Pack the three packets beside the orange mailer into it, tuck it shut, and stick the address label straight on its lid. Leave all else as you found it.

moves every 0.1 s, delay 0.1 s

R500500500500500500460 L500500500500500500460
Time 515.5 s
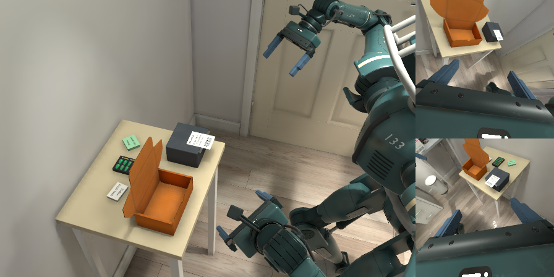C546 R555673494438564455444504583110e646672552 L520687372470559575574464557111e590700304

R497501496500501500500 L503499499499498501500
R492502490501502499500 L507497497496494501500
R485503482502503499500 L512494494494489502500
R479504475502505498500 L516492492492486503500
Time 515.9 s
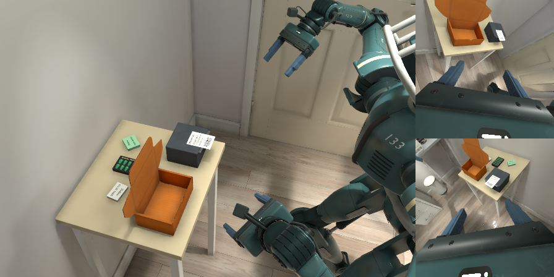C546 R551673490438566458446503584079e639670554 L523685371463562569569469565080e593698301

R476504470502506498500 L518492490491485504500
R473505468503507498500 L518491490491485504500
R474505468503507498500 L519491490490485503500
R476505470502506499500 L519491490490484503500
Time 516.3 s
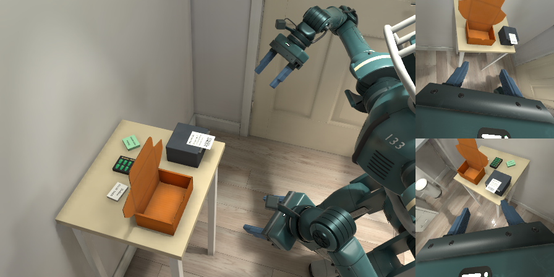C546 R540676476436569466454502589070e608670554 L531682367446568549553483583071e599691296

R481504477502505499500 L519491491491485503500
R486503483502504499500 L519491490491485503500
R492501490 L516493491492487502500
R497500496 L513494493494490502500
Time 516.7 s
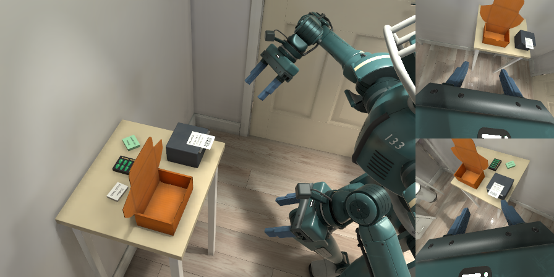C546 R534677468435571471460500591070e590672548 L539678363434571526533496594071e599685294

L508496496496494501500
hold
L500500500
L500500500500500500500
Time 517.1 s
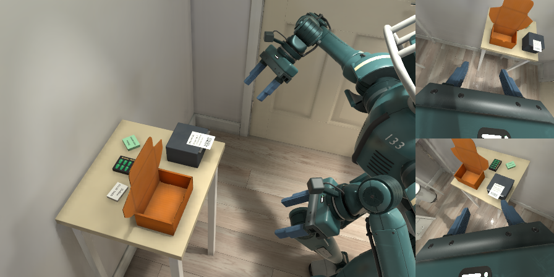C546 R534677468435571471459500591070e590672548 L541677362432571520528500596071e598683294

hold
B503501499
B512504497
B525507495
B537510493
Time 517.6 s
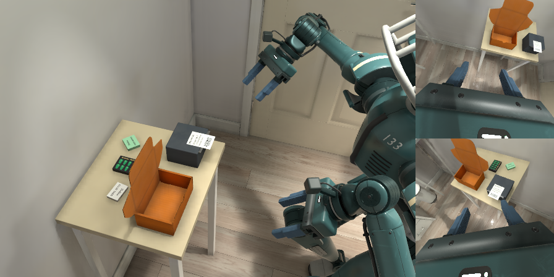C546 R530676467435570472460500592070e586672546 L536676361432571520529500596071e592683293

B547513490
B554515488
B559516487
B562517487
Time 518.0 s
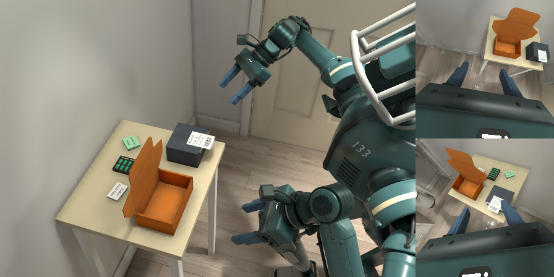C546 R509677463434570474463500593070e568672541 L512677357433571523532500595071e566683287

B561517487
B558516488
R501500500 B552515489
B544513491
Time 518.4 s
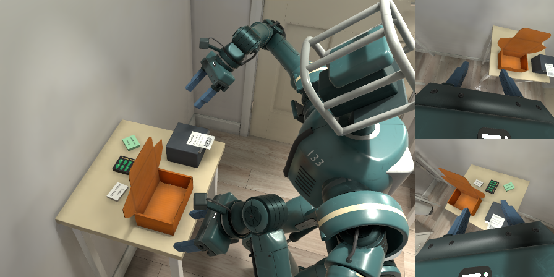C546 R485677459433571476467500594070e547672535 L484677353434571525535500594071e536683281

B535510492
B524506495
B512503497
hold
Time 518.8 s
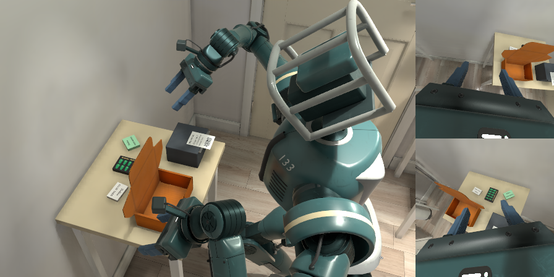C546 R475677458433571478468500595070e538672532 L472677352435571526537500593071e522683279

hold
hold
hold
hold
hold
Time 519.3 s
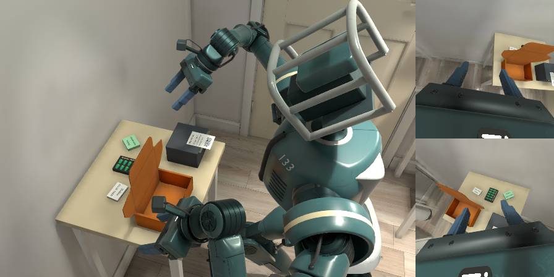C546 R476677458433570478468500595070e539672532 L472677352434571526537500593071e523683279

R500501500 L500501500
R500504500e500504500 L500504500e500504500
R500510500e500511500 L500510500e500511500
R500517500e501516500 L500517500e501516500
R500522500e503518501 L500522500e503518498
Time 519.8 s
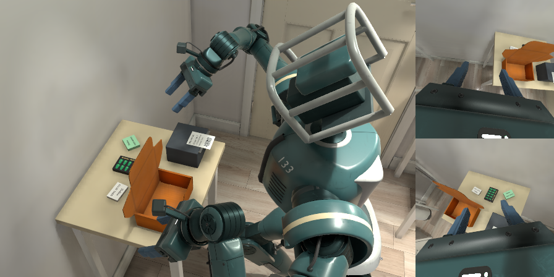C546 R475681458433570477468500595070e539676533 L472681352434571526537500593071e523687279

R500524500e502521501 L500524500e503521498
R500521500e500521500 L500521500e500521500
R500519500e500520500 L500519500e500520500
R500518500e500519500 L500519500e500519500
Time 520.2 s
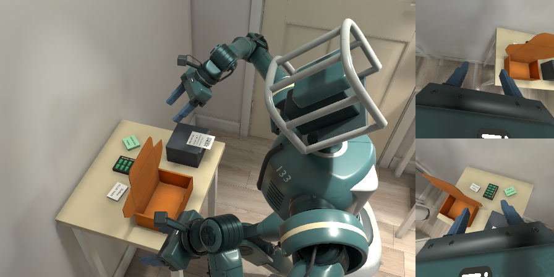C546 R475691458433570477468500595070e539685533 L472691352434571526537500593071e524696279

R500518500e500518500 L500518500e500518500
R500517500e500517500 L500517500e499517500
R500520500e500520500 L500520500e500520500
R500520500e499521500 L500520500e500520500
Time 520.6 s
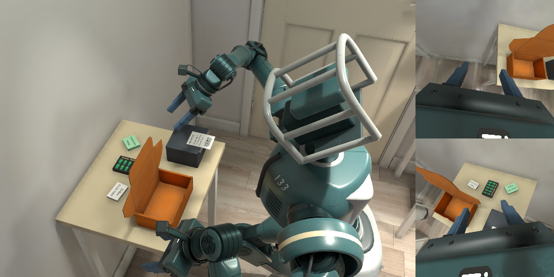C546 R475699458433570478468500595070e539693533 L472699352434571526537500593071e524704279

R500519499e500519500 L500518500e500519500
R500517500e500516500 L500516500e500517500
R500516500e500515500 L500516500e500516500
R500516500e500516500 L500516500e500516500
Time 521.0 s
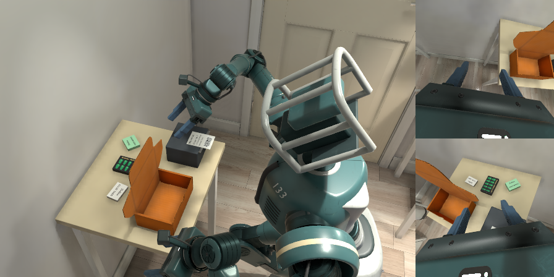C546 R475707458433571478468500595070e539700533 L472706352434571526537500593071e524712279

R500515500e500516500 L500516500e499516500
R500517500e499518500 L500517500e499518500
R500516500e498519499 L500516500e498518501
R500512500e497516499 L500512500e496515502
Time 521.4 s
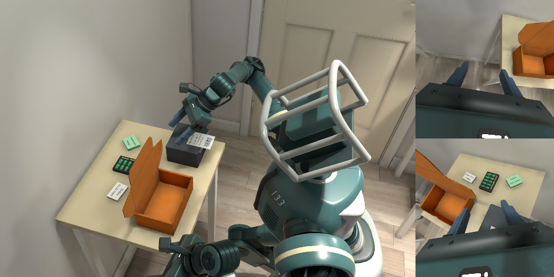C546 R475714458433570477468500595070e539708533 L472714352434571526537500593071e523719279

Le497509501
hold
hold
hold
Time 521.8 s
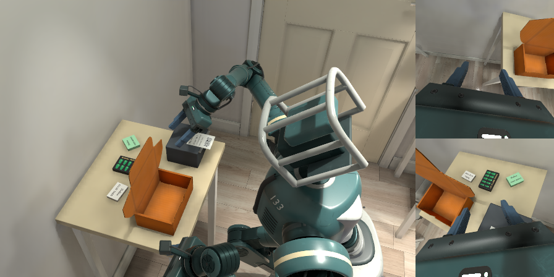C546 R476715458433570477468500595070e538710532 L472715352434571526537500593071e522722279

hold
R496501503500496500540
R492501507501491499500
R488501510502487498500
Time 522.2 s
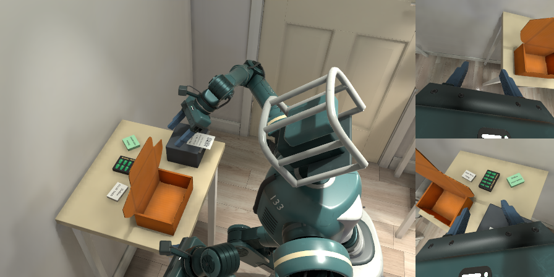C546 R474715460435571474463500593080e541710533 L472715352434571526537500593071e522722279

R485500512502485498500
R484501514502483498500
R484501513502483498500
R483501512502483498500
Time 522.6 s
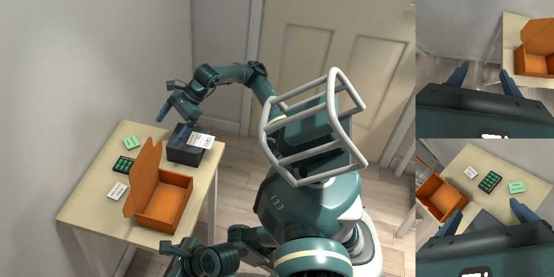C546 R467715465445574462441498581110e542712534 L472715352434571526537500593071e522722279

R481502509502483498500
R478504507502483498500
R475505504502483498500
R472506500502483498500
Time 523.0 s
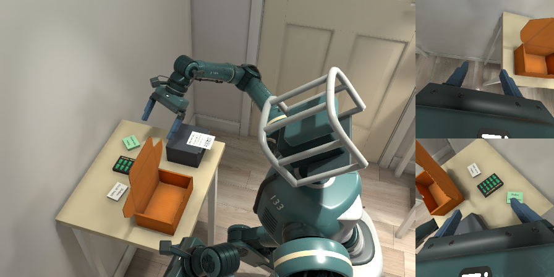C546 R457717468459577451422499563110e533714530 L472715352434571526537500593071e522722279

R470507497503484499500
R469511493503484499500
R470516489502484498500
R475522484502486498500
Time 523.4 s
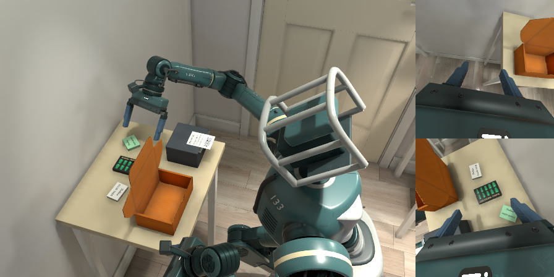C546 R444721465474580445409500542110e518715521 L472715352434571526537500593071e522722279

R481525481502489499500
R487522483501492500500
R492515488501495500500
R496508494
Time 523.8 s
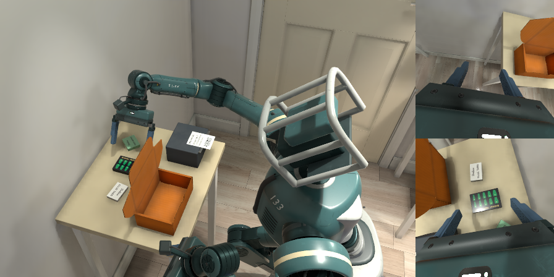C546 R438730458483581444404500529110e510718514 L472715352434571526537500593071e522722279

R499503499
hold
hold
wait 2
R499508495
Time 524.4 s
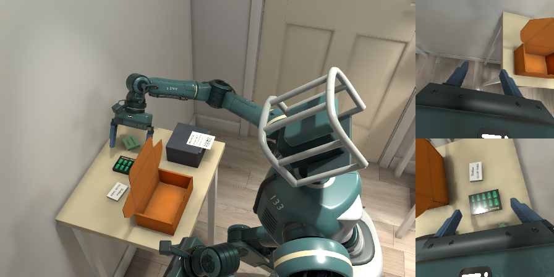C546 R438731458483581444404500529110e510718514 L472715352434571526537500593071e522722279

R497517489
R496522486500501500500
R496522486
R497521487500501500500
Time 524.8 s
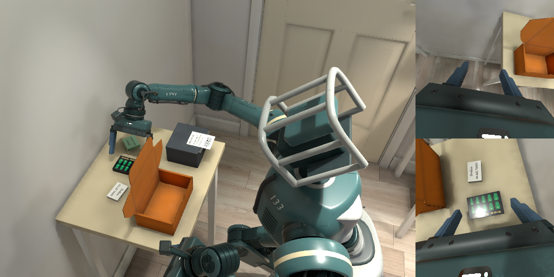C546 R437738453482581444405500530110e510722512 L472715352434571526537500593071e522722279

R497518489500501500460
R498512493500501500460
R499507496500500500460
R501504498500500500460
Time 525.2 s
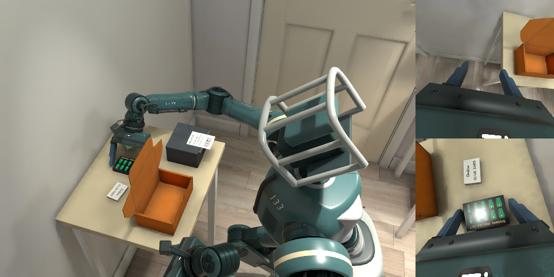C546 R435744449481581444405500531094e509724512 L472715352434571526537500593071e522722279

R500504498500500500460
R500504499500500500490
R500504499500500500490
R500504499500500500490
R499504499500500500490
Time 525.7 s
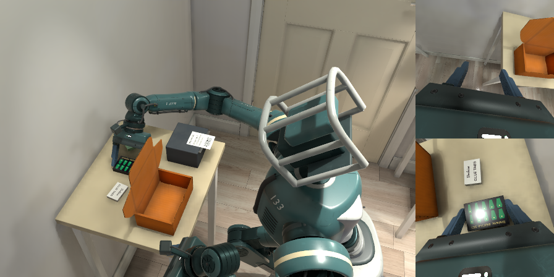C546 R436744449481581444405500531086e509724512 L472715352434571526537500593071e522722279

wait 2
R501493502
R502482505
R502470507500501500500
R503465508500503500500
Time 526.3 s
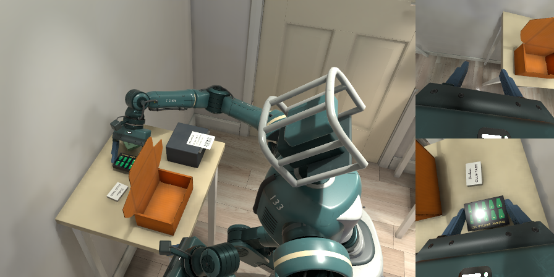C546 R436737451481581444405500532086e509721512 L472715352434571526537500593071e522722279

R505459508500506500500
R507454508500510500500
R509450508500512500500
R512451507500512500500
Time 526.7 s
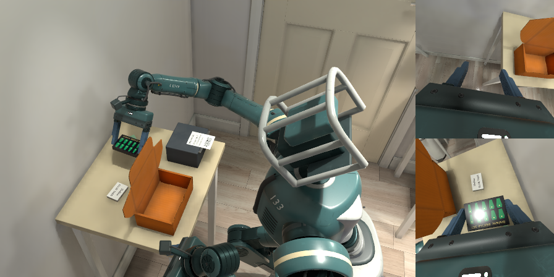C546 R439718454474581447410500544086e510713514 L472715352434571526537500593071e522722279

R520455506500512500500
R529460504500513500500
R537469499500512500500
R542477494500512499500
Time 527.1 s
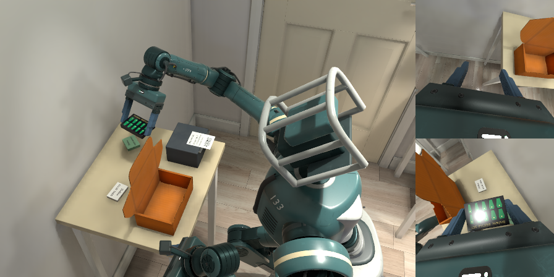C546 R451701456464581453420499560086e514705518 L472715352434571526537500593071e522722279

R541486487500515499500e514489510
R536495481500517499500e510488506
R532501476500517500500
R529504475500518500500
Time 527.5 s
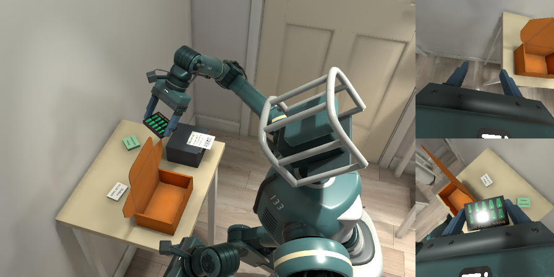C546 R469698447453581465439499580086e519700521 L472715352434571526537500593071e522722279

R525506475500518499500
R520507475500518499500
R515511476500518500500
R510513477499518500500
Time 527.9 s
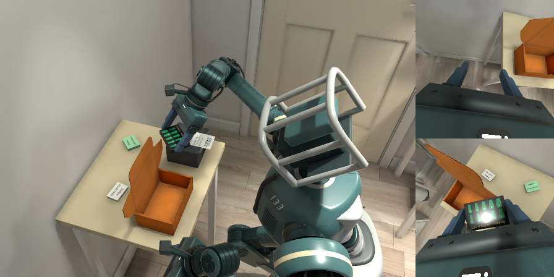C546 R477701438446581477460499592086e514694515 L472715352434571526537500593071e522722279

R504516477499518500500e482485477
R498519477500518500500e485480476
R494521478500518500500e486480474
R491522479500518500500e486481472
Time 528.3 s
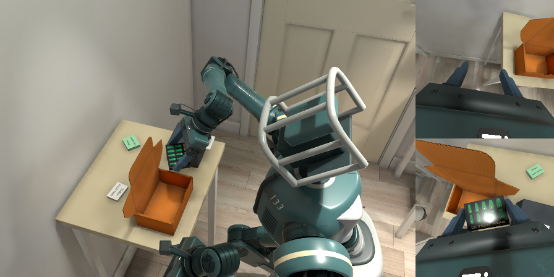C546 R477709428442581492486500599086e507687504 L472715352434571526537500593071e522722279

R490523479500518500500e486481469
R490523479500518500500e488481466
R490522480500517500500e487487465
R491520481500516501500e489489465
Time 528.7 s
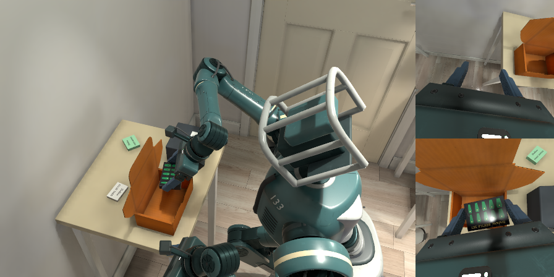C546 R472719419442581509513499599086e501679489 L472715352434571526537500593071e522722279

R494516485499513501500e494489472
R496512489499509500500e497492479
R498506494500504500500
hold
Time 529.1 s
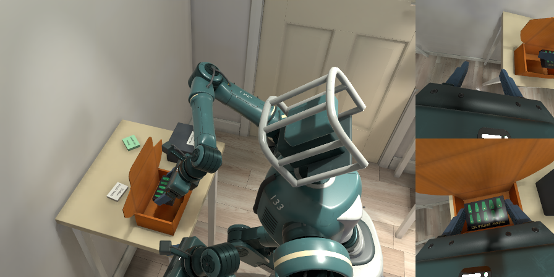C546 R470725414444581516528500596086e499676480 L472715352434571526537500593071e522722279

R500499500500500500500
hold
R499502501
R497511501
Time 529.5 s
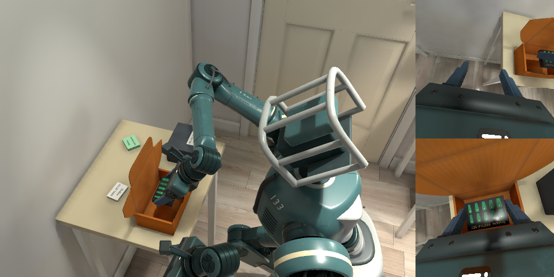C546 R470725414444581516528500596086e499676480 L472715352434571526537500593071e522722279

R495521502
R493529503
R493530504
R494527504
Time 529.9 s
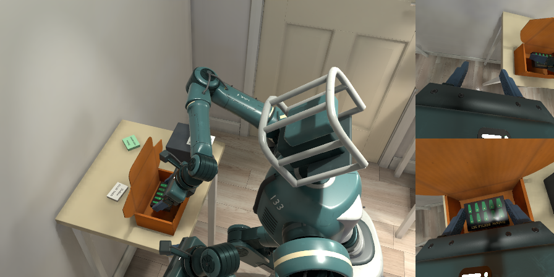C546 R467736415444581517528500596086e497682481 L472715352434571526537500593071e522722279

R495522503500501500518
R495517502
R496514501
R498508500
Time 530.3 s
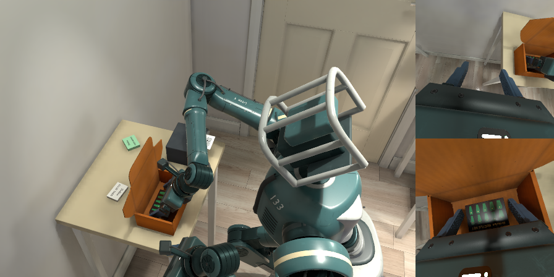C546 R465743416444581517528500596104e495686481 L472715352434571526537500593071e522722279

hold
hold
hold
R502492500
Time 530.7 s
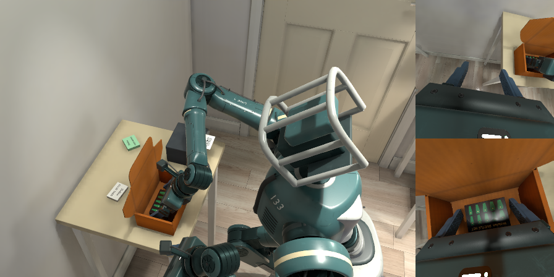C546 R465744416445582516528500596104e495687481 L472715352434571526537500593071e522722279

R505480499
R508468497
R510463498500499501481e509478500
R510463502
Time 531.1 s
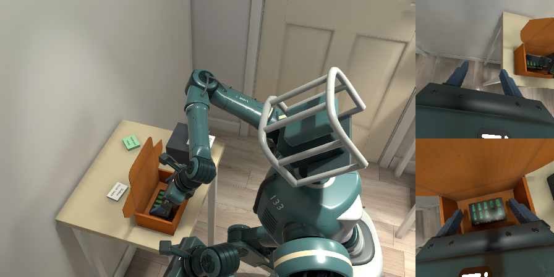C546 R469732415444581516528500596100e498680481 L472715352434571526537500593071e522721279

R511465509500497501500
R511475524500493501500
R511484539500490502500
R511490547500488502500
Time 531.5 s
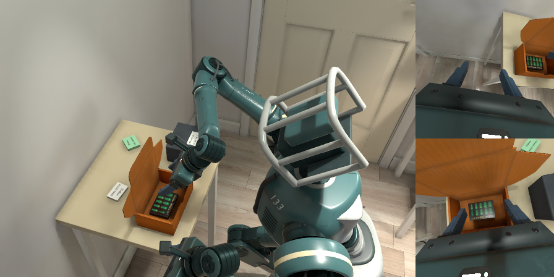C546 R473720425440580511519501598085e505677495 L472715352434571526537500593071e523721279

R511492549500487502500
R510494549500487502500
R508494550500487502500
R502494550500488502500
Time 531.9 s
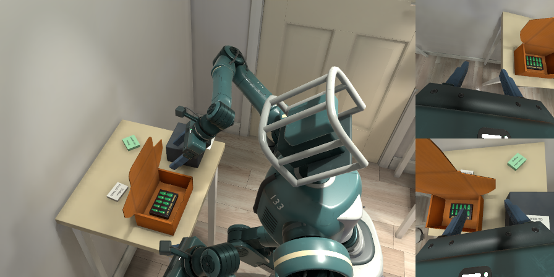C546 R477717447437577498499501600085e524687521 L472715352434571526537500593071e523721279

R496495550500488502500
R487498549500488502500
R479500546500488502500
R470505538500488503500
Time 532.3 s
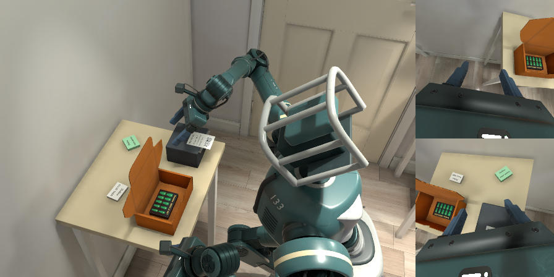C546 R472716467436575486481502598085e545701534 L472715352434571526537500593071e523721279

R463511530500488503500
R457517522500488503500
R456521516500488503500e490501497
R460525513500489502500
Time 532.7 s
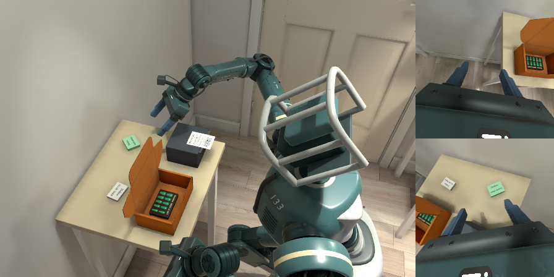C546 R454722478437573474463501593085e547704535 L472715352434571526537500593071e523721279

R465526512500490503500
R474524509500492502500
R483517505501494501500
R492508502
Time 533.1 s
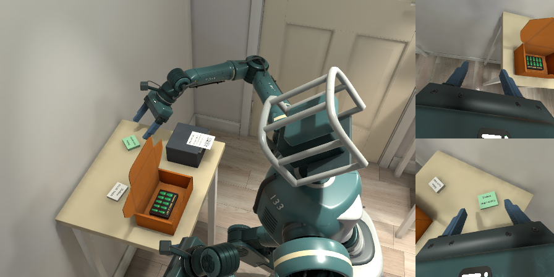C546 R442732482438571466452500588085e542706534 L472715352434571526537500593071e522721279

hold
hold
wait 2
R494507497
R488515494500499500500
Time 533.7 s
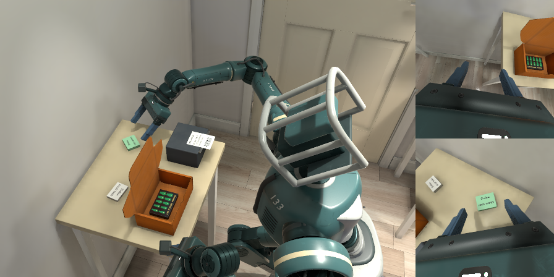C546 R441733482438571466451500587085e541706533 L472715352434571526537500593071e522721279

R485520492500498500500
R485520493
R485518493500499500500
R487515494500499500460
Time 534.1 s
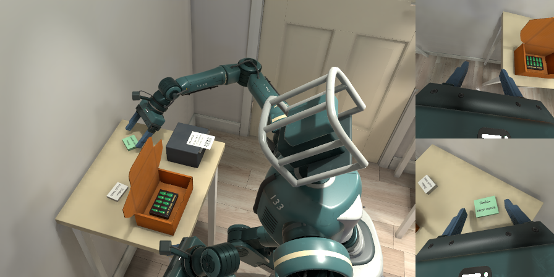C546 R435741479439571465450500586085e535708531 L472715352434571526537500593071e522721279

R492510496500499500460
R496506498500500500460
R497504500500500500460
R497504501500500500460
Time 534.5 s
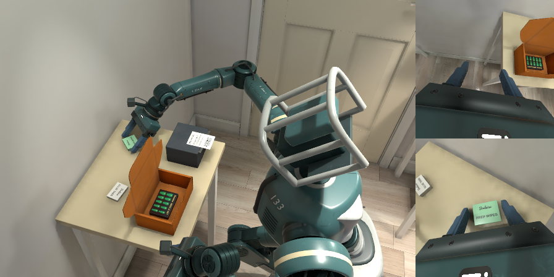C546 R432744477440571464449500586063e532708530 L472715352434571526537500593071e522721279

R498504501500500500460
R499504500500500500490
R500504500500501500490
R500504500500500500490
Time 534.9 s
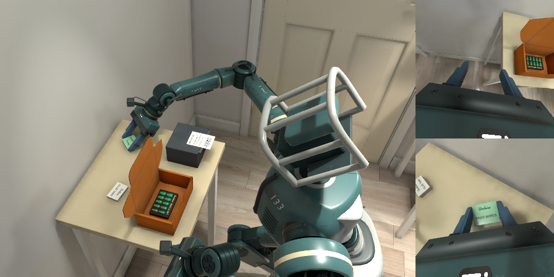C546 R432744477439570464449500586052e532708530 L472715352434571526537500593071e522721279

R500504500500500500490
hold
hold
R503494502
R506483503
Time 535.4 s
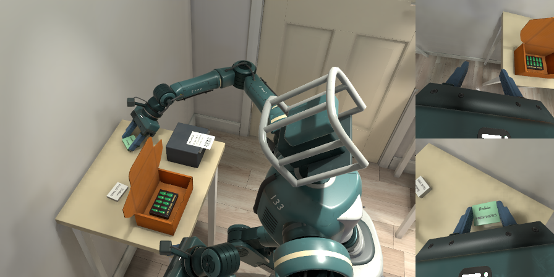C546 R432743477439571464449500586052e533708530 L472715352434571526537500593071e523722279

R511472503
R516469502500501499500
R525469498500502499500
R534469495500503500500
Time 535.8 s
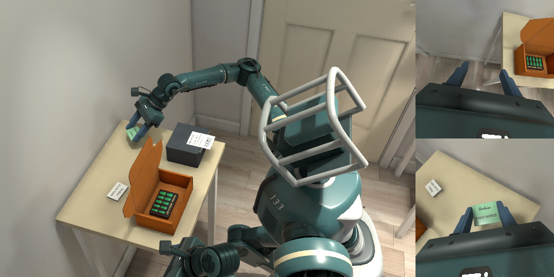C546 R441729478438571465451500587052e538706532 L472715352434571526537500593071e522721279

R540471492500504500500
R542473489500505500500
R541477485500506500500
R541480480500508499500
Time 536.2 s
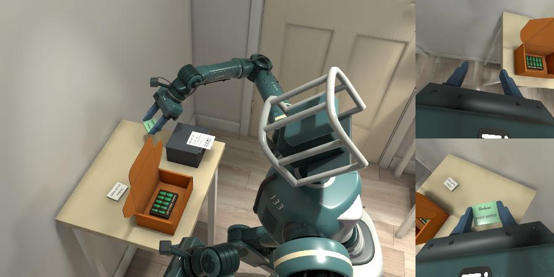C546 R457719474436570470457500590052e548705535 L472715352434571526537500593071e522721279

R540485475500509499500e506490500
R539488471500510500500e497488497
R535492466500511500500e484485494
R528497461500513499500e468476488
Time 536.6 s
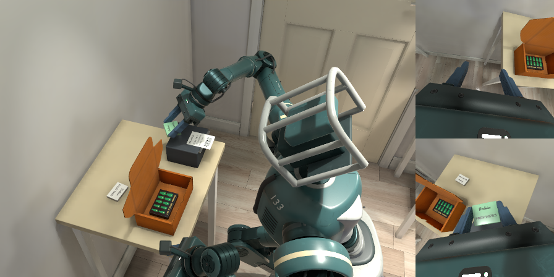C546 R474714462432570480471500596052e547700534 L472715352434571526537500593071e522721279

R518501456500515499500
R508505454500516500500
R499510453500516500500
R493512453500516500500e440466442
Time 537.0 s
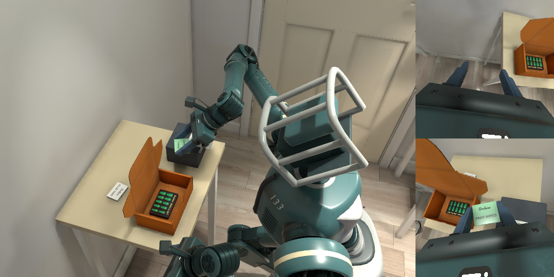C546 R479716443429571496494499600052e523685519 L472715352434571526537500593071e522722279

R490513453499516500500e448471435
R490513455499515501500
R491513457500514501500e466483434
R492511462500513500500e481481441
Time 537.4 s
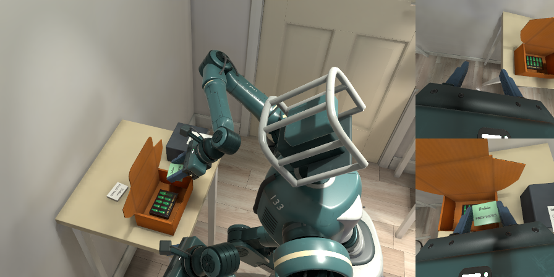C546 R475722423430571513517499598052e504675490 L472715352434571526537500593071e522721279

R494508471499510500500e491485455
R496506480499506500500e494494471
R498502491500503500500e496499486
R500501497
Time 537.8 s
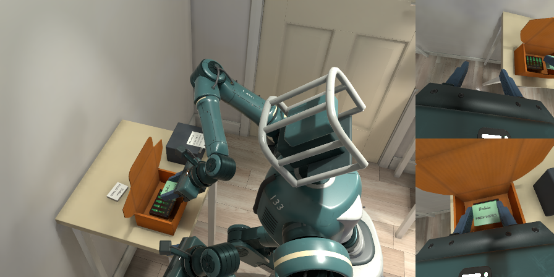C546 R473724414432571520528500596052e501671476 L472715352434571526537500593071e522722279

hold
hold
R497509501
R493518503
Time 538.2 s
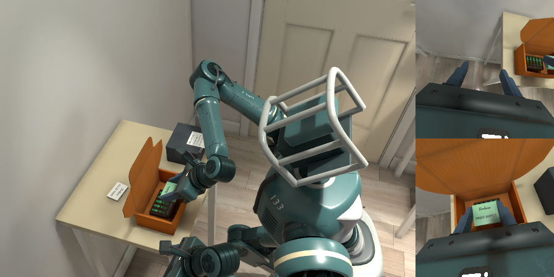C546 R473725414432571520528500596052e500672476 L472715352434571526537500593071e522722279

R491524503
R491524503
R492522502
R494518502500500500518
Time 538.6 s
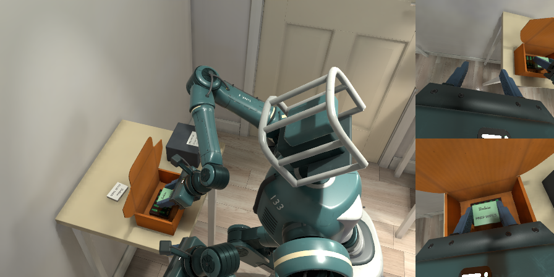C546 R469736415432571520528500596052e497677476 L472715352434571526537500593071e522722279

R495514502
R496512501
R498507501
hold
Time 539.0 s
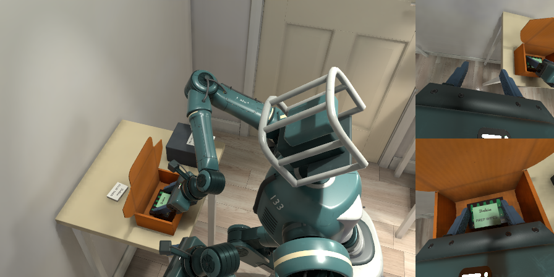C546 R467740416432571520528500596070e496680476 L472715352434571526537500593071e522722279

R500501500500500500500
hold
R500499500
R503490499
R507478498
R510469497
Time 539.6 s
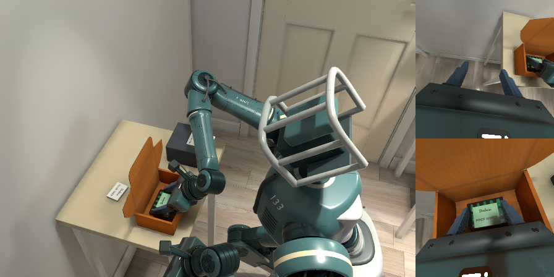C546 R469736415432571520528500596070e497678476 L472715352434571526537500593071e522722279

R510465498e511480502
R510464501500496500500e514481510
R509466505500492500500e515486520
R507471512500488500500e516493531
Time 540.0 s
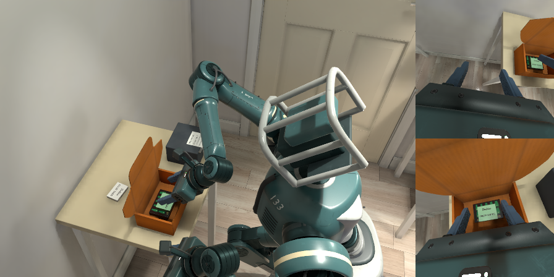C546 R473723415431571517524500597070e503671481 L472715352434571526537500593071e522722279

R505475516500484500500e518500541
R503479518500482500500e520506545
R502480519500482499500
R501479520500483499500
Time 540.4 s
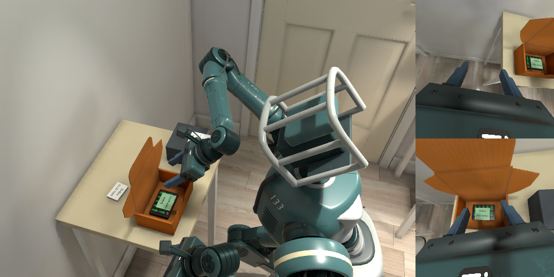C546 R475711423429571498497500600070e511672500 L472715352434571526537500593071e522722279

R500480520500483500500
R498481521500482500500
R496481522500482500500
R494481523500482500500
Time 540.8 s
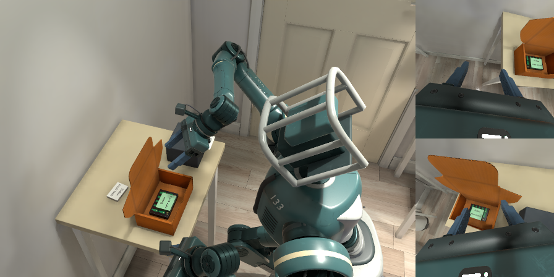C546 R474703431432571482474500597070e521681516 L472715352434571526537500593071e523722279

R493482524500482500500
R492483524500482500500
R489484525500482500500
R483490526500482500500
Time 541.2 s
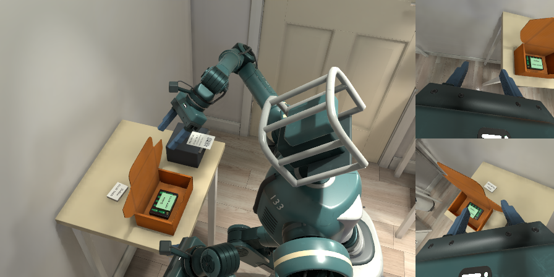C546 R471695442439571464449500586070e530689525 L472715352434571526537500593071e523722279

R476497525500483500500
R468507523500484500500
R462516519501486500500e493510499
R460525512501488501500
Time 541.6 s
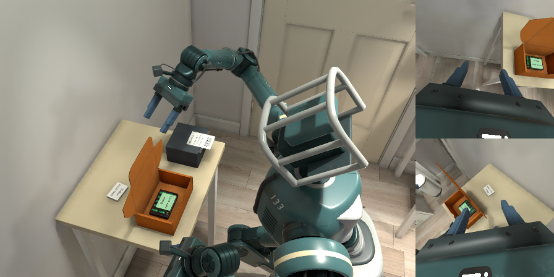C546 R459695452450571450429501571070e529695526 L472715352434571526537500593071e522722279

R462530504500489501500
R467536493500490500500
R473538484501490500500
R479540475501490501500
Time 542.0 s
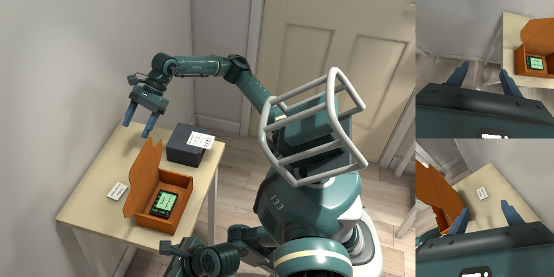C546 R443709452459571443419501558070e521700522 L472715352434571526537500593071e522722279

R485540471500491501500
R488538471500492500500
R489534473500493500500
R491527479500494500500
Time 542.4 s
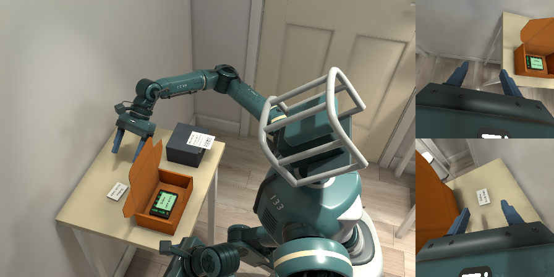C546 R437726439467571438412500547070e512707516 L472715352434571526537500593071e522722279

R494518486500496501500
R497509493500498501500
hold
R500500500
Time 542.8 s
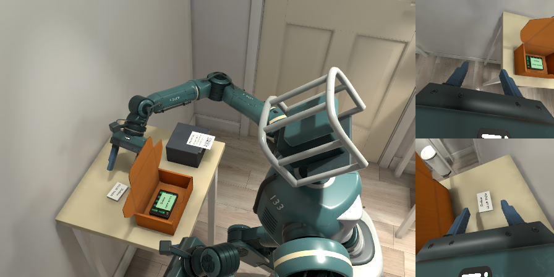C546 R435732434470571436409499542070e510709513 L472715352434571526537500593071e522722279

hold
R500501499
R497507494
R495514487e492501492
R493519483
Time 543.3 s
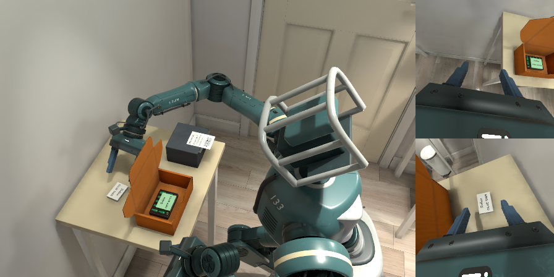C546 R434735431470571436409500542070e508710512 L472715352434571526537500593071e522722279

R492519483
R493519485
R494516486500501500460
R496510490500501500460
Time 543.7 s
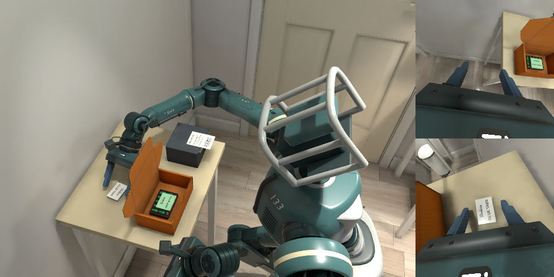C546 R431743424470571436409500542066e504712507 L472715352434571526537500593071e523721279

R498506495500500500460
R498504498500500500460
R498504499500500500460
R498504500500500500460
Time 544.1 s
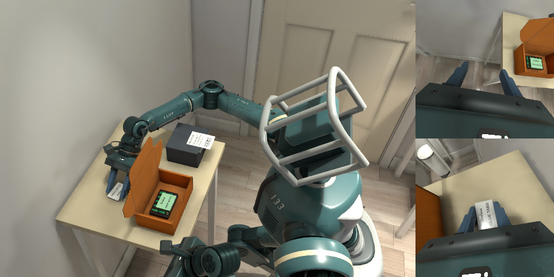C546 R430744423470571436409500542038e504712507 L472715352434571526537500593071e523721279

hold
R499502501
R501493503
R502482506
R504470508500501500500
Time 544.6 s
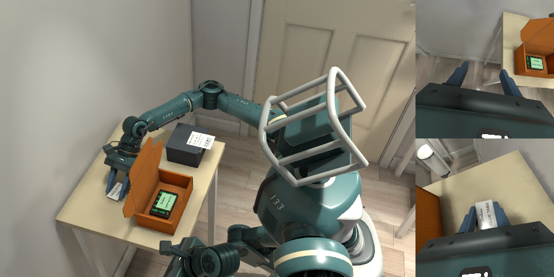C546 R430742424470571436409500542038e504711507 L472715352434571526537500593071e522721279

R504465508
R503459509500502500500
R503452510500504500500
R505449509500505500500
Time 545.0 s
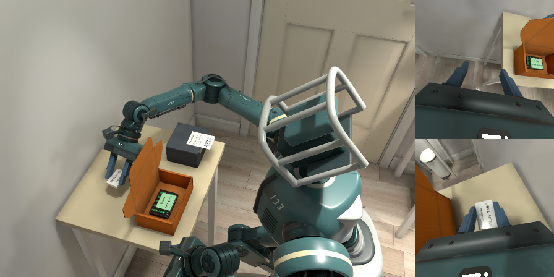C546 R432726428468571437411500545038e506704509 L472715352434571526537500593071e523721279

R507449508500505500500e506474501
R511450506500506500500e507473501
R515450503500507500500e508474501
R519452500500507500500
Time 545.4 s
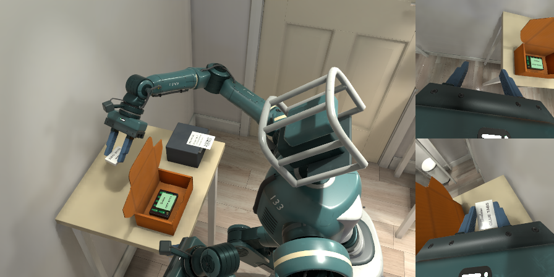C546 R436704431463571440415500552038e509693509 L472715352434571526537500593071e522721279

R523454499500507500500
R528457497500510500500
R531463495500512500500
R532472492500515500500
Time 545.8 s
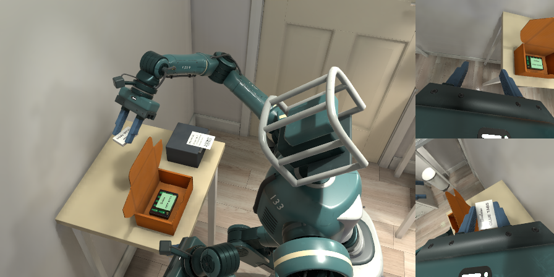C546 R447684430455571445423500563038e514682510 L472715352434571526537500593071e523721279

R532483490500517500500
R531493489500518500500
R529499488500518500500e512479496
R527505487500518500500
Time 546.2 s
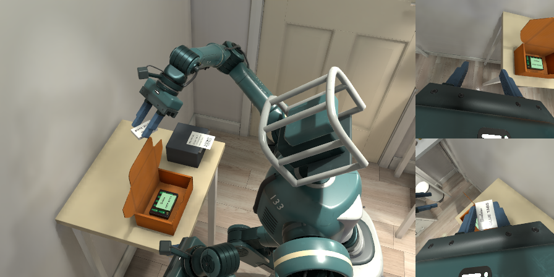C546 R461678426442570459441499581038e519673509 L472715352434571526537500593071e523721279

R525510486500518499500
R521517486500518499500
R516522487500518500500
R510529490500518500500
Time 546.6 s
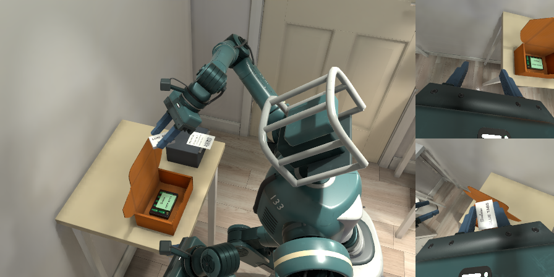C546 R471684421434571476465499594038e520666504 L472715352434571526537500593071e522721279

R505534492500518500500
R500539494500518500500e490491477
R498540495500518500500e488493475
R498541495499518500500e485496472
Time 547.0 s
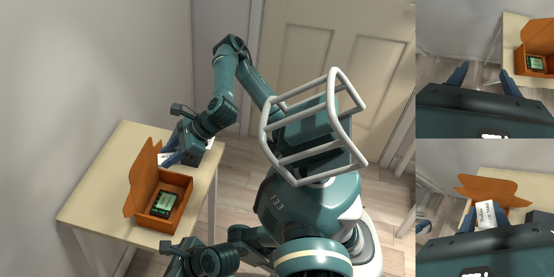C546 R472699417429571494491499600038e516662494 L472715352434571526537500593071e522722279

R499542495499518500500e483498468
R499540496500517500500
R499537496500516500500
R499529496500513500500
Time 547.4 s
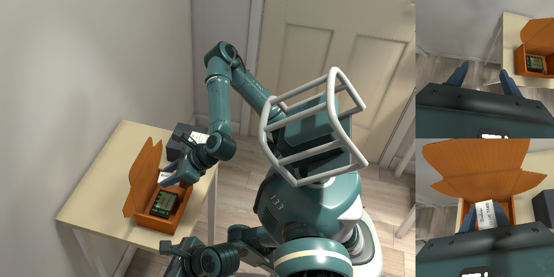C546 R472717415430571513518500598038e509662480 L472715352434571526537500593071e522721279

R499520497500509500500
R500510499
hold
hold
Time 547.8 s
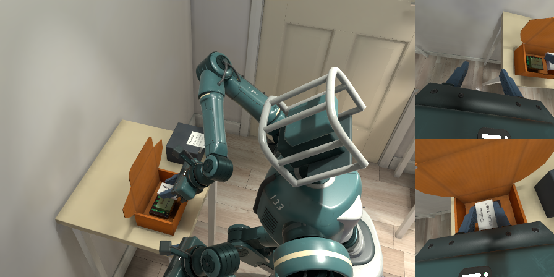C546 R471724414432571520528500596038e506664475 L472715352434571526537500593071e522722279

hold
R495510501
R491520503
R489525504
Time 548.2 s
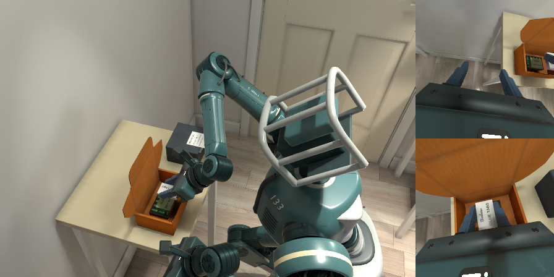C546 R470727415432571520528500596038e504666475 L472715352434571526537500593071e522722279

R490524503500500500518
R491520503
R493514502
R497508501e499501499
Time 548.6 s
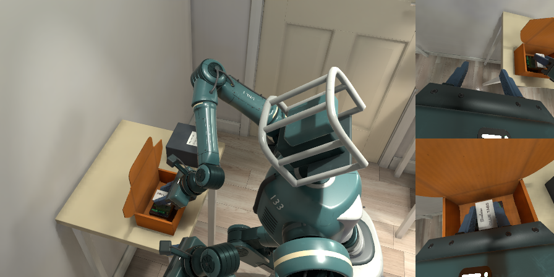C546 R466737416432571520528500596038e501670475 L472715352434571526537500593071e522722279

hold
hold
hold
hold
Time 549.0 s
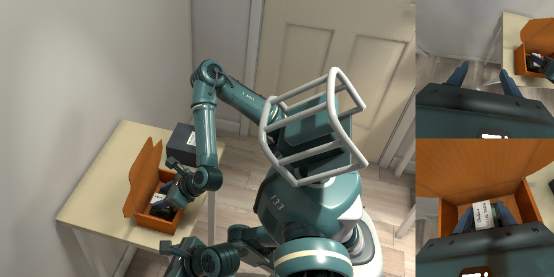C546 R465737416432571520528500596055e501670475 L472715352434571526537500593071e522722279

hold
R503491499
R507481497
R510472497
R511470497
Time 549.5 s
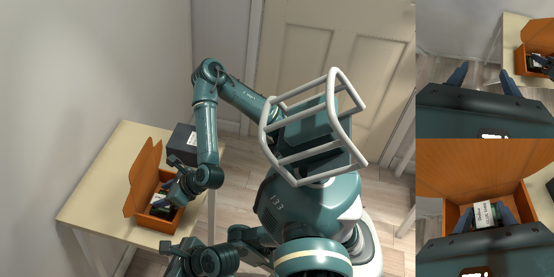C546 R468732416432571520528500596056e504667475 L472715352434571526537500593071e522722279

R510474497
R508480497
R504489499
hold
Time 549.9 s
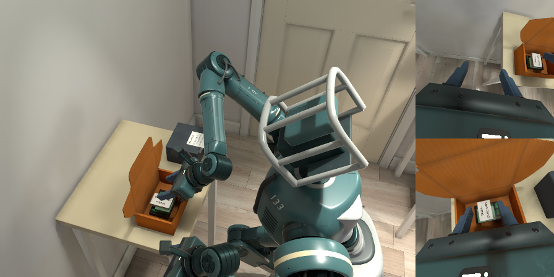C546 R472722415432571520528500596056e507663476 L472715352434571526537500593071e522722279

hold
hold
B497502497
B490508487
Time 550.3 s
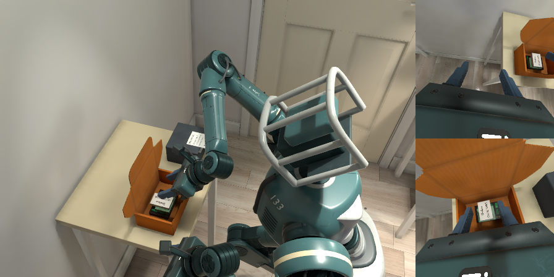C546 R472722415432571520529500596056e507663476 L472715352434571526537500593071e522722279

B480516474
B471524461
B466529453
R500500499 B463533448
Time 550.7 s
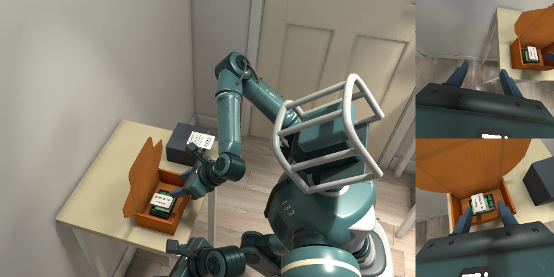C546 R484721416435571527538500592056e526663473 L478715353438571533547500588071e520722276

B462533448
B466529454
B472523462
B481516473
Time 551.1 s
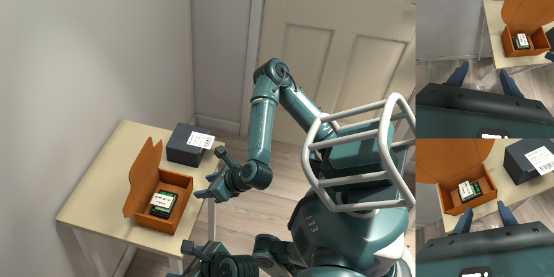C546 R501721415439571536551500586056e551663465 L487715354443571542559500581071e517722271

B491508487
hold
hold
hold
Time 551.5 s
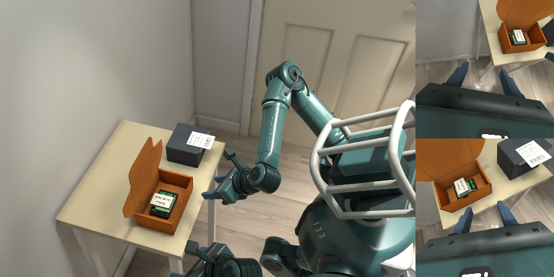C546 R504722415440571538553500585056e554663464 L488715354444571543561500580071e517722271

hold
hold
R495495501500496500460 L495498504500504500462
R489490502500491500460 L489495509500509500500
R483485503500486500460 L484494513500513500500
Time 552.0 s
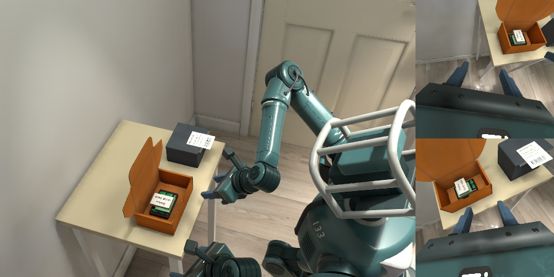C546 R502719415438571534548500588046e556663467 L485714356447571546566500575060e516722272

R480482502500483500460 L481492515500516500500
R479481502500483500463 L479491517500517500500
R478480503500482500500 L478490518500518500500
R479480503500482500500 L478491517500517500500
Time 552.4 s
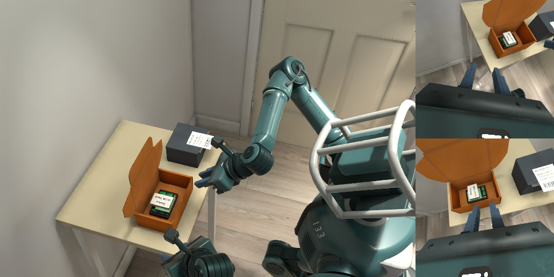C546 R494712416432571519527499596014e559666475 L478711362458571557580500559033e511724278

R479480503500482500500 L478491516500517501500
R479481502500482500500 L479491516501518501500
R479480502499481500500 L479491516501518500500
R480480503499481500500 L479491516500517500500
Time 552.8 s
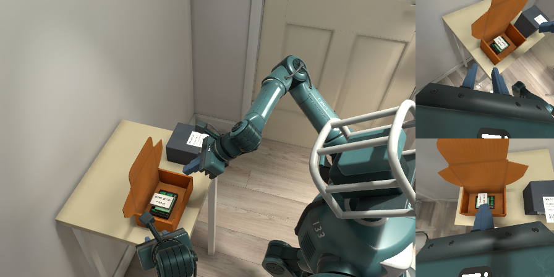C546 R485704416430571500500499600000e561671481 L468707369475571566593499536033e504723288

R480480503500482501500 L479491516500517501500
R481481502500482501500 L479491516500517501500
R481480502500482500500 L478491516500518500500
R481481503500482500500 L480493517500517500500
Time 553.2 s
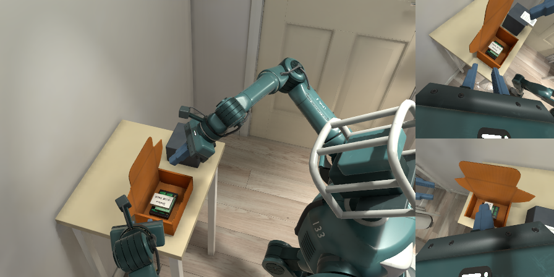C546 R476695417432571481473500596000e560675483 L459703375493571570600500510033e498717301

R480480502500481500500 L481496517500517501500
R481481502500482500500 L482498518500517501500
R481481502500481501500 L484500519500516500500
R480484503500481501500 L487501516500513500500
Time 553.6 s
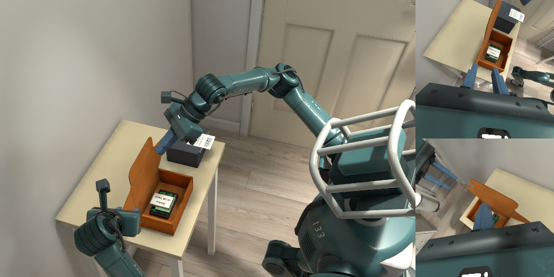C546 R468686418440571463448500585000e554678480 L451702383512571570599499483033e495707317

R478488504500482500500 L491501511500509501500
R476494504500483500500 L495501505500504501500
R476499505500484501500
R479502505500487501500
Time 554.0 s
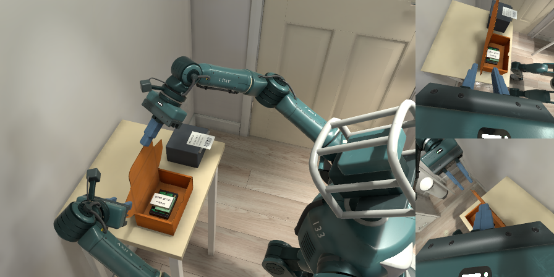C546 R456682420454571446425501566000e544680468 L448702387520571568596500472033e495702324

R485502504501491501500 L500500500
R493501502501495500500
hold
hold
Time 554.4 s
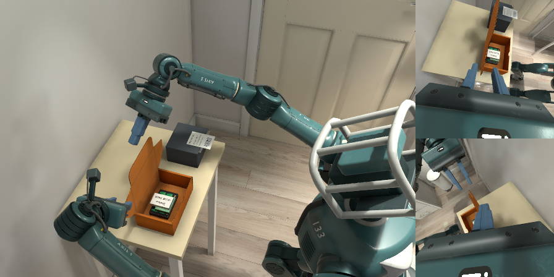C546 R453683421459571443419500559000e541680459 L448702387520571568596500472033e495702324

R499500501
hold
hold
R501506500 L502506507
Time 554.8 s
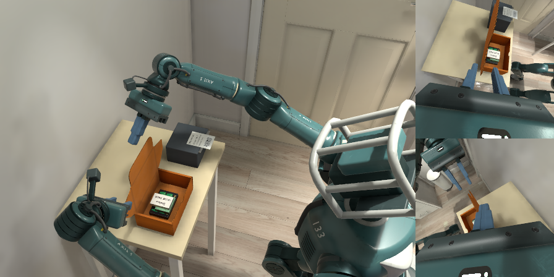C546 R452683421459571443419500559000e541680459 L448702387520571568596500472033e495702324

R502512501500501500500 L504512514
R501516502 L506515519
R502516501499501500500 L506516519
R502515500 L506517518
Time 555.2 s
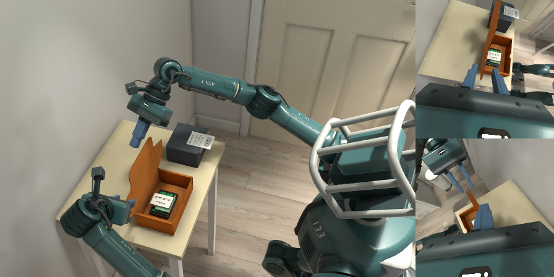C546 R453688421458571444420500560000e542684466 L450707393520571568596500472033e495707325

R502513501500501500500 L505518517
R501507501 L505516516
R500503500 L504513513500500500468
L502509508
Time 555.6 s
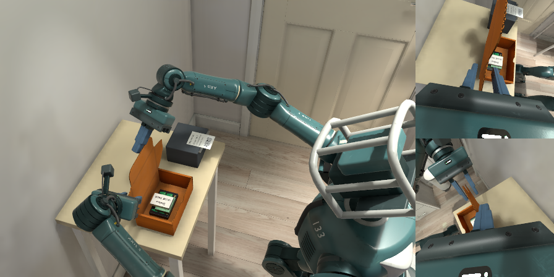C546 R454692422457571444421500561000e543686469 L452714401520571568596500472033e495713327

L501505504
L500502502
L500501501
hold
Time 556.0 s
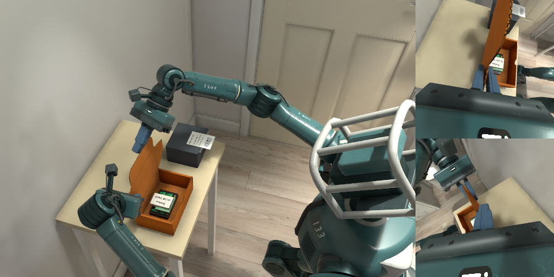C546 R454692422457571444421500561000e543686469 L452716402519571568596500472002e495713327

hold
hold
hold
R507502498
R514502495
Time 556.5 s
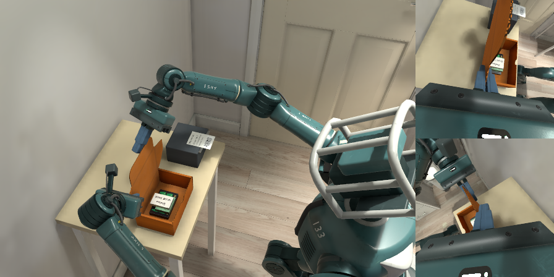C546 R455692421457571444421500561000e543686470 L452716402519571568596500472002e495713327

R518503494
R519504493500500500500e513500518
R518507494
R518509494
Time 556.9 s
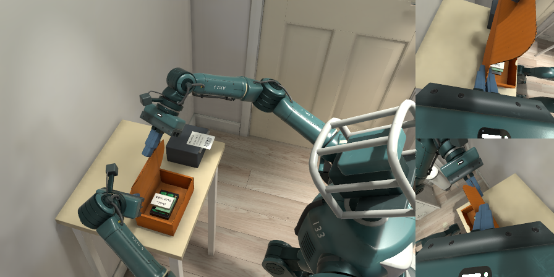C546 R462694419456571444421499561000e548687478 L452716402520571568596501471002e495714327

R516512494
R513515495
R509518497
R506519498
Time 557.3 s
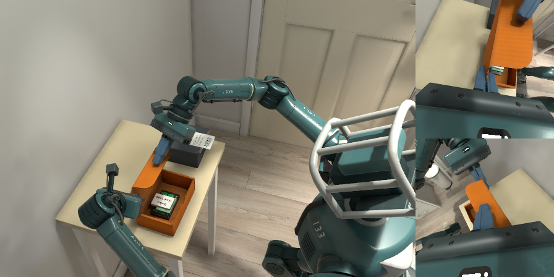C546 R468700417456570444421500561000e551690483 L452716402520571568596500471002e495713327

R503519499
R501518500
R500512500
hold
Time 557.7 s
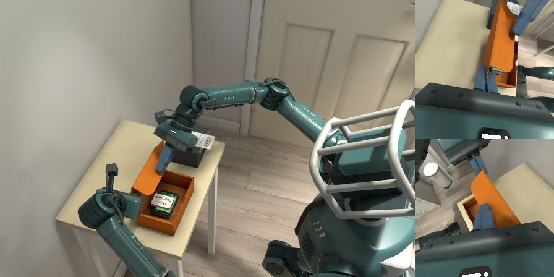C546 R469706417457570444421500561000e552693485 L452716402520571568596500472002e495713327

hold
hold
R504493506
R509485512
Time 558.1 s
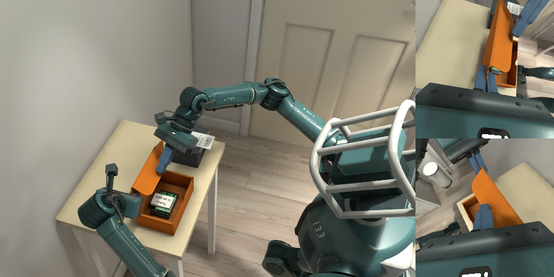C546 R470706418457571444421500561000e553693486 L452716402520571568596500472002e495713327

R512479517
R513478519501499499530
R511481523503496498500
R507486525506494497500 L500500500500500500525
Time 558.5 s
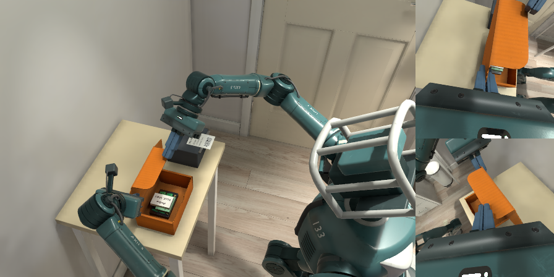C546 R475697426459572444419500559009e557690488 L452716402519571568596500472002e495713327

R500496525508491496500
R495503524510489495500
R491510524510488494500
R489513525510489494500 L500500499
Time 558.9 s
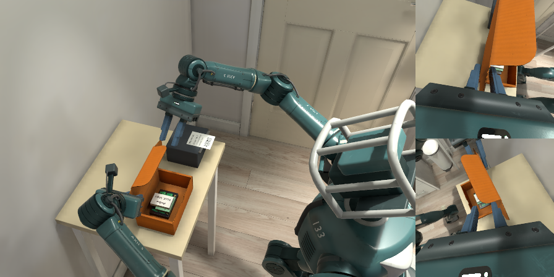C546 R473697437473582449411498546030e552687483 L452716402519571568596500472027e495713327

R488514525510490495500 L499498496497500501500
R488513523510490495500 L497496491493500502500
R490510518508492496500 L496493487489500503500
R493507512505495498500 L495492484486500504500
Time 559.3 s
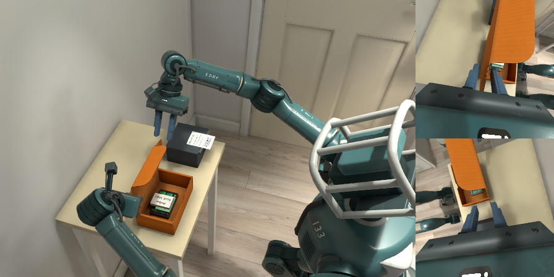C546 R468703447486589458405500532030e544684471 L451715399518578561596500473027e495709328

R497504507503498499500 L495491483486500505500
L494491483486500505500
L495493486489500503500
L497494490491500503500
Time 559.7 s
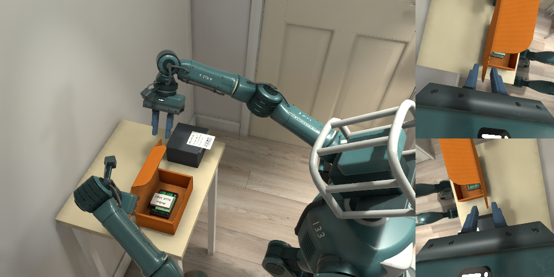C546 R467704448487591460405500530030e543684468 L449711392513589544596500472027e496699331

L499497495
hold
hold
hold
R498505498500499500500 L502505502
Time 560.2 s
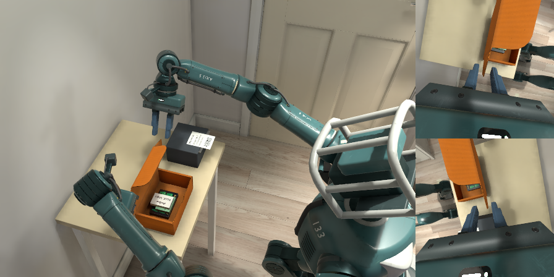C546 R467704448487591460405500530030e543684468 L449710390511591541596500473027e497697332

R497510495 L503508504
R496514494500499500500 L502507504
R497513494500499500500 L501502502500499500500
R497512495500499500500
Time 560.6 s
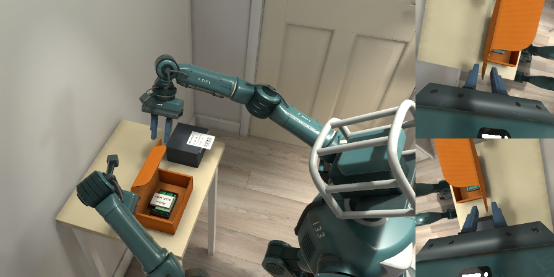C546 R466708446488591460404500529030e542687468 L449712392511591541596500473027e496699331

R497511495500499500470 L500500500500500500474
R498509496
R499506498
hold
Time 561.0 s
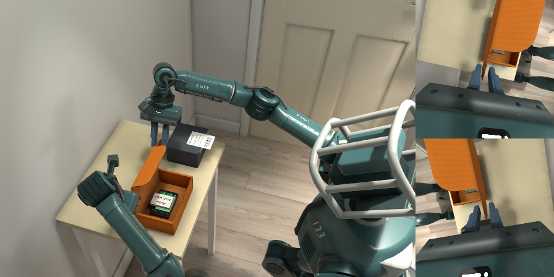C546 R465712444488591460404500528011e541689469 L449712392511591541596500473008e496699331

hold
R500500500
hold
hold
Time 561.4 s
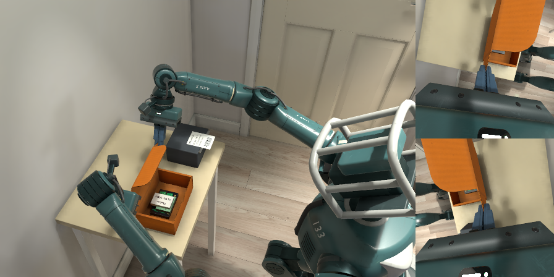C546 R465713444488591460404500528001e542689469 L449712392511591541596500473001e496699331

hold
hold
L499500501
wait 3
R501500498500505500500 L502500500500494500500
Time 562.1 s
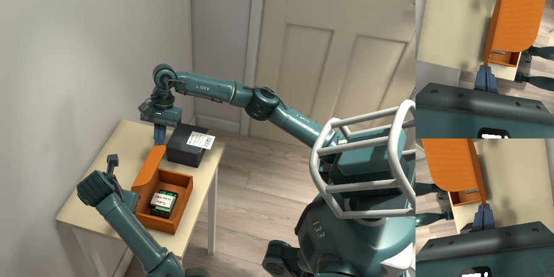C546 R465713445488591460404500528001e542689469 L449712392511591541596500473001e496699331

R503500497500511500500 L504500500500488500500
R504500496500515501500 L506500500500485501500e497508482
R504500496500518501500 L506500501501483501500e498507480
R505500495500519501500 L506500501501481500500
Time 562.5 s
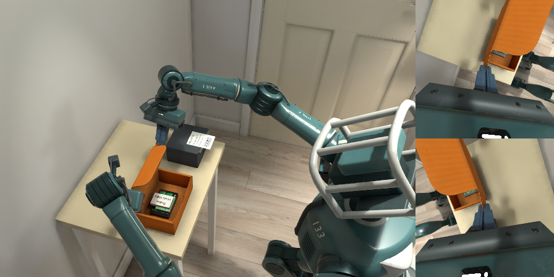C546 R466713444479591463412499548001e547690477 L451712391502591542600501494001e495703324

R505500495500519500500 L506500501501481500500
R504500496500518501500 L507500502501481501500
R504501495500519501500e512493510 L507500501501481501500
R504501495500519501500 L506501502501481501500
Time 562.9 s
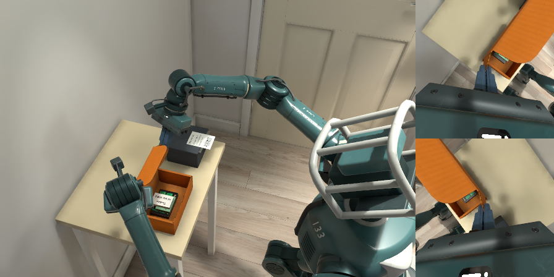C546 R468713442468590471429498571001e552688483 L454712392488590542597502523001e495705318

R504501494500519501500 L506501503501481501500
R503501494500518502500 L506501503502481501500
R503501494499518502500 L506501504502482501500
R503501494499519502500 L506501504501482501500
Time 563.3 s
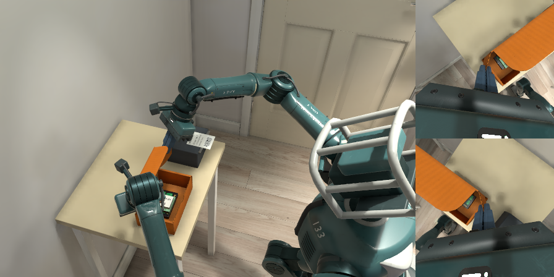C546 R470713441459589481452497588001e556686486 L456712392475589538587503550001e495706316

R503501493500519502500 L506501504502482501500
R503501493500518502500 L506502503502482501500
R503501493499518503500 L506502503502481502500
R503501493499518504500 L506502504503481502500
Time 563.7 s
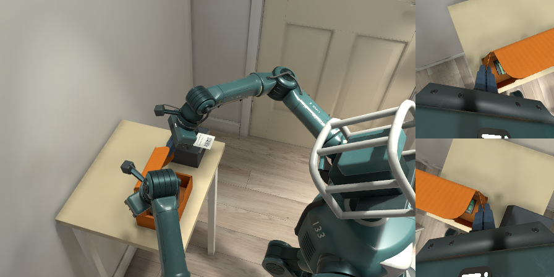C546 R472713438451587493479496598001e557682485 L458713394462587531569504572001e495706316

R502501493499517504500 L506502504504482503500
R502502493499517505500 L506502504504482503500
R503502493499518506500 L506502505504483504500
R503502493499518506500 L506503505504483504500e500496505
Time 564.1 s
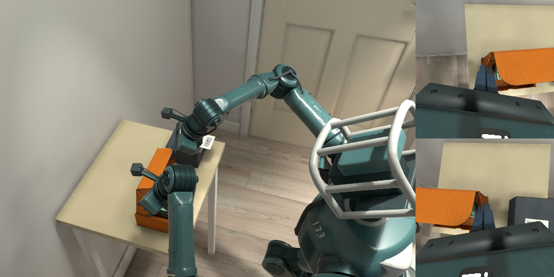C546 R473714435444583508510497599001e557679484 L461714395448582523544503590001e495706318

R503503493499517507500 L507504504505483505500e500495504
R503504493500515510500 L507505503506485507500e500498502
R504505493501513512500 L508506503507487510500
R505507494502510514500 L508508501507490512500
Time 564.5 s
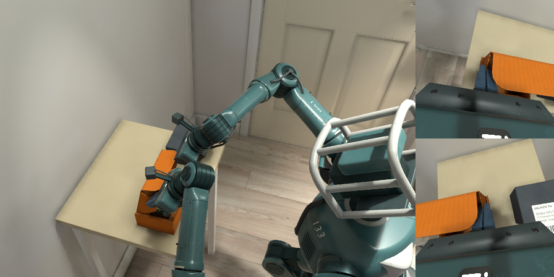C546 R475716433436575519530501595001e556677481 L464715396435574517525499597001e495705319

R506509495503506516500 L509509501507494514500e500504492
R507510496505503517500 L509511500507497516500e501499489
R507510497506500517500 L508511499506500517500e501501487
R506511498506499517500e498504500 L507512499505501517500e502499489
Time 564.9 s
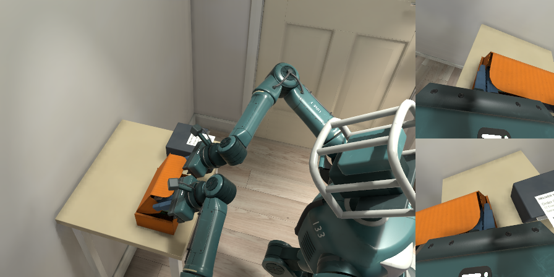C546 R478720432421555527535505594001e557678482 L467719396418554519519495598001e496706314

R505512498507499517500 L507513499504501517500e501493491
R504512498507499517500 L506513499504501517500e501488494
R504512498507499517500 L505513499504501517500e501487499
R503510498506499514500 L505511499503501514500e501487504
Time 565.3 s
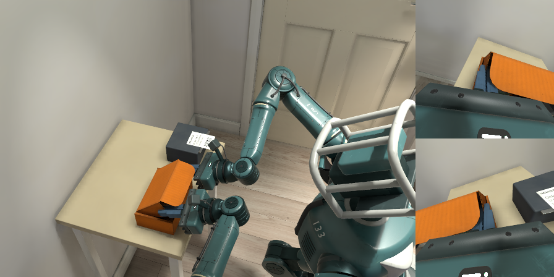C546 R480724431409530529532506594001e553682481 L469724395407529522521494598001e496702312

R502508498505499510500 L504509499502501510500e501486505
R501504498503500505500 L502505500501501505500e501488503
Le501494502
R499501499
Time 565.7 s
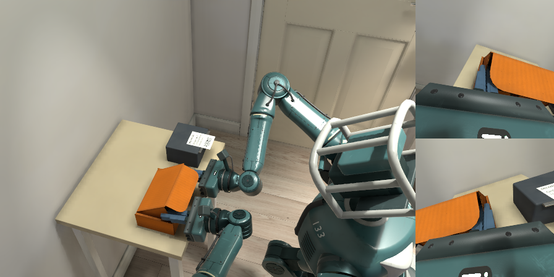C546 R481726431407519530532506595001e551684480 L470726395404518523523494597001e497698314

hold
R499501499501500500514
hold
R499500500
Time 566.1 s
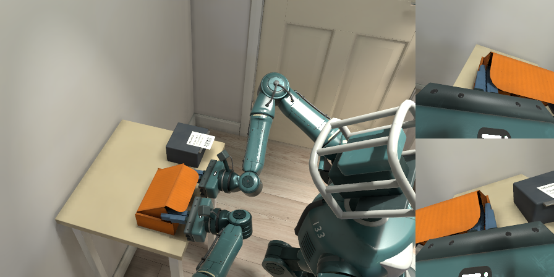C546 R481727430406519530531506595014e551684479 L470726395404518523523494597001e497698314

hold
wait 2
R501499500
R509498497
R519497495
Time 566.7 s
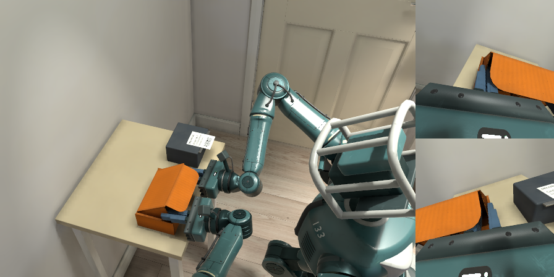C546 R482726430407519530532505595015e551684479 L470726395405518523523494597001e497698314

R523496498
R523495505500500500517
R519493516499500499500e520492516
R514491524497501499500
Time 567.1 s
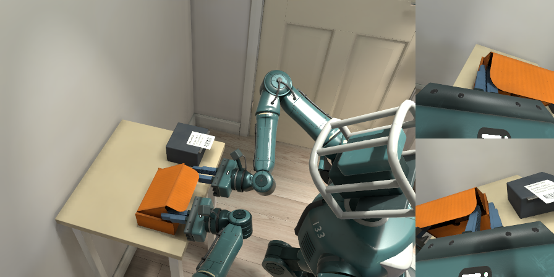C546 R492724433407519530531506595028e555682484 L470726395405518524523494597001e497698314

R508490521491503499500
R503491513486505498500
R501490509483506497500
R500490506483506497500
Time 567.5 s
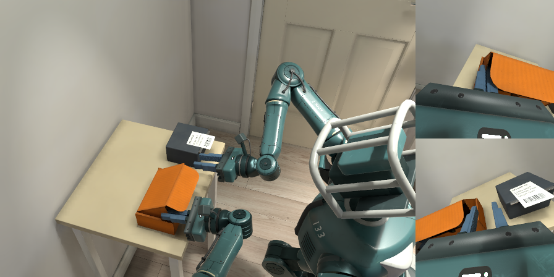C546 R494720439409528531538522590032e564682491 L470726395405518524523494597001e497698314

R499489502483506498500e507497503
R499489498483506498500
R498489495484506497500
R498490493484506497500
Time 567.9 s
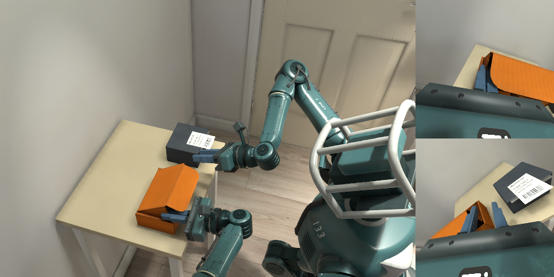C546 R494715439413540531547541578032e566681492 L470726395405518524523494597001e497698314

R497490490483506497500
R496491487483505497500
R495492483483505498500e491496491
R494494482483506498500e489495489
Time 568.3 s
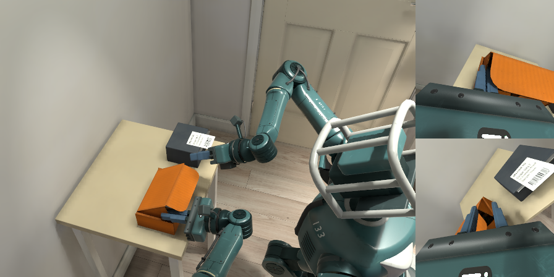C546 R492711434418551526555557561032e563680490 L470726395405518524523494597001e497698314

R494495481483506497500
R493496481483506497500
R492497481483506498500
R492498481484505498500
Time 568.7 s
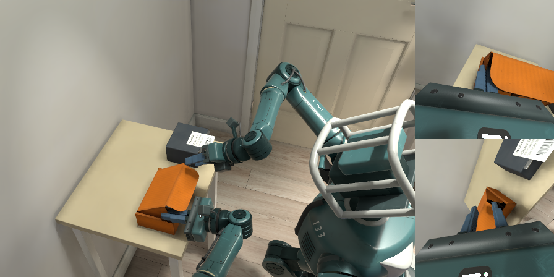C546 R490709425423560520563567540032e558680485 L470726395405518524523494597001e497698314

R492499482484505498500
R491500483483506497500
R491501483483506497500
R491501484484505498500
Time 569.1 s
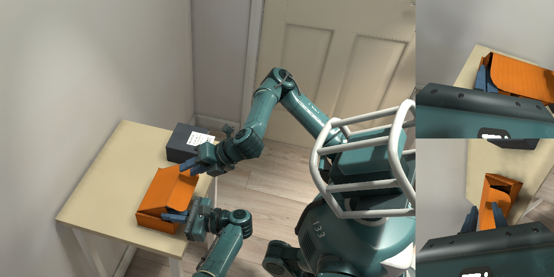C546 R486709418427568510568571517032e553682481 L470726395405518524523494597001e497698314

R491502485485505498500e493505495
R491504487487504498500e494505496
R492509493492502499500e496507499
R493513499497501500500
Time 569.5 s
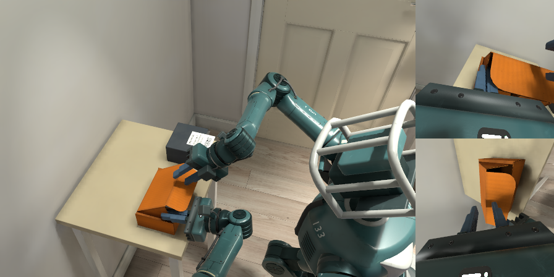C546 R482711412430571501571570500032e550685479 L470726395405518524523494597001e497698314

R496509501
hold
hold
L500501500500500499514
hold
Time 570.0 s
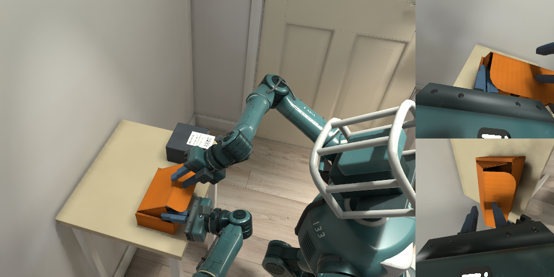C546 R482712412429571502571571499032e550686480 L470726395404518524523494597001e497698314

hold
hold
hold
hold
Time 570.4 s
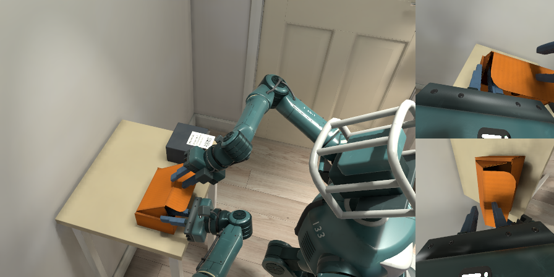C546 R481712412429571502571571499031e550686480 L470726395405519524523494597015e497698314

L505499499e500495500
L515497496e502486504
L521495490e504480503
L519495484e505479496
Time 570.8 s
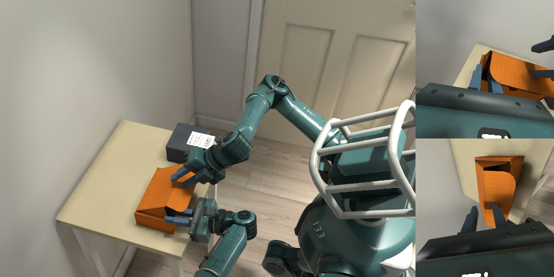C546 R482713412429571501571571499032e550686479 L476725393405519524523494597015e497693315

L510494479499500499485e508476485
L499492476498502498500e513474471
L488490482496506497500e515482459
L481491494493511496500e516489458
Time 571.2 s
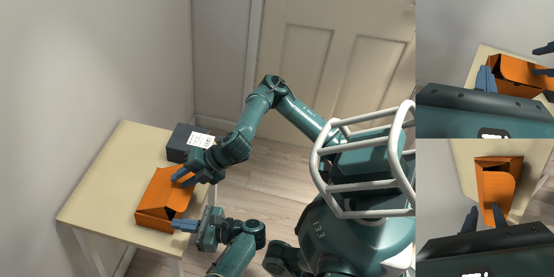C546 R481713412429571501571571499032e550686480 L475721384407523529529498596000e503684304

L478491503491514494500e514499460
L478490506491515494500e513501466
L478491506491516494500
L480492507491516495500
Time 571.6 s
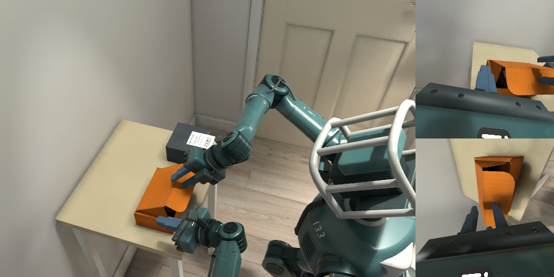C546 R481713412429571501571571499032e550686480 L466717386417534543548506588000e509683289

R499501501 L482493509491515495500
R497503501 L483495510491515494500
R497503501 L486497512491516494500
L489499514491516494500
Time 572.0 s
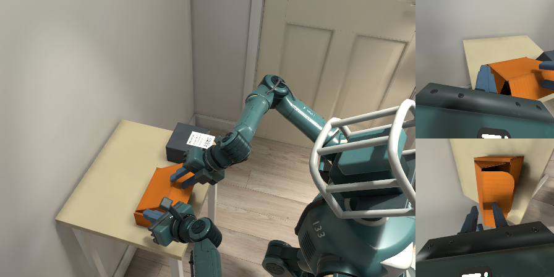C546 R481714413429571502571571499032e550686480 L459715390432548555567511573000e512679287

L491500516490516495500
L492502517490515495500
L494503518491515494500
L495505518491515494500
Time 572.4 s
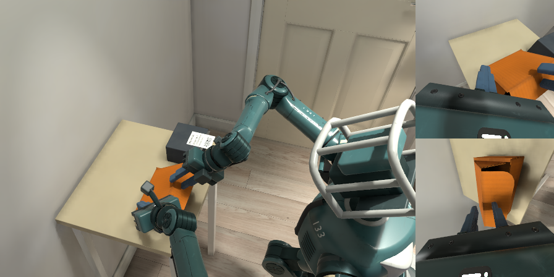C546 R481714413429571501571571499032e550686480 L455716397450561561583514554000e510676294

L496506519491516495500
L496507519490516495500
L497509518490516494500
L498510519491516494500
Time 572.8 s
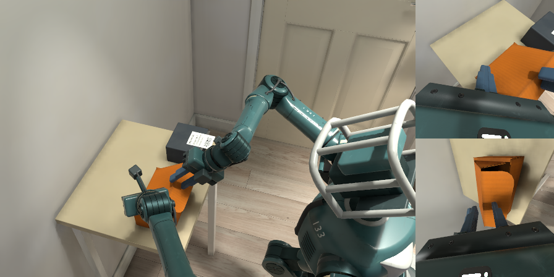C546 R481714413429571501571571499032e550686480 L453719405470573561594512531000e503680305

L497512519491515495500
L497512519491515495500
L497512518491516495500
L497512517491515495500
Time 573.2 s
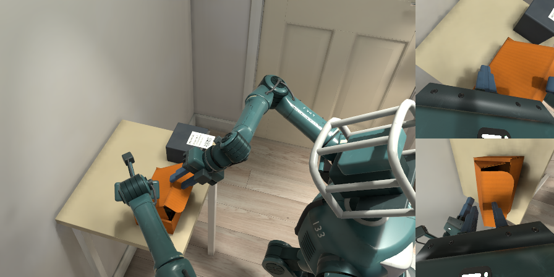C546 R481714413429571501571571499032e550686480 L452724413491583555600506507000e499686322

L497511516492513495500
L497508513494510497500
L498505508496507498500
hold
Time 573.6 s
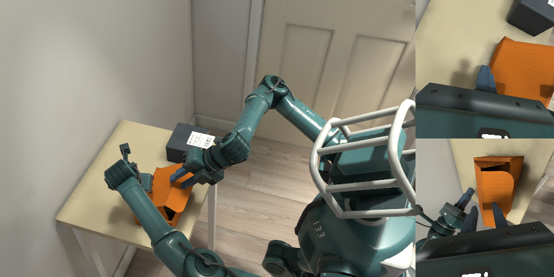C546 R481714413429571501571571499032e550686480 L451728419505588547600500491000e499690339

hold
hold
L500500500
L500501500
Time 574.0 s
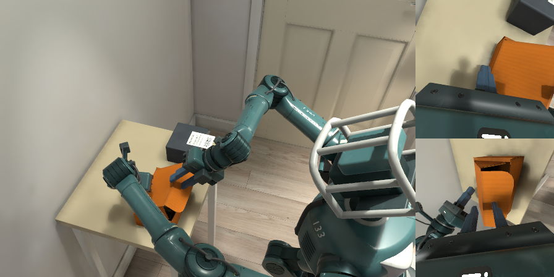C546 R481714413429571501571571499032e550686480 L451728419505588547600500490000e499690339

L501507503
R499501501 L501513506
R496504502 L502515508
R492507503 L502513507500501500500
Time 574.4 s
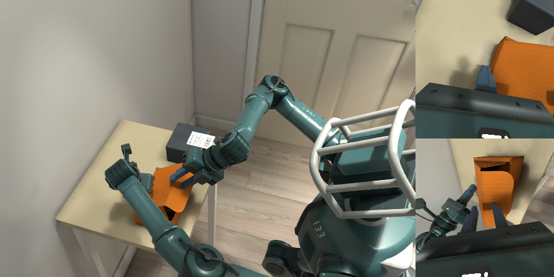C546 R480714413429571502571571499032e549687480 L451732421505588547600500491000e499692340

R491508502 L501509504
R492509502 L500503502
R493511502
R494512503
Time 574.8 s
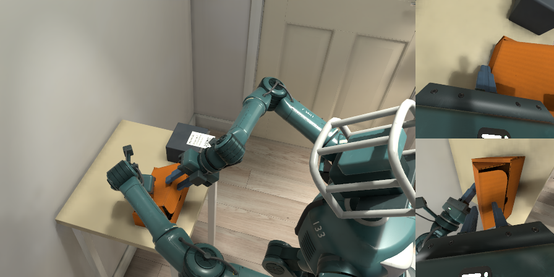C546 R477718414429571501571571499032e548689480 L452734422505588547599500490000e499693341

R497512501
R500512500
R502512500
R503511500
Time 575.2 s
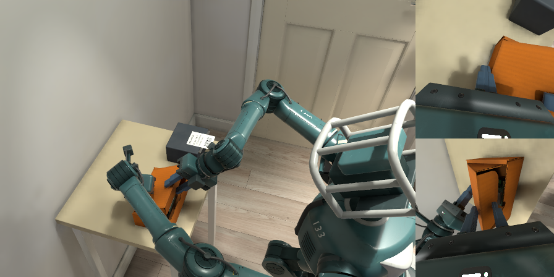C546 R477723414429571501571571499032e548692480 L452734422505588547599500490000e499693341

R506507498
R509503497500500500514
R509503497
R508506498 L499499500
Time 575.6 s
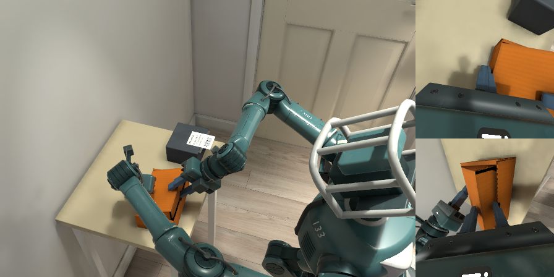C546 R480725413429571501571571499043e548693481 L452734423505588547599500489000e499693341

R506509499 L494496500
R506511499 L491491498
R505513499 L493482492
R503515499e500504501 L496472486500499500500
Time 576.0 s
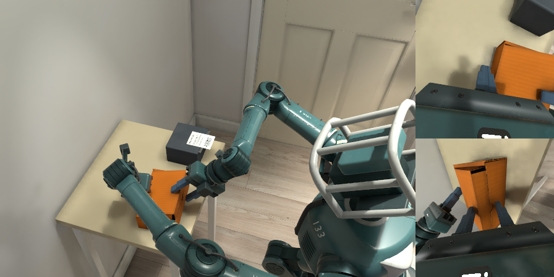C546 R482729413429571501571571499046e548695482 L449730421505588547599499489000e500692344

R502514499 L500466479501497501500
R501511499 L505466477503494501500
R501510500 L511470475505489501500e500477448
R501509500 L518477476507486501500e504479441
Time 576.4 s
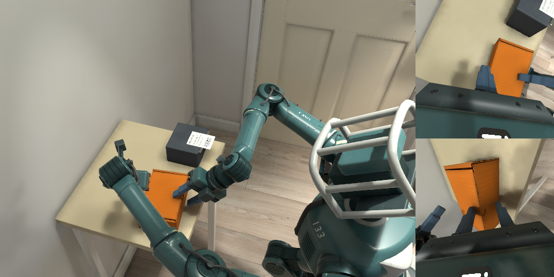C546 R483735413429570501570571499047e548697482 L453715410497586552600502502000e500684328

R500506500 L521481475508484501500
R500505500 L522482474508483501500
L523483475508483501500
L524484475508484501500
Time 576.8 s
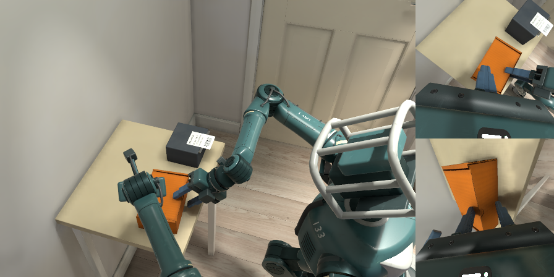C546 R483735413428570501570572499047e548697482 L461708401483579559597503525000e506677304

L525489476508484501500
L526494477507485500500
L523498483506488500500
L517500488504491500500
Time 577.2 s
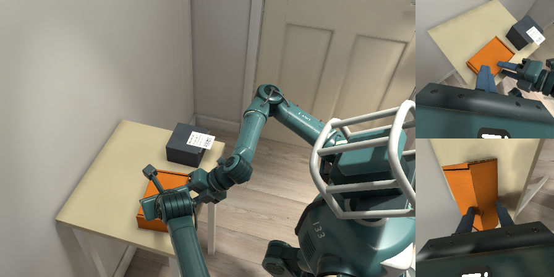C546 R483735413428569501569572499047e548697482 L472704392468572562589501545000e515674288

L509501494e508495491
hold
L500501500500500500500
hold
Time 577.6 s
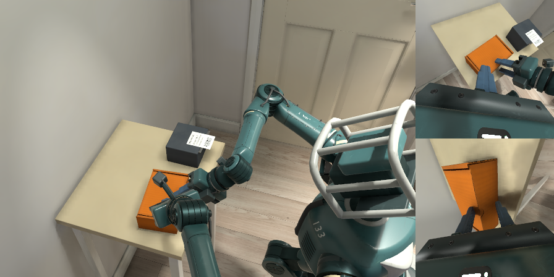C546 R483735413428570501569572499047e548697482 L474704390466570562587500549000e517673285

hold
R502493500
R504480499
R505467499
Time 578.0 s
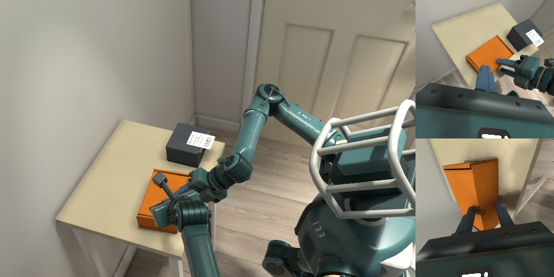C546 R484731413429571501571571499046e549695482 L474704390466571562587500549000e517673285

R507464502500499501484
R512472515499497506500e522490519 L500500500
R517483529498495512500
R520491539497494515500
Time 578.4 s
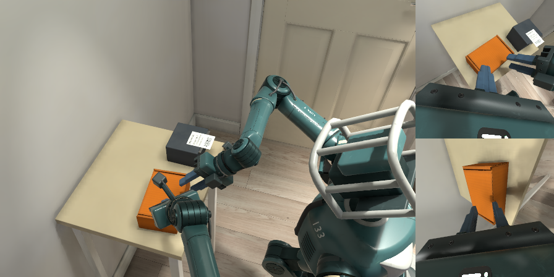C546 R489719419423564497564577501030e558692490 L474704390466570562587500549000e517673285

R521495542497493516500
R522496543498492517500
R523496542498492517500e580527532
R523496543497493517500e587524522
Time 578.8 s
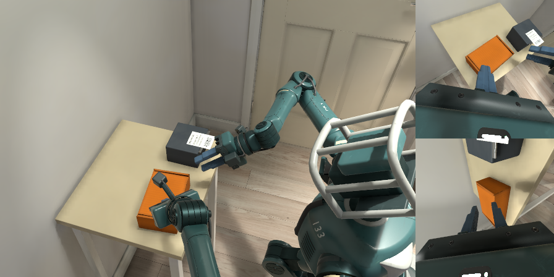C546 R498717437411543486543590503030e587704508 L474704390466570562587500549000e517673285

R523496543497493517500e588520509
R524496543498493517500
R524496543498493517500
R523495540498493516500
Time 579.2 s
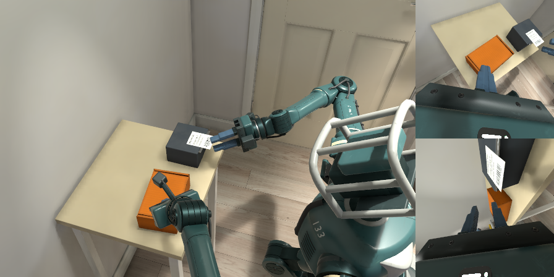C546 R508715455405518475518598502030e624710509 L474704390466570562587500549000e517673285

R521496536498494514500
R517496526498495511500
R511497518499496508500
R506498510
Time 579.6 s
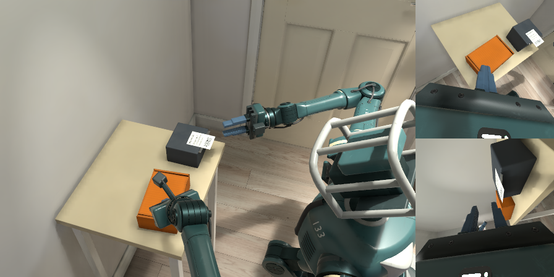C546 R515714468406501467501600501030e640710503 L474704390466570562587500549000e517673285

hold
R500500500
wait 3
R499500500
R498500500499500500500
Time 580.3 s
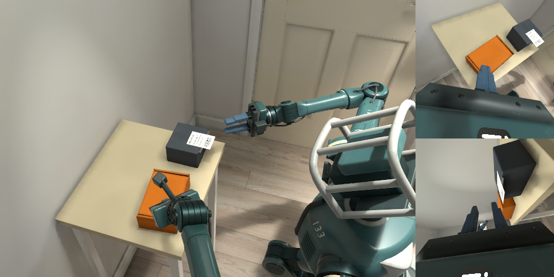C546 R516714469406500467500600501030e641710503 L474704390466571562587500549000e517673285

hold
hold
hold
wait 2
Re501497499
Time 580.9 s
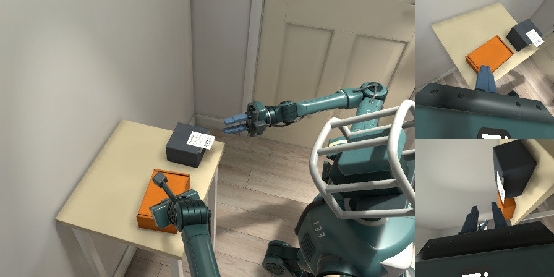C546 R515714469406500467500600500030e640710503 L474704390466571562587500549000e517673285

hold
Re500494500 Le501499500
hold
Re499492499
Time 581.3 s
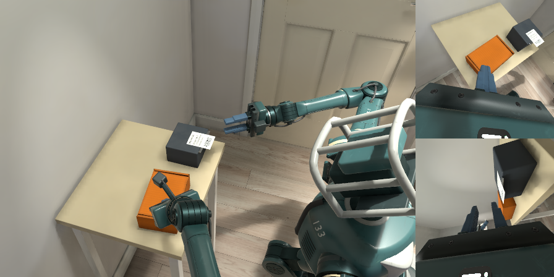C546 R515714469406500467500600500030e640708503 L474704390466571562587500549000e517672285

hold
Re501493500
Re500492500
Re500489500
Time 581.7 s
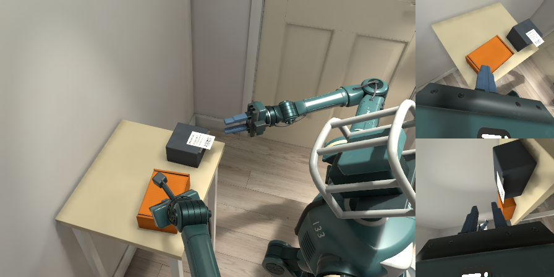C546 R515714469406500467500600500030e640705503 L474704390466571562587500549000e517672285

Re498488499
hold
Re500490500
R501499500e498485499
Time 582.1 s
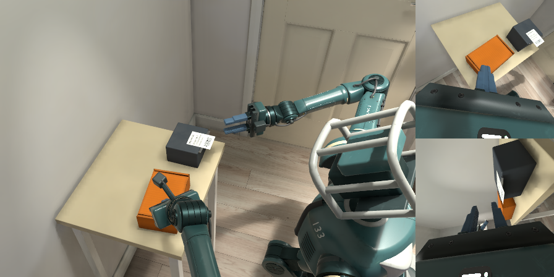C546 R515714469406500467500600500030e639701502 L474704390466571562587500549000e517672285

R500505500e497490500
R499512499e496501502
R498517498500501500500e495507504
R498522497
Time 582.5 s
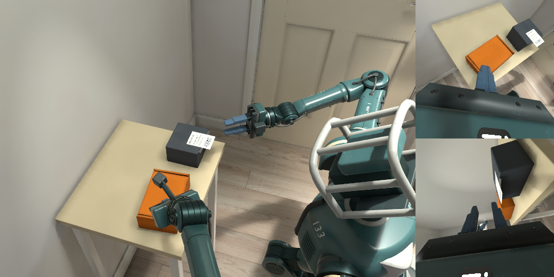C546 R515718468405500468500600500030e637699503 L474704390466571562587500549000e517672285

R498523497500501500500
R498519499
R495512498
R488505497
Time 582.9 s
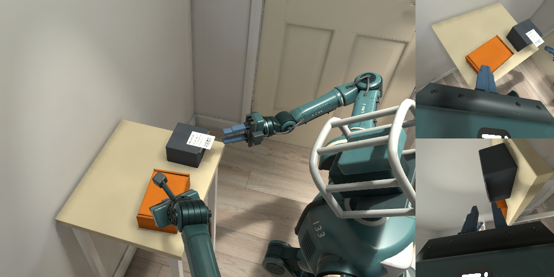C546 R514726468405500469500600500030e634703505 L474704390466571562587500549000e517672285

R483502496
R482500496
R483500496
R483500496
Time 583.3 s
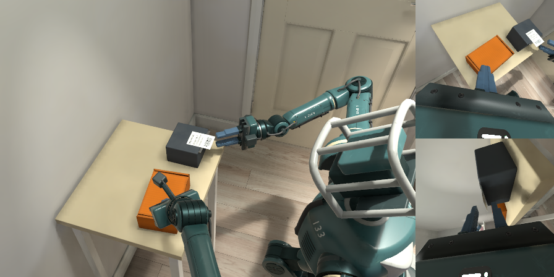C546 R507726466405500469500600500030e627710508 L474704390466571562587500549000e517672285

R486500497500500500470
R491500498
R496499499
hold
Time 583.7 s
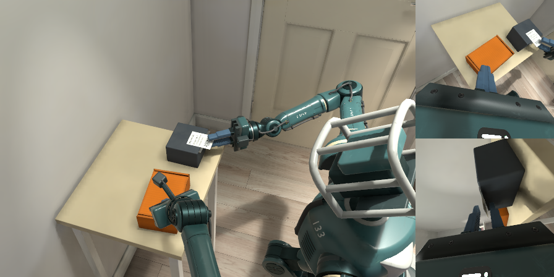C546 R502726464405500469500600500013e623714509 L474704390466571562587500549000e517672285

hold
hold
hold
hold
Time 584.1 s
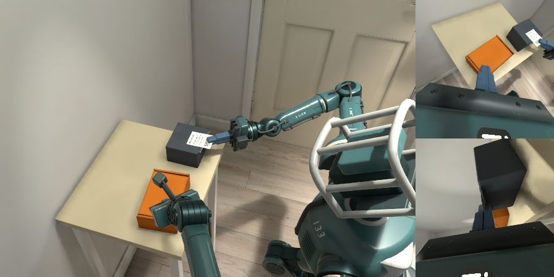C546 R502726464405500469500600500000e623714509 L474704390466571562587500549000e517672285

hold
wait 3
R501501501
hold
hold
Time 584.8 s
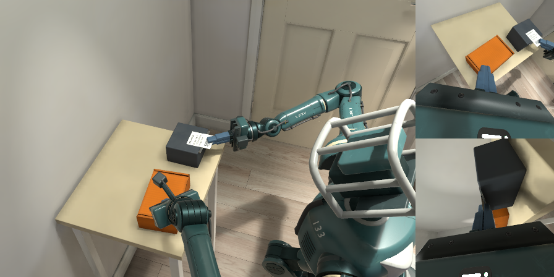C546 R502726464405500468500600500000e623714509 L474704390466571562587500549000e517672285

hold
R501494501
R501487500
R502480500
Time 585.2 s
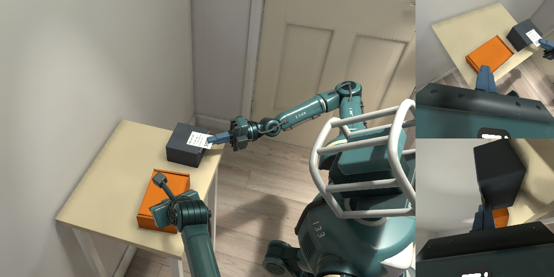C546 R502725465405500469500600500000e623713509 L474704390466571562587500549000e517672285

R502476498
R500481495
R497488491500500499500
R495492488
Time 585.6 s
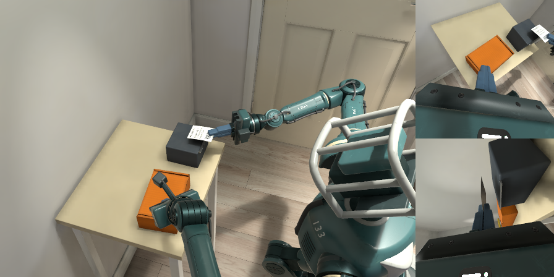C546 R502717463405500469501600500000e623712509 L474704390466571562587500549000e517672285

R494493487499499499500
R489497480499498497500
R482501470499498495500
R479504463499497494500
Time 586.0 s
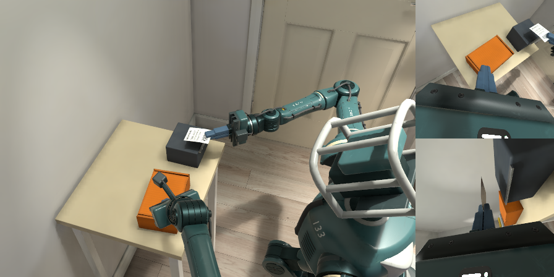C546 R498714456406503467504600499000e613715510 L474704390466571562587500549000e517672285

R479505460499497494500
R480504462499498495500
R479504462499498495500
R479504462498497494500
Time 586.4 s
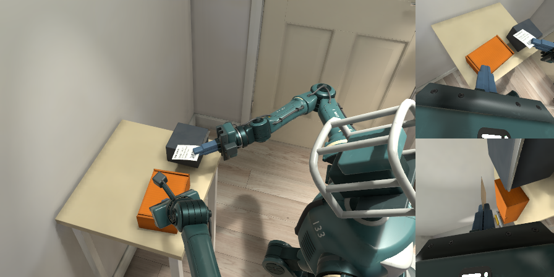C546 R489716439408511463513599498000e592719509 L474704390465571562587500549000e517672285

R480504462498497494500
R480503463499497495500
R480503464499498495500
R483503469499498495500
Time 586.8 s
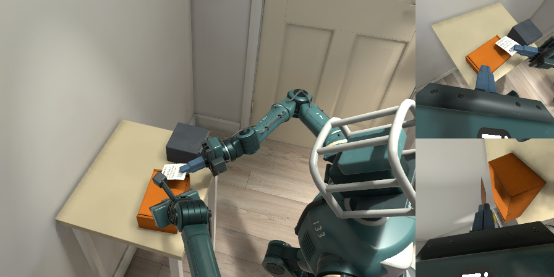C546 R480718422411518459521598496000e573720502 L474704390465571562587500549000e517672285

R488502477499499496500
R493501488
R498500495
R500500500
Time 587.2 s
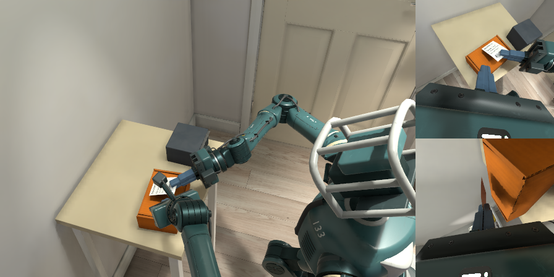C546 R476719414412521458526597496000e566720498 L474704390466571562587500549000e517672285

hold
hold
hold
R500505500500499500500 L497506507500499500500
R500510500 L493512516500498500500
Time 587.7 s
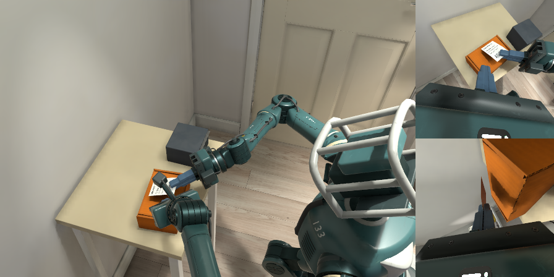C546 R476719414412521458525597496000e566721498 L474704390465570562587500549000e516672286

R500513501 L490518524500497500500
R500512501 L488521528500497500500
R500511500 L487522530500497500500
R500510500 L487523531500496500500
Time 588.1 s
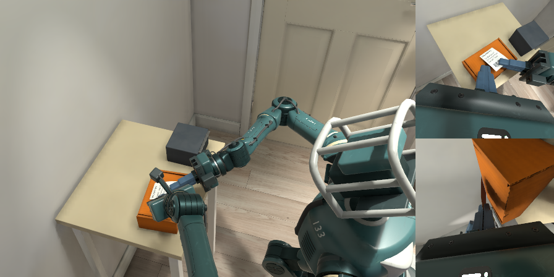C546 R476724414412521457525597496000e567724498 L469712401463571560585500552000e511671298

R500507500 L487523530500496500500
L488521528500497500500
L491518521500497500500
L494516514
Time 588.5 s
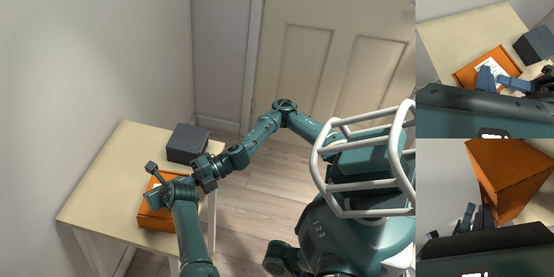C546 R476726414412521457525597496000e567725498 L464722413461571558583500556000e506672311

L497513507
L499511503
L500511501
L500511500
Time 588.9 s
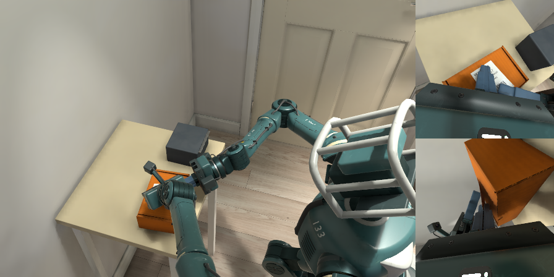C546 R476726414412521457526597496000e567725498 L463727416460571558582500557000e505674314

L500509500
hold
hold
R500498499500500500513
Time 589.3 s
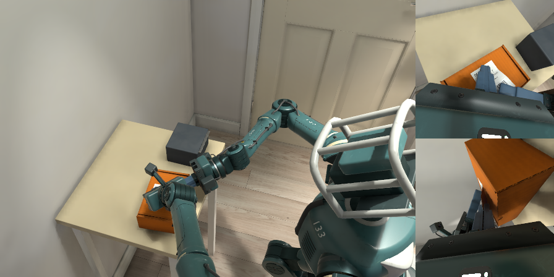C546 R476726414412521457525597496000e567725498 L463728416459570558582500557000e505674314

R500496499
hold
R501499501
R509499504
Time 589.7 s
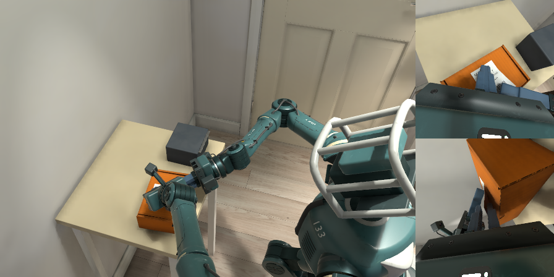C546 R476725414412521457525597496013e567725498 L463728416459570559582500557000e505674314

R518497505
R524496506
R524498506500500499487
R520506501502500496500
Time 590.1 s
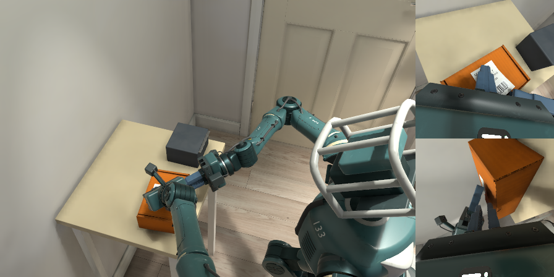C546 R485724416412521457525597496013e574724502 L463728416459570559582500557000e505674314

R514515495503500492500
R507522490505500488500
R501525488506500487500
R497521490505499490500
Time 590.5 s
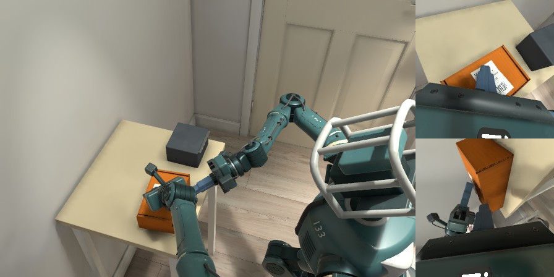C546 R490731413416535459538593502000e570722501 L463728416459570558582500557000e505674314

R494513495503499493500
R491507499 L502506499
R489502501 L504505499
R493500502 L509505498
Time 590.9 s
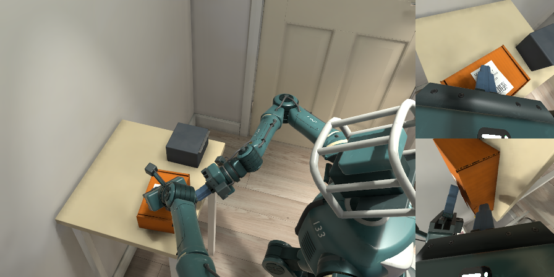C546 R487736411419544460545589506000e567721499 L463728416459570558582500558000e505674314

L514505497499500499500
R498500501500501500500 L516505497e505493498
L516505497e505493499
L514505496
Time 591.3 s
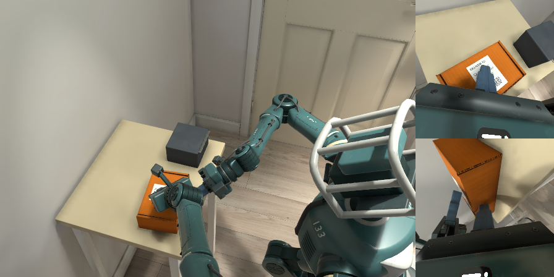C546 R486736412420544460546589506000e567721499 L468728416458570559582500558000e507671313

L514505496
L515504496
R498500500 L516504497
L515504497
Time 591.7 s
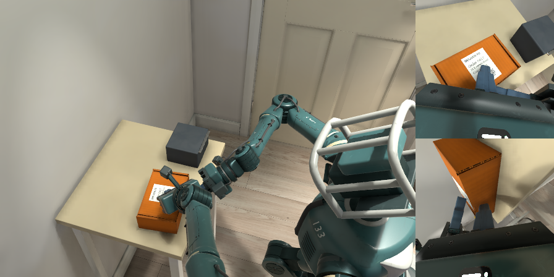C546 R486736412420544460546589506000e567721499 L473728414458569558581501558000e508669311

L514504497
L510504498
hold
hold
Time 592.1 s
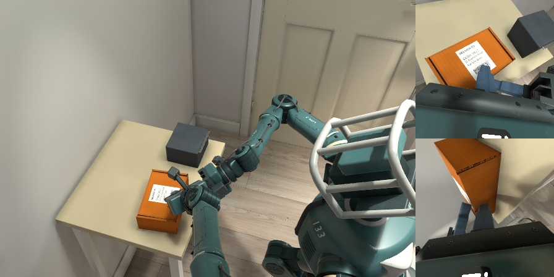C546 R486735412419544460546589505000e566721499 L477728414459570558582500558000e509668311

hold
hold
R511497502 L501494500
R522493505500500500540 L501484498499500499540
R526483513500500500540 L500474490500500500540e509491487
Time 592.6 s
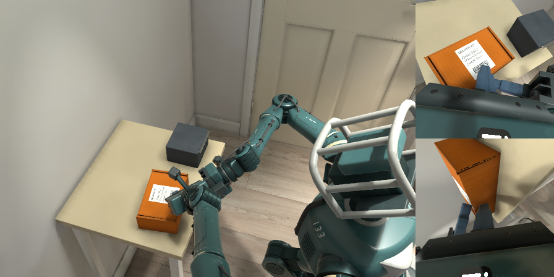C546 R489735412419544460546589505000e570720501 L478726414459571558582500558000e510668310

R523474522500500500540 L500471481500500500540
R518468529500500500540 L499471472500500500540
R513467532500500500540 L499473468500500500540
R509472527 L498474466500500500532
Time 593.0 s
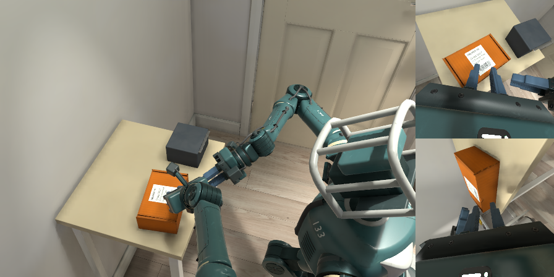C546 R498723423419544461546589505033e584712507 L478714404459571558582500558033e515666298

R506480519 L499476469
R503489510e513492503 L499482476
L499488484
L499494492
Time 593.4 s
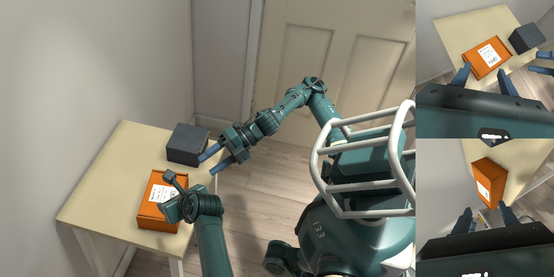C546 R501716430419544461546589505060e591708509 L478705392459570558582500558061e519669287

Le502497499
hold
L500500500
hold
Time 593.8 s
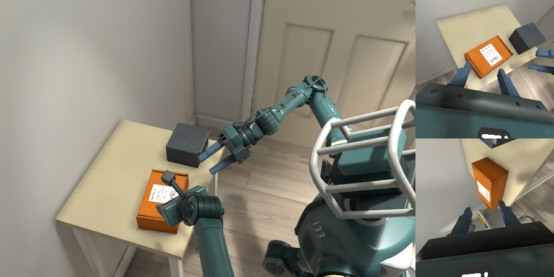C546 R500716430419544461546589505060e590708509 L478704391459571558582500558061e519668287

hold
hold
hold
hold
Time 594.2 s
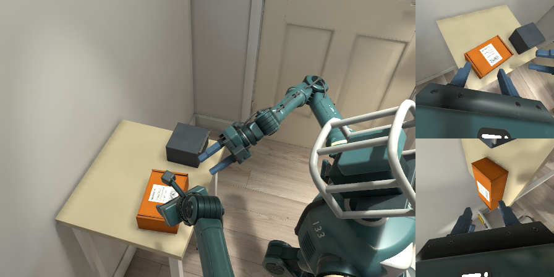C546 R500716430419544461546589505060e590708509 L478704391459571558582500558061e519668287

hold
hold
hold
hold
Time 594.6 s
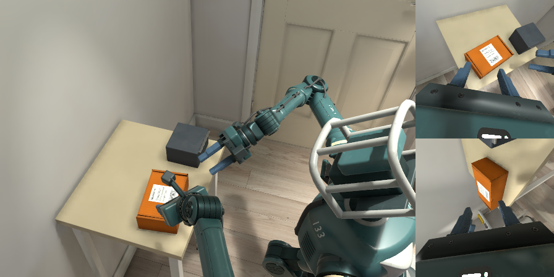C546 R500716430419544461546589505060e590708509 L478704391459571558582500558061e519668287

done
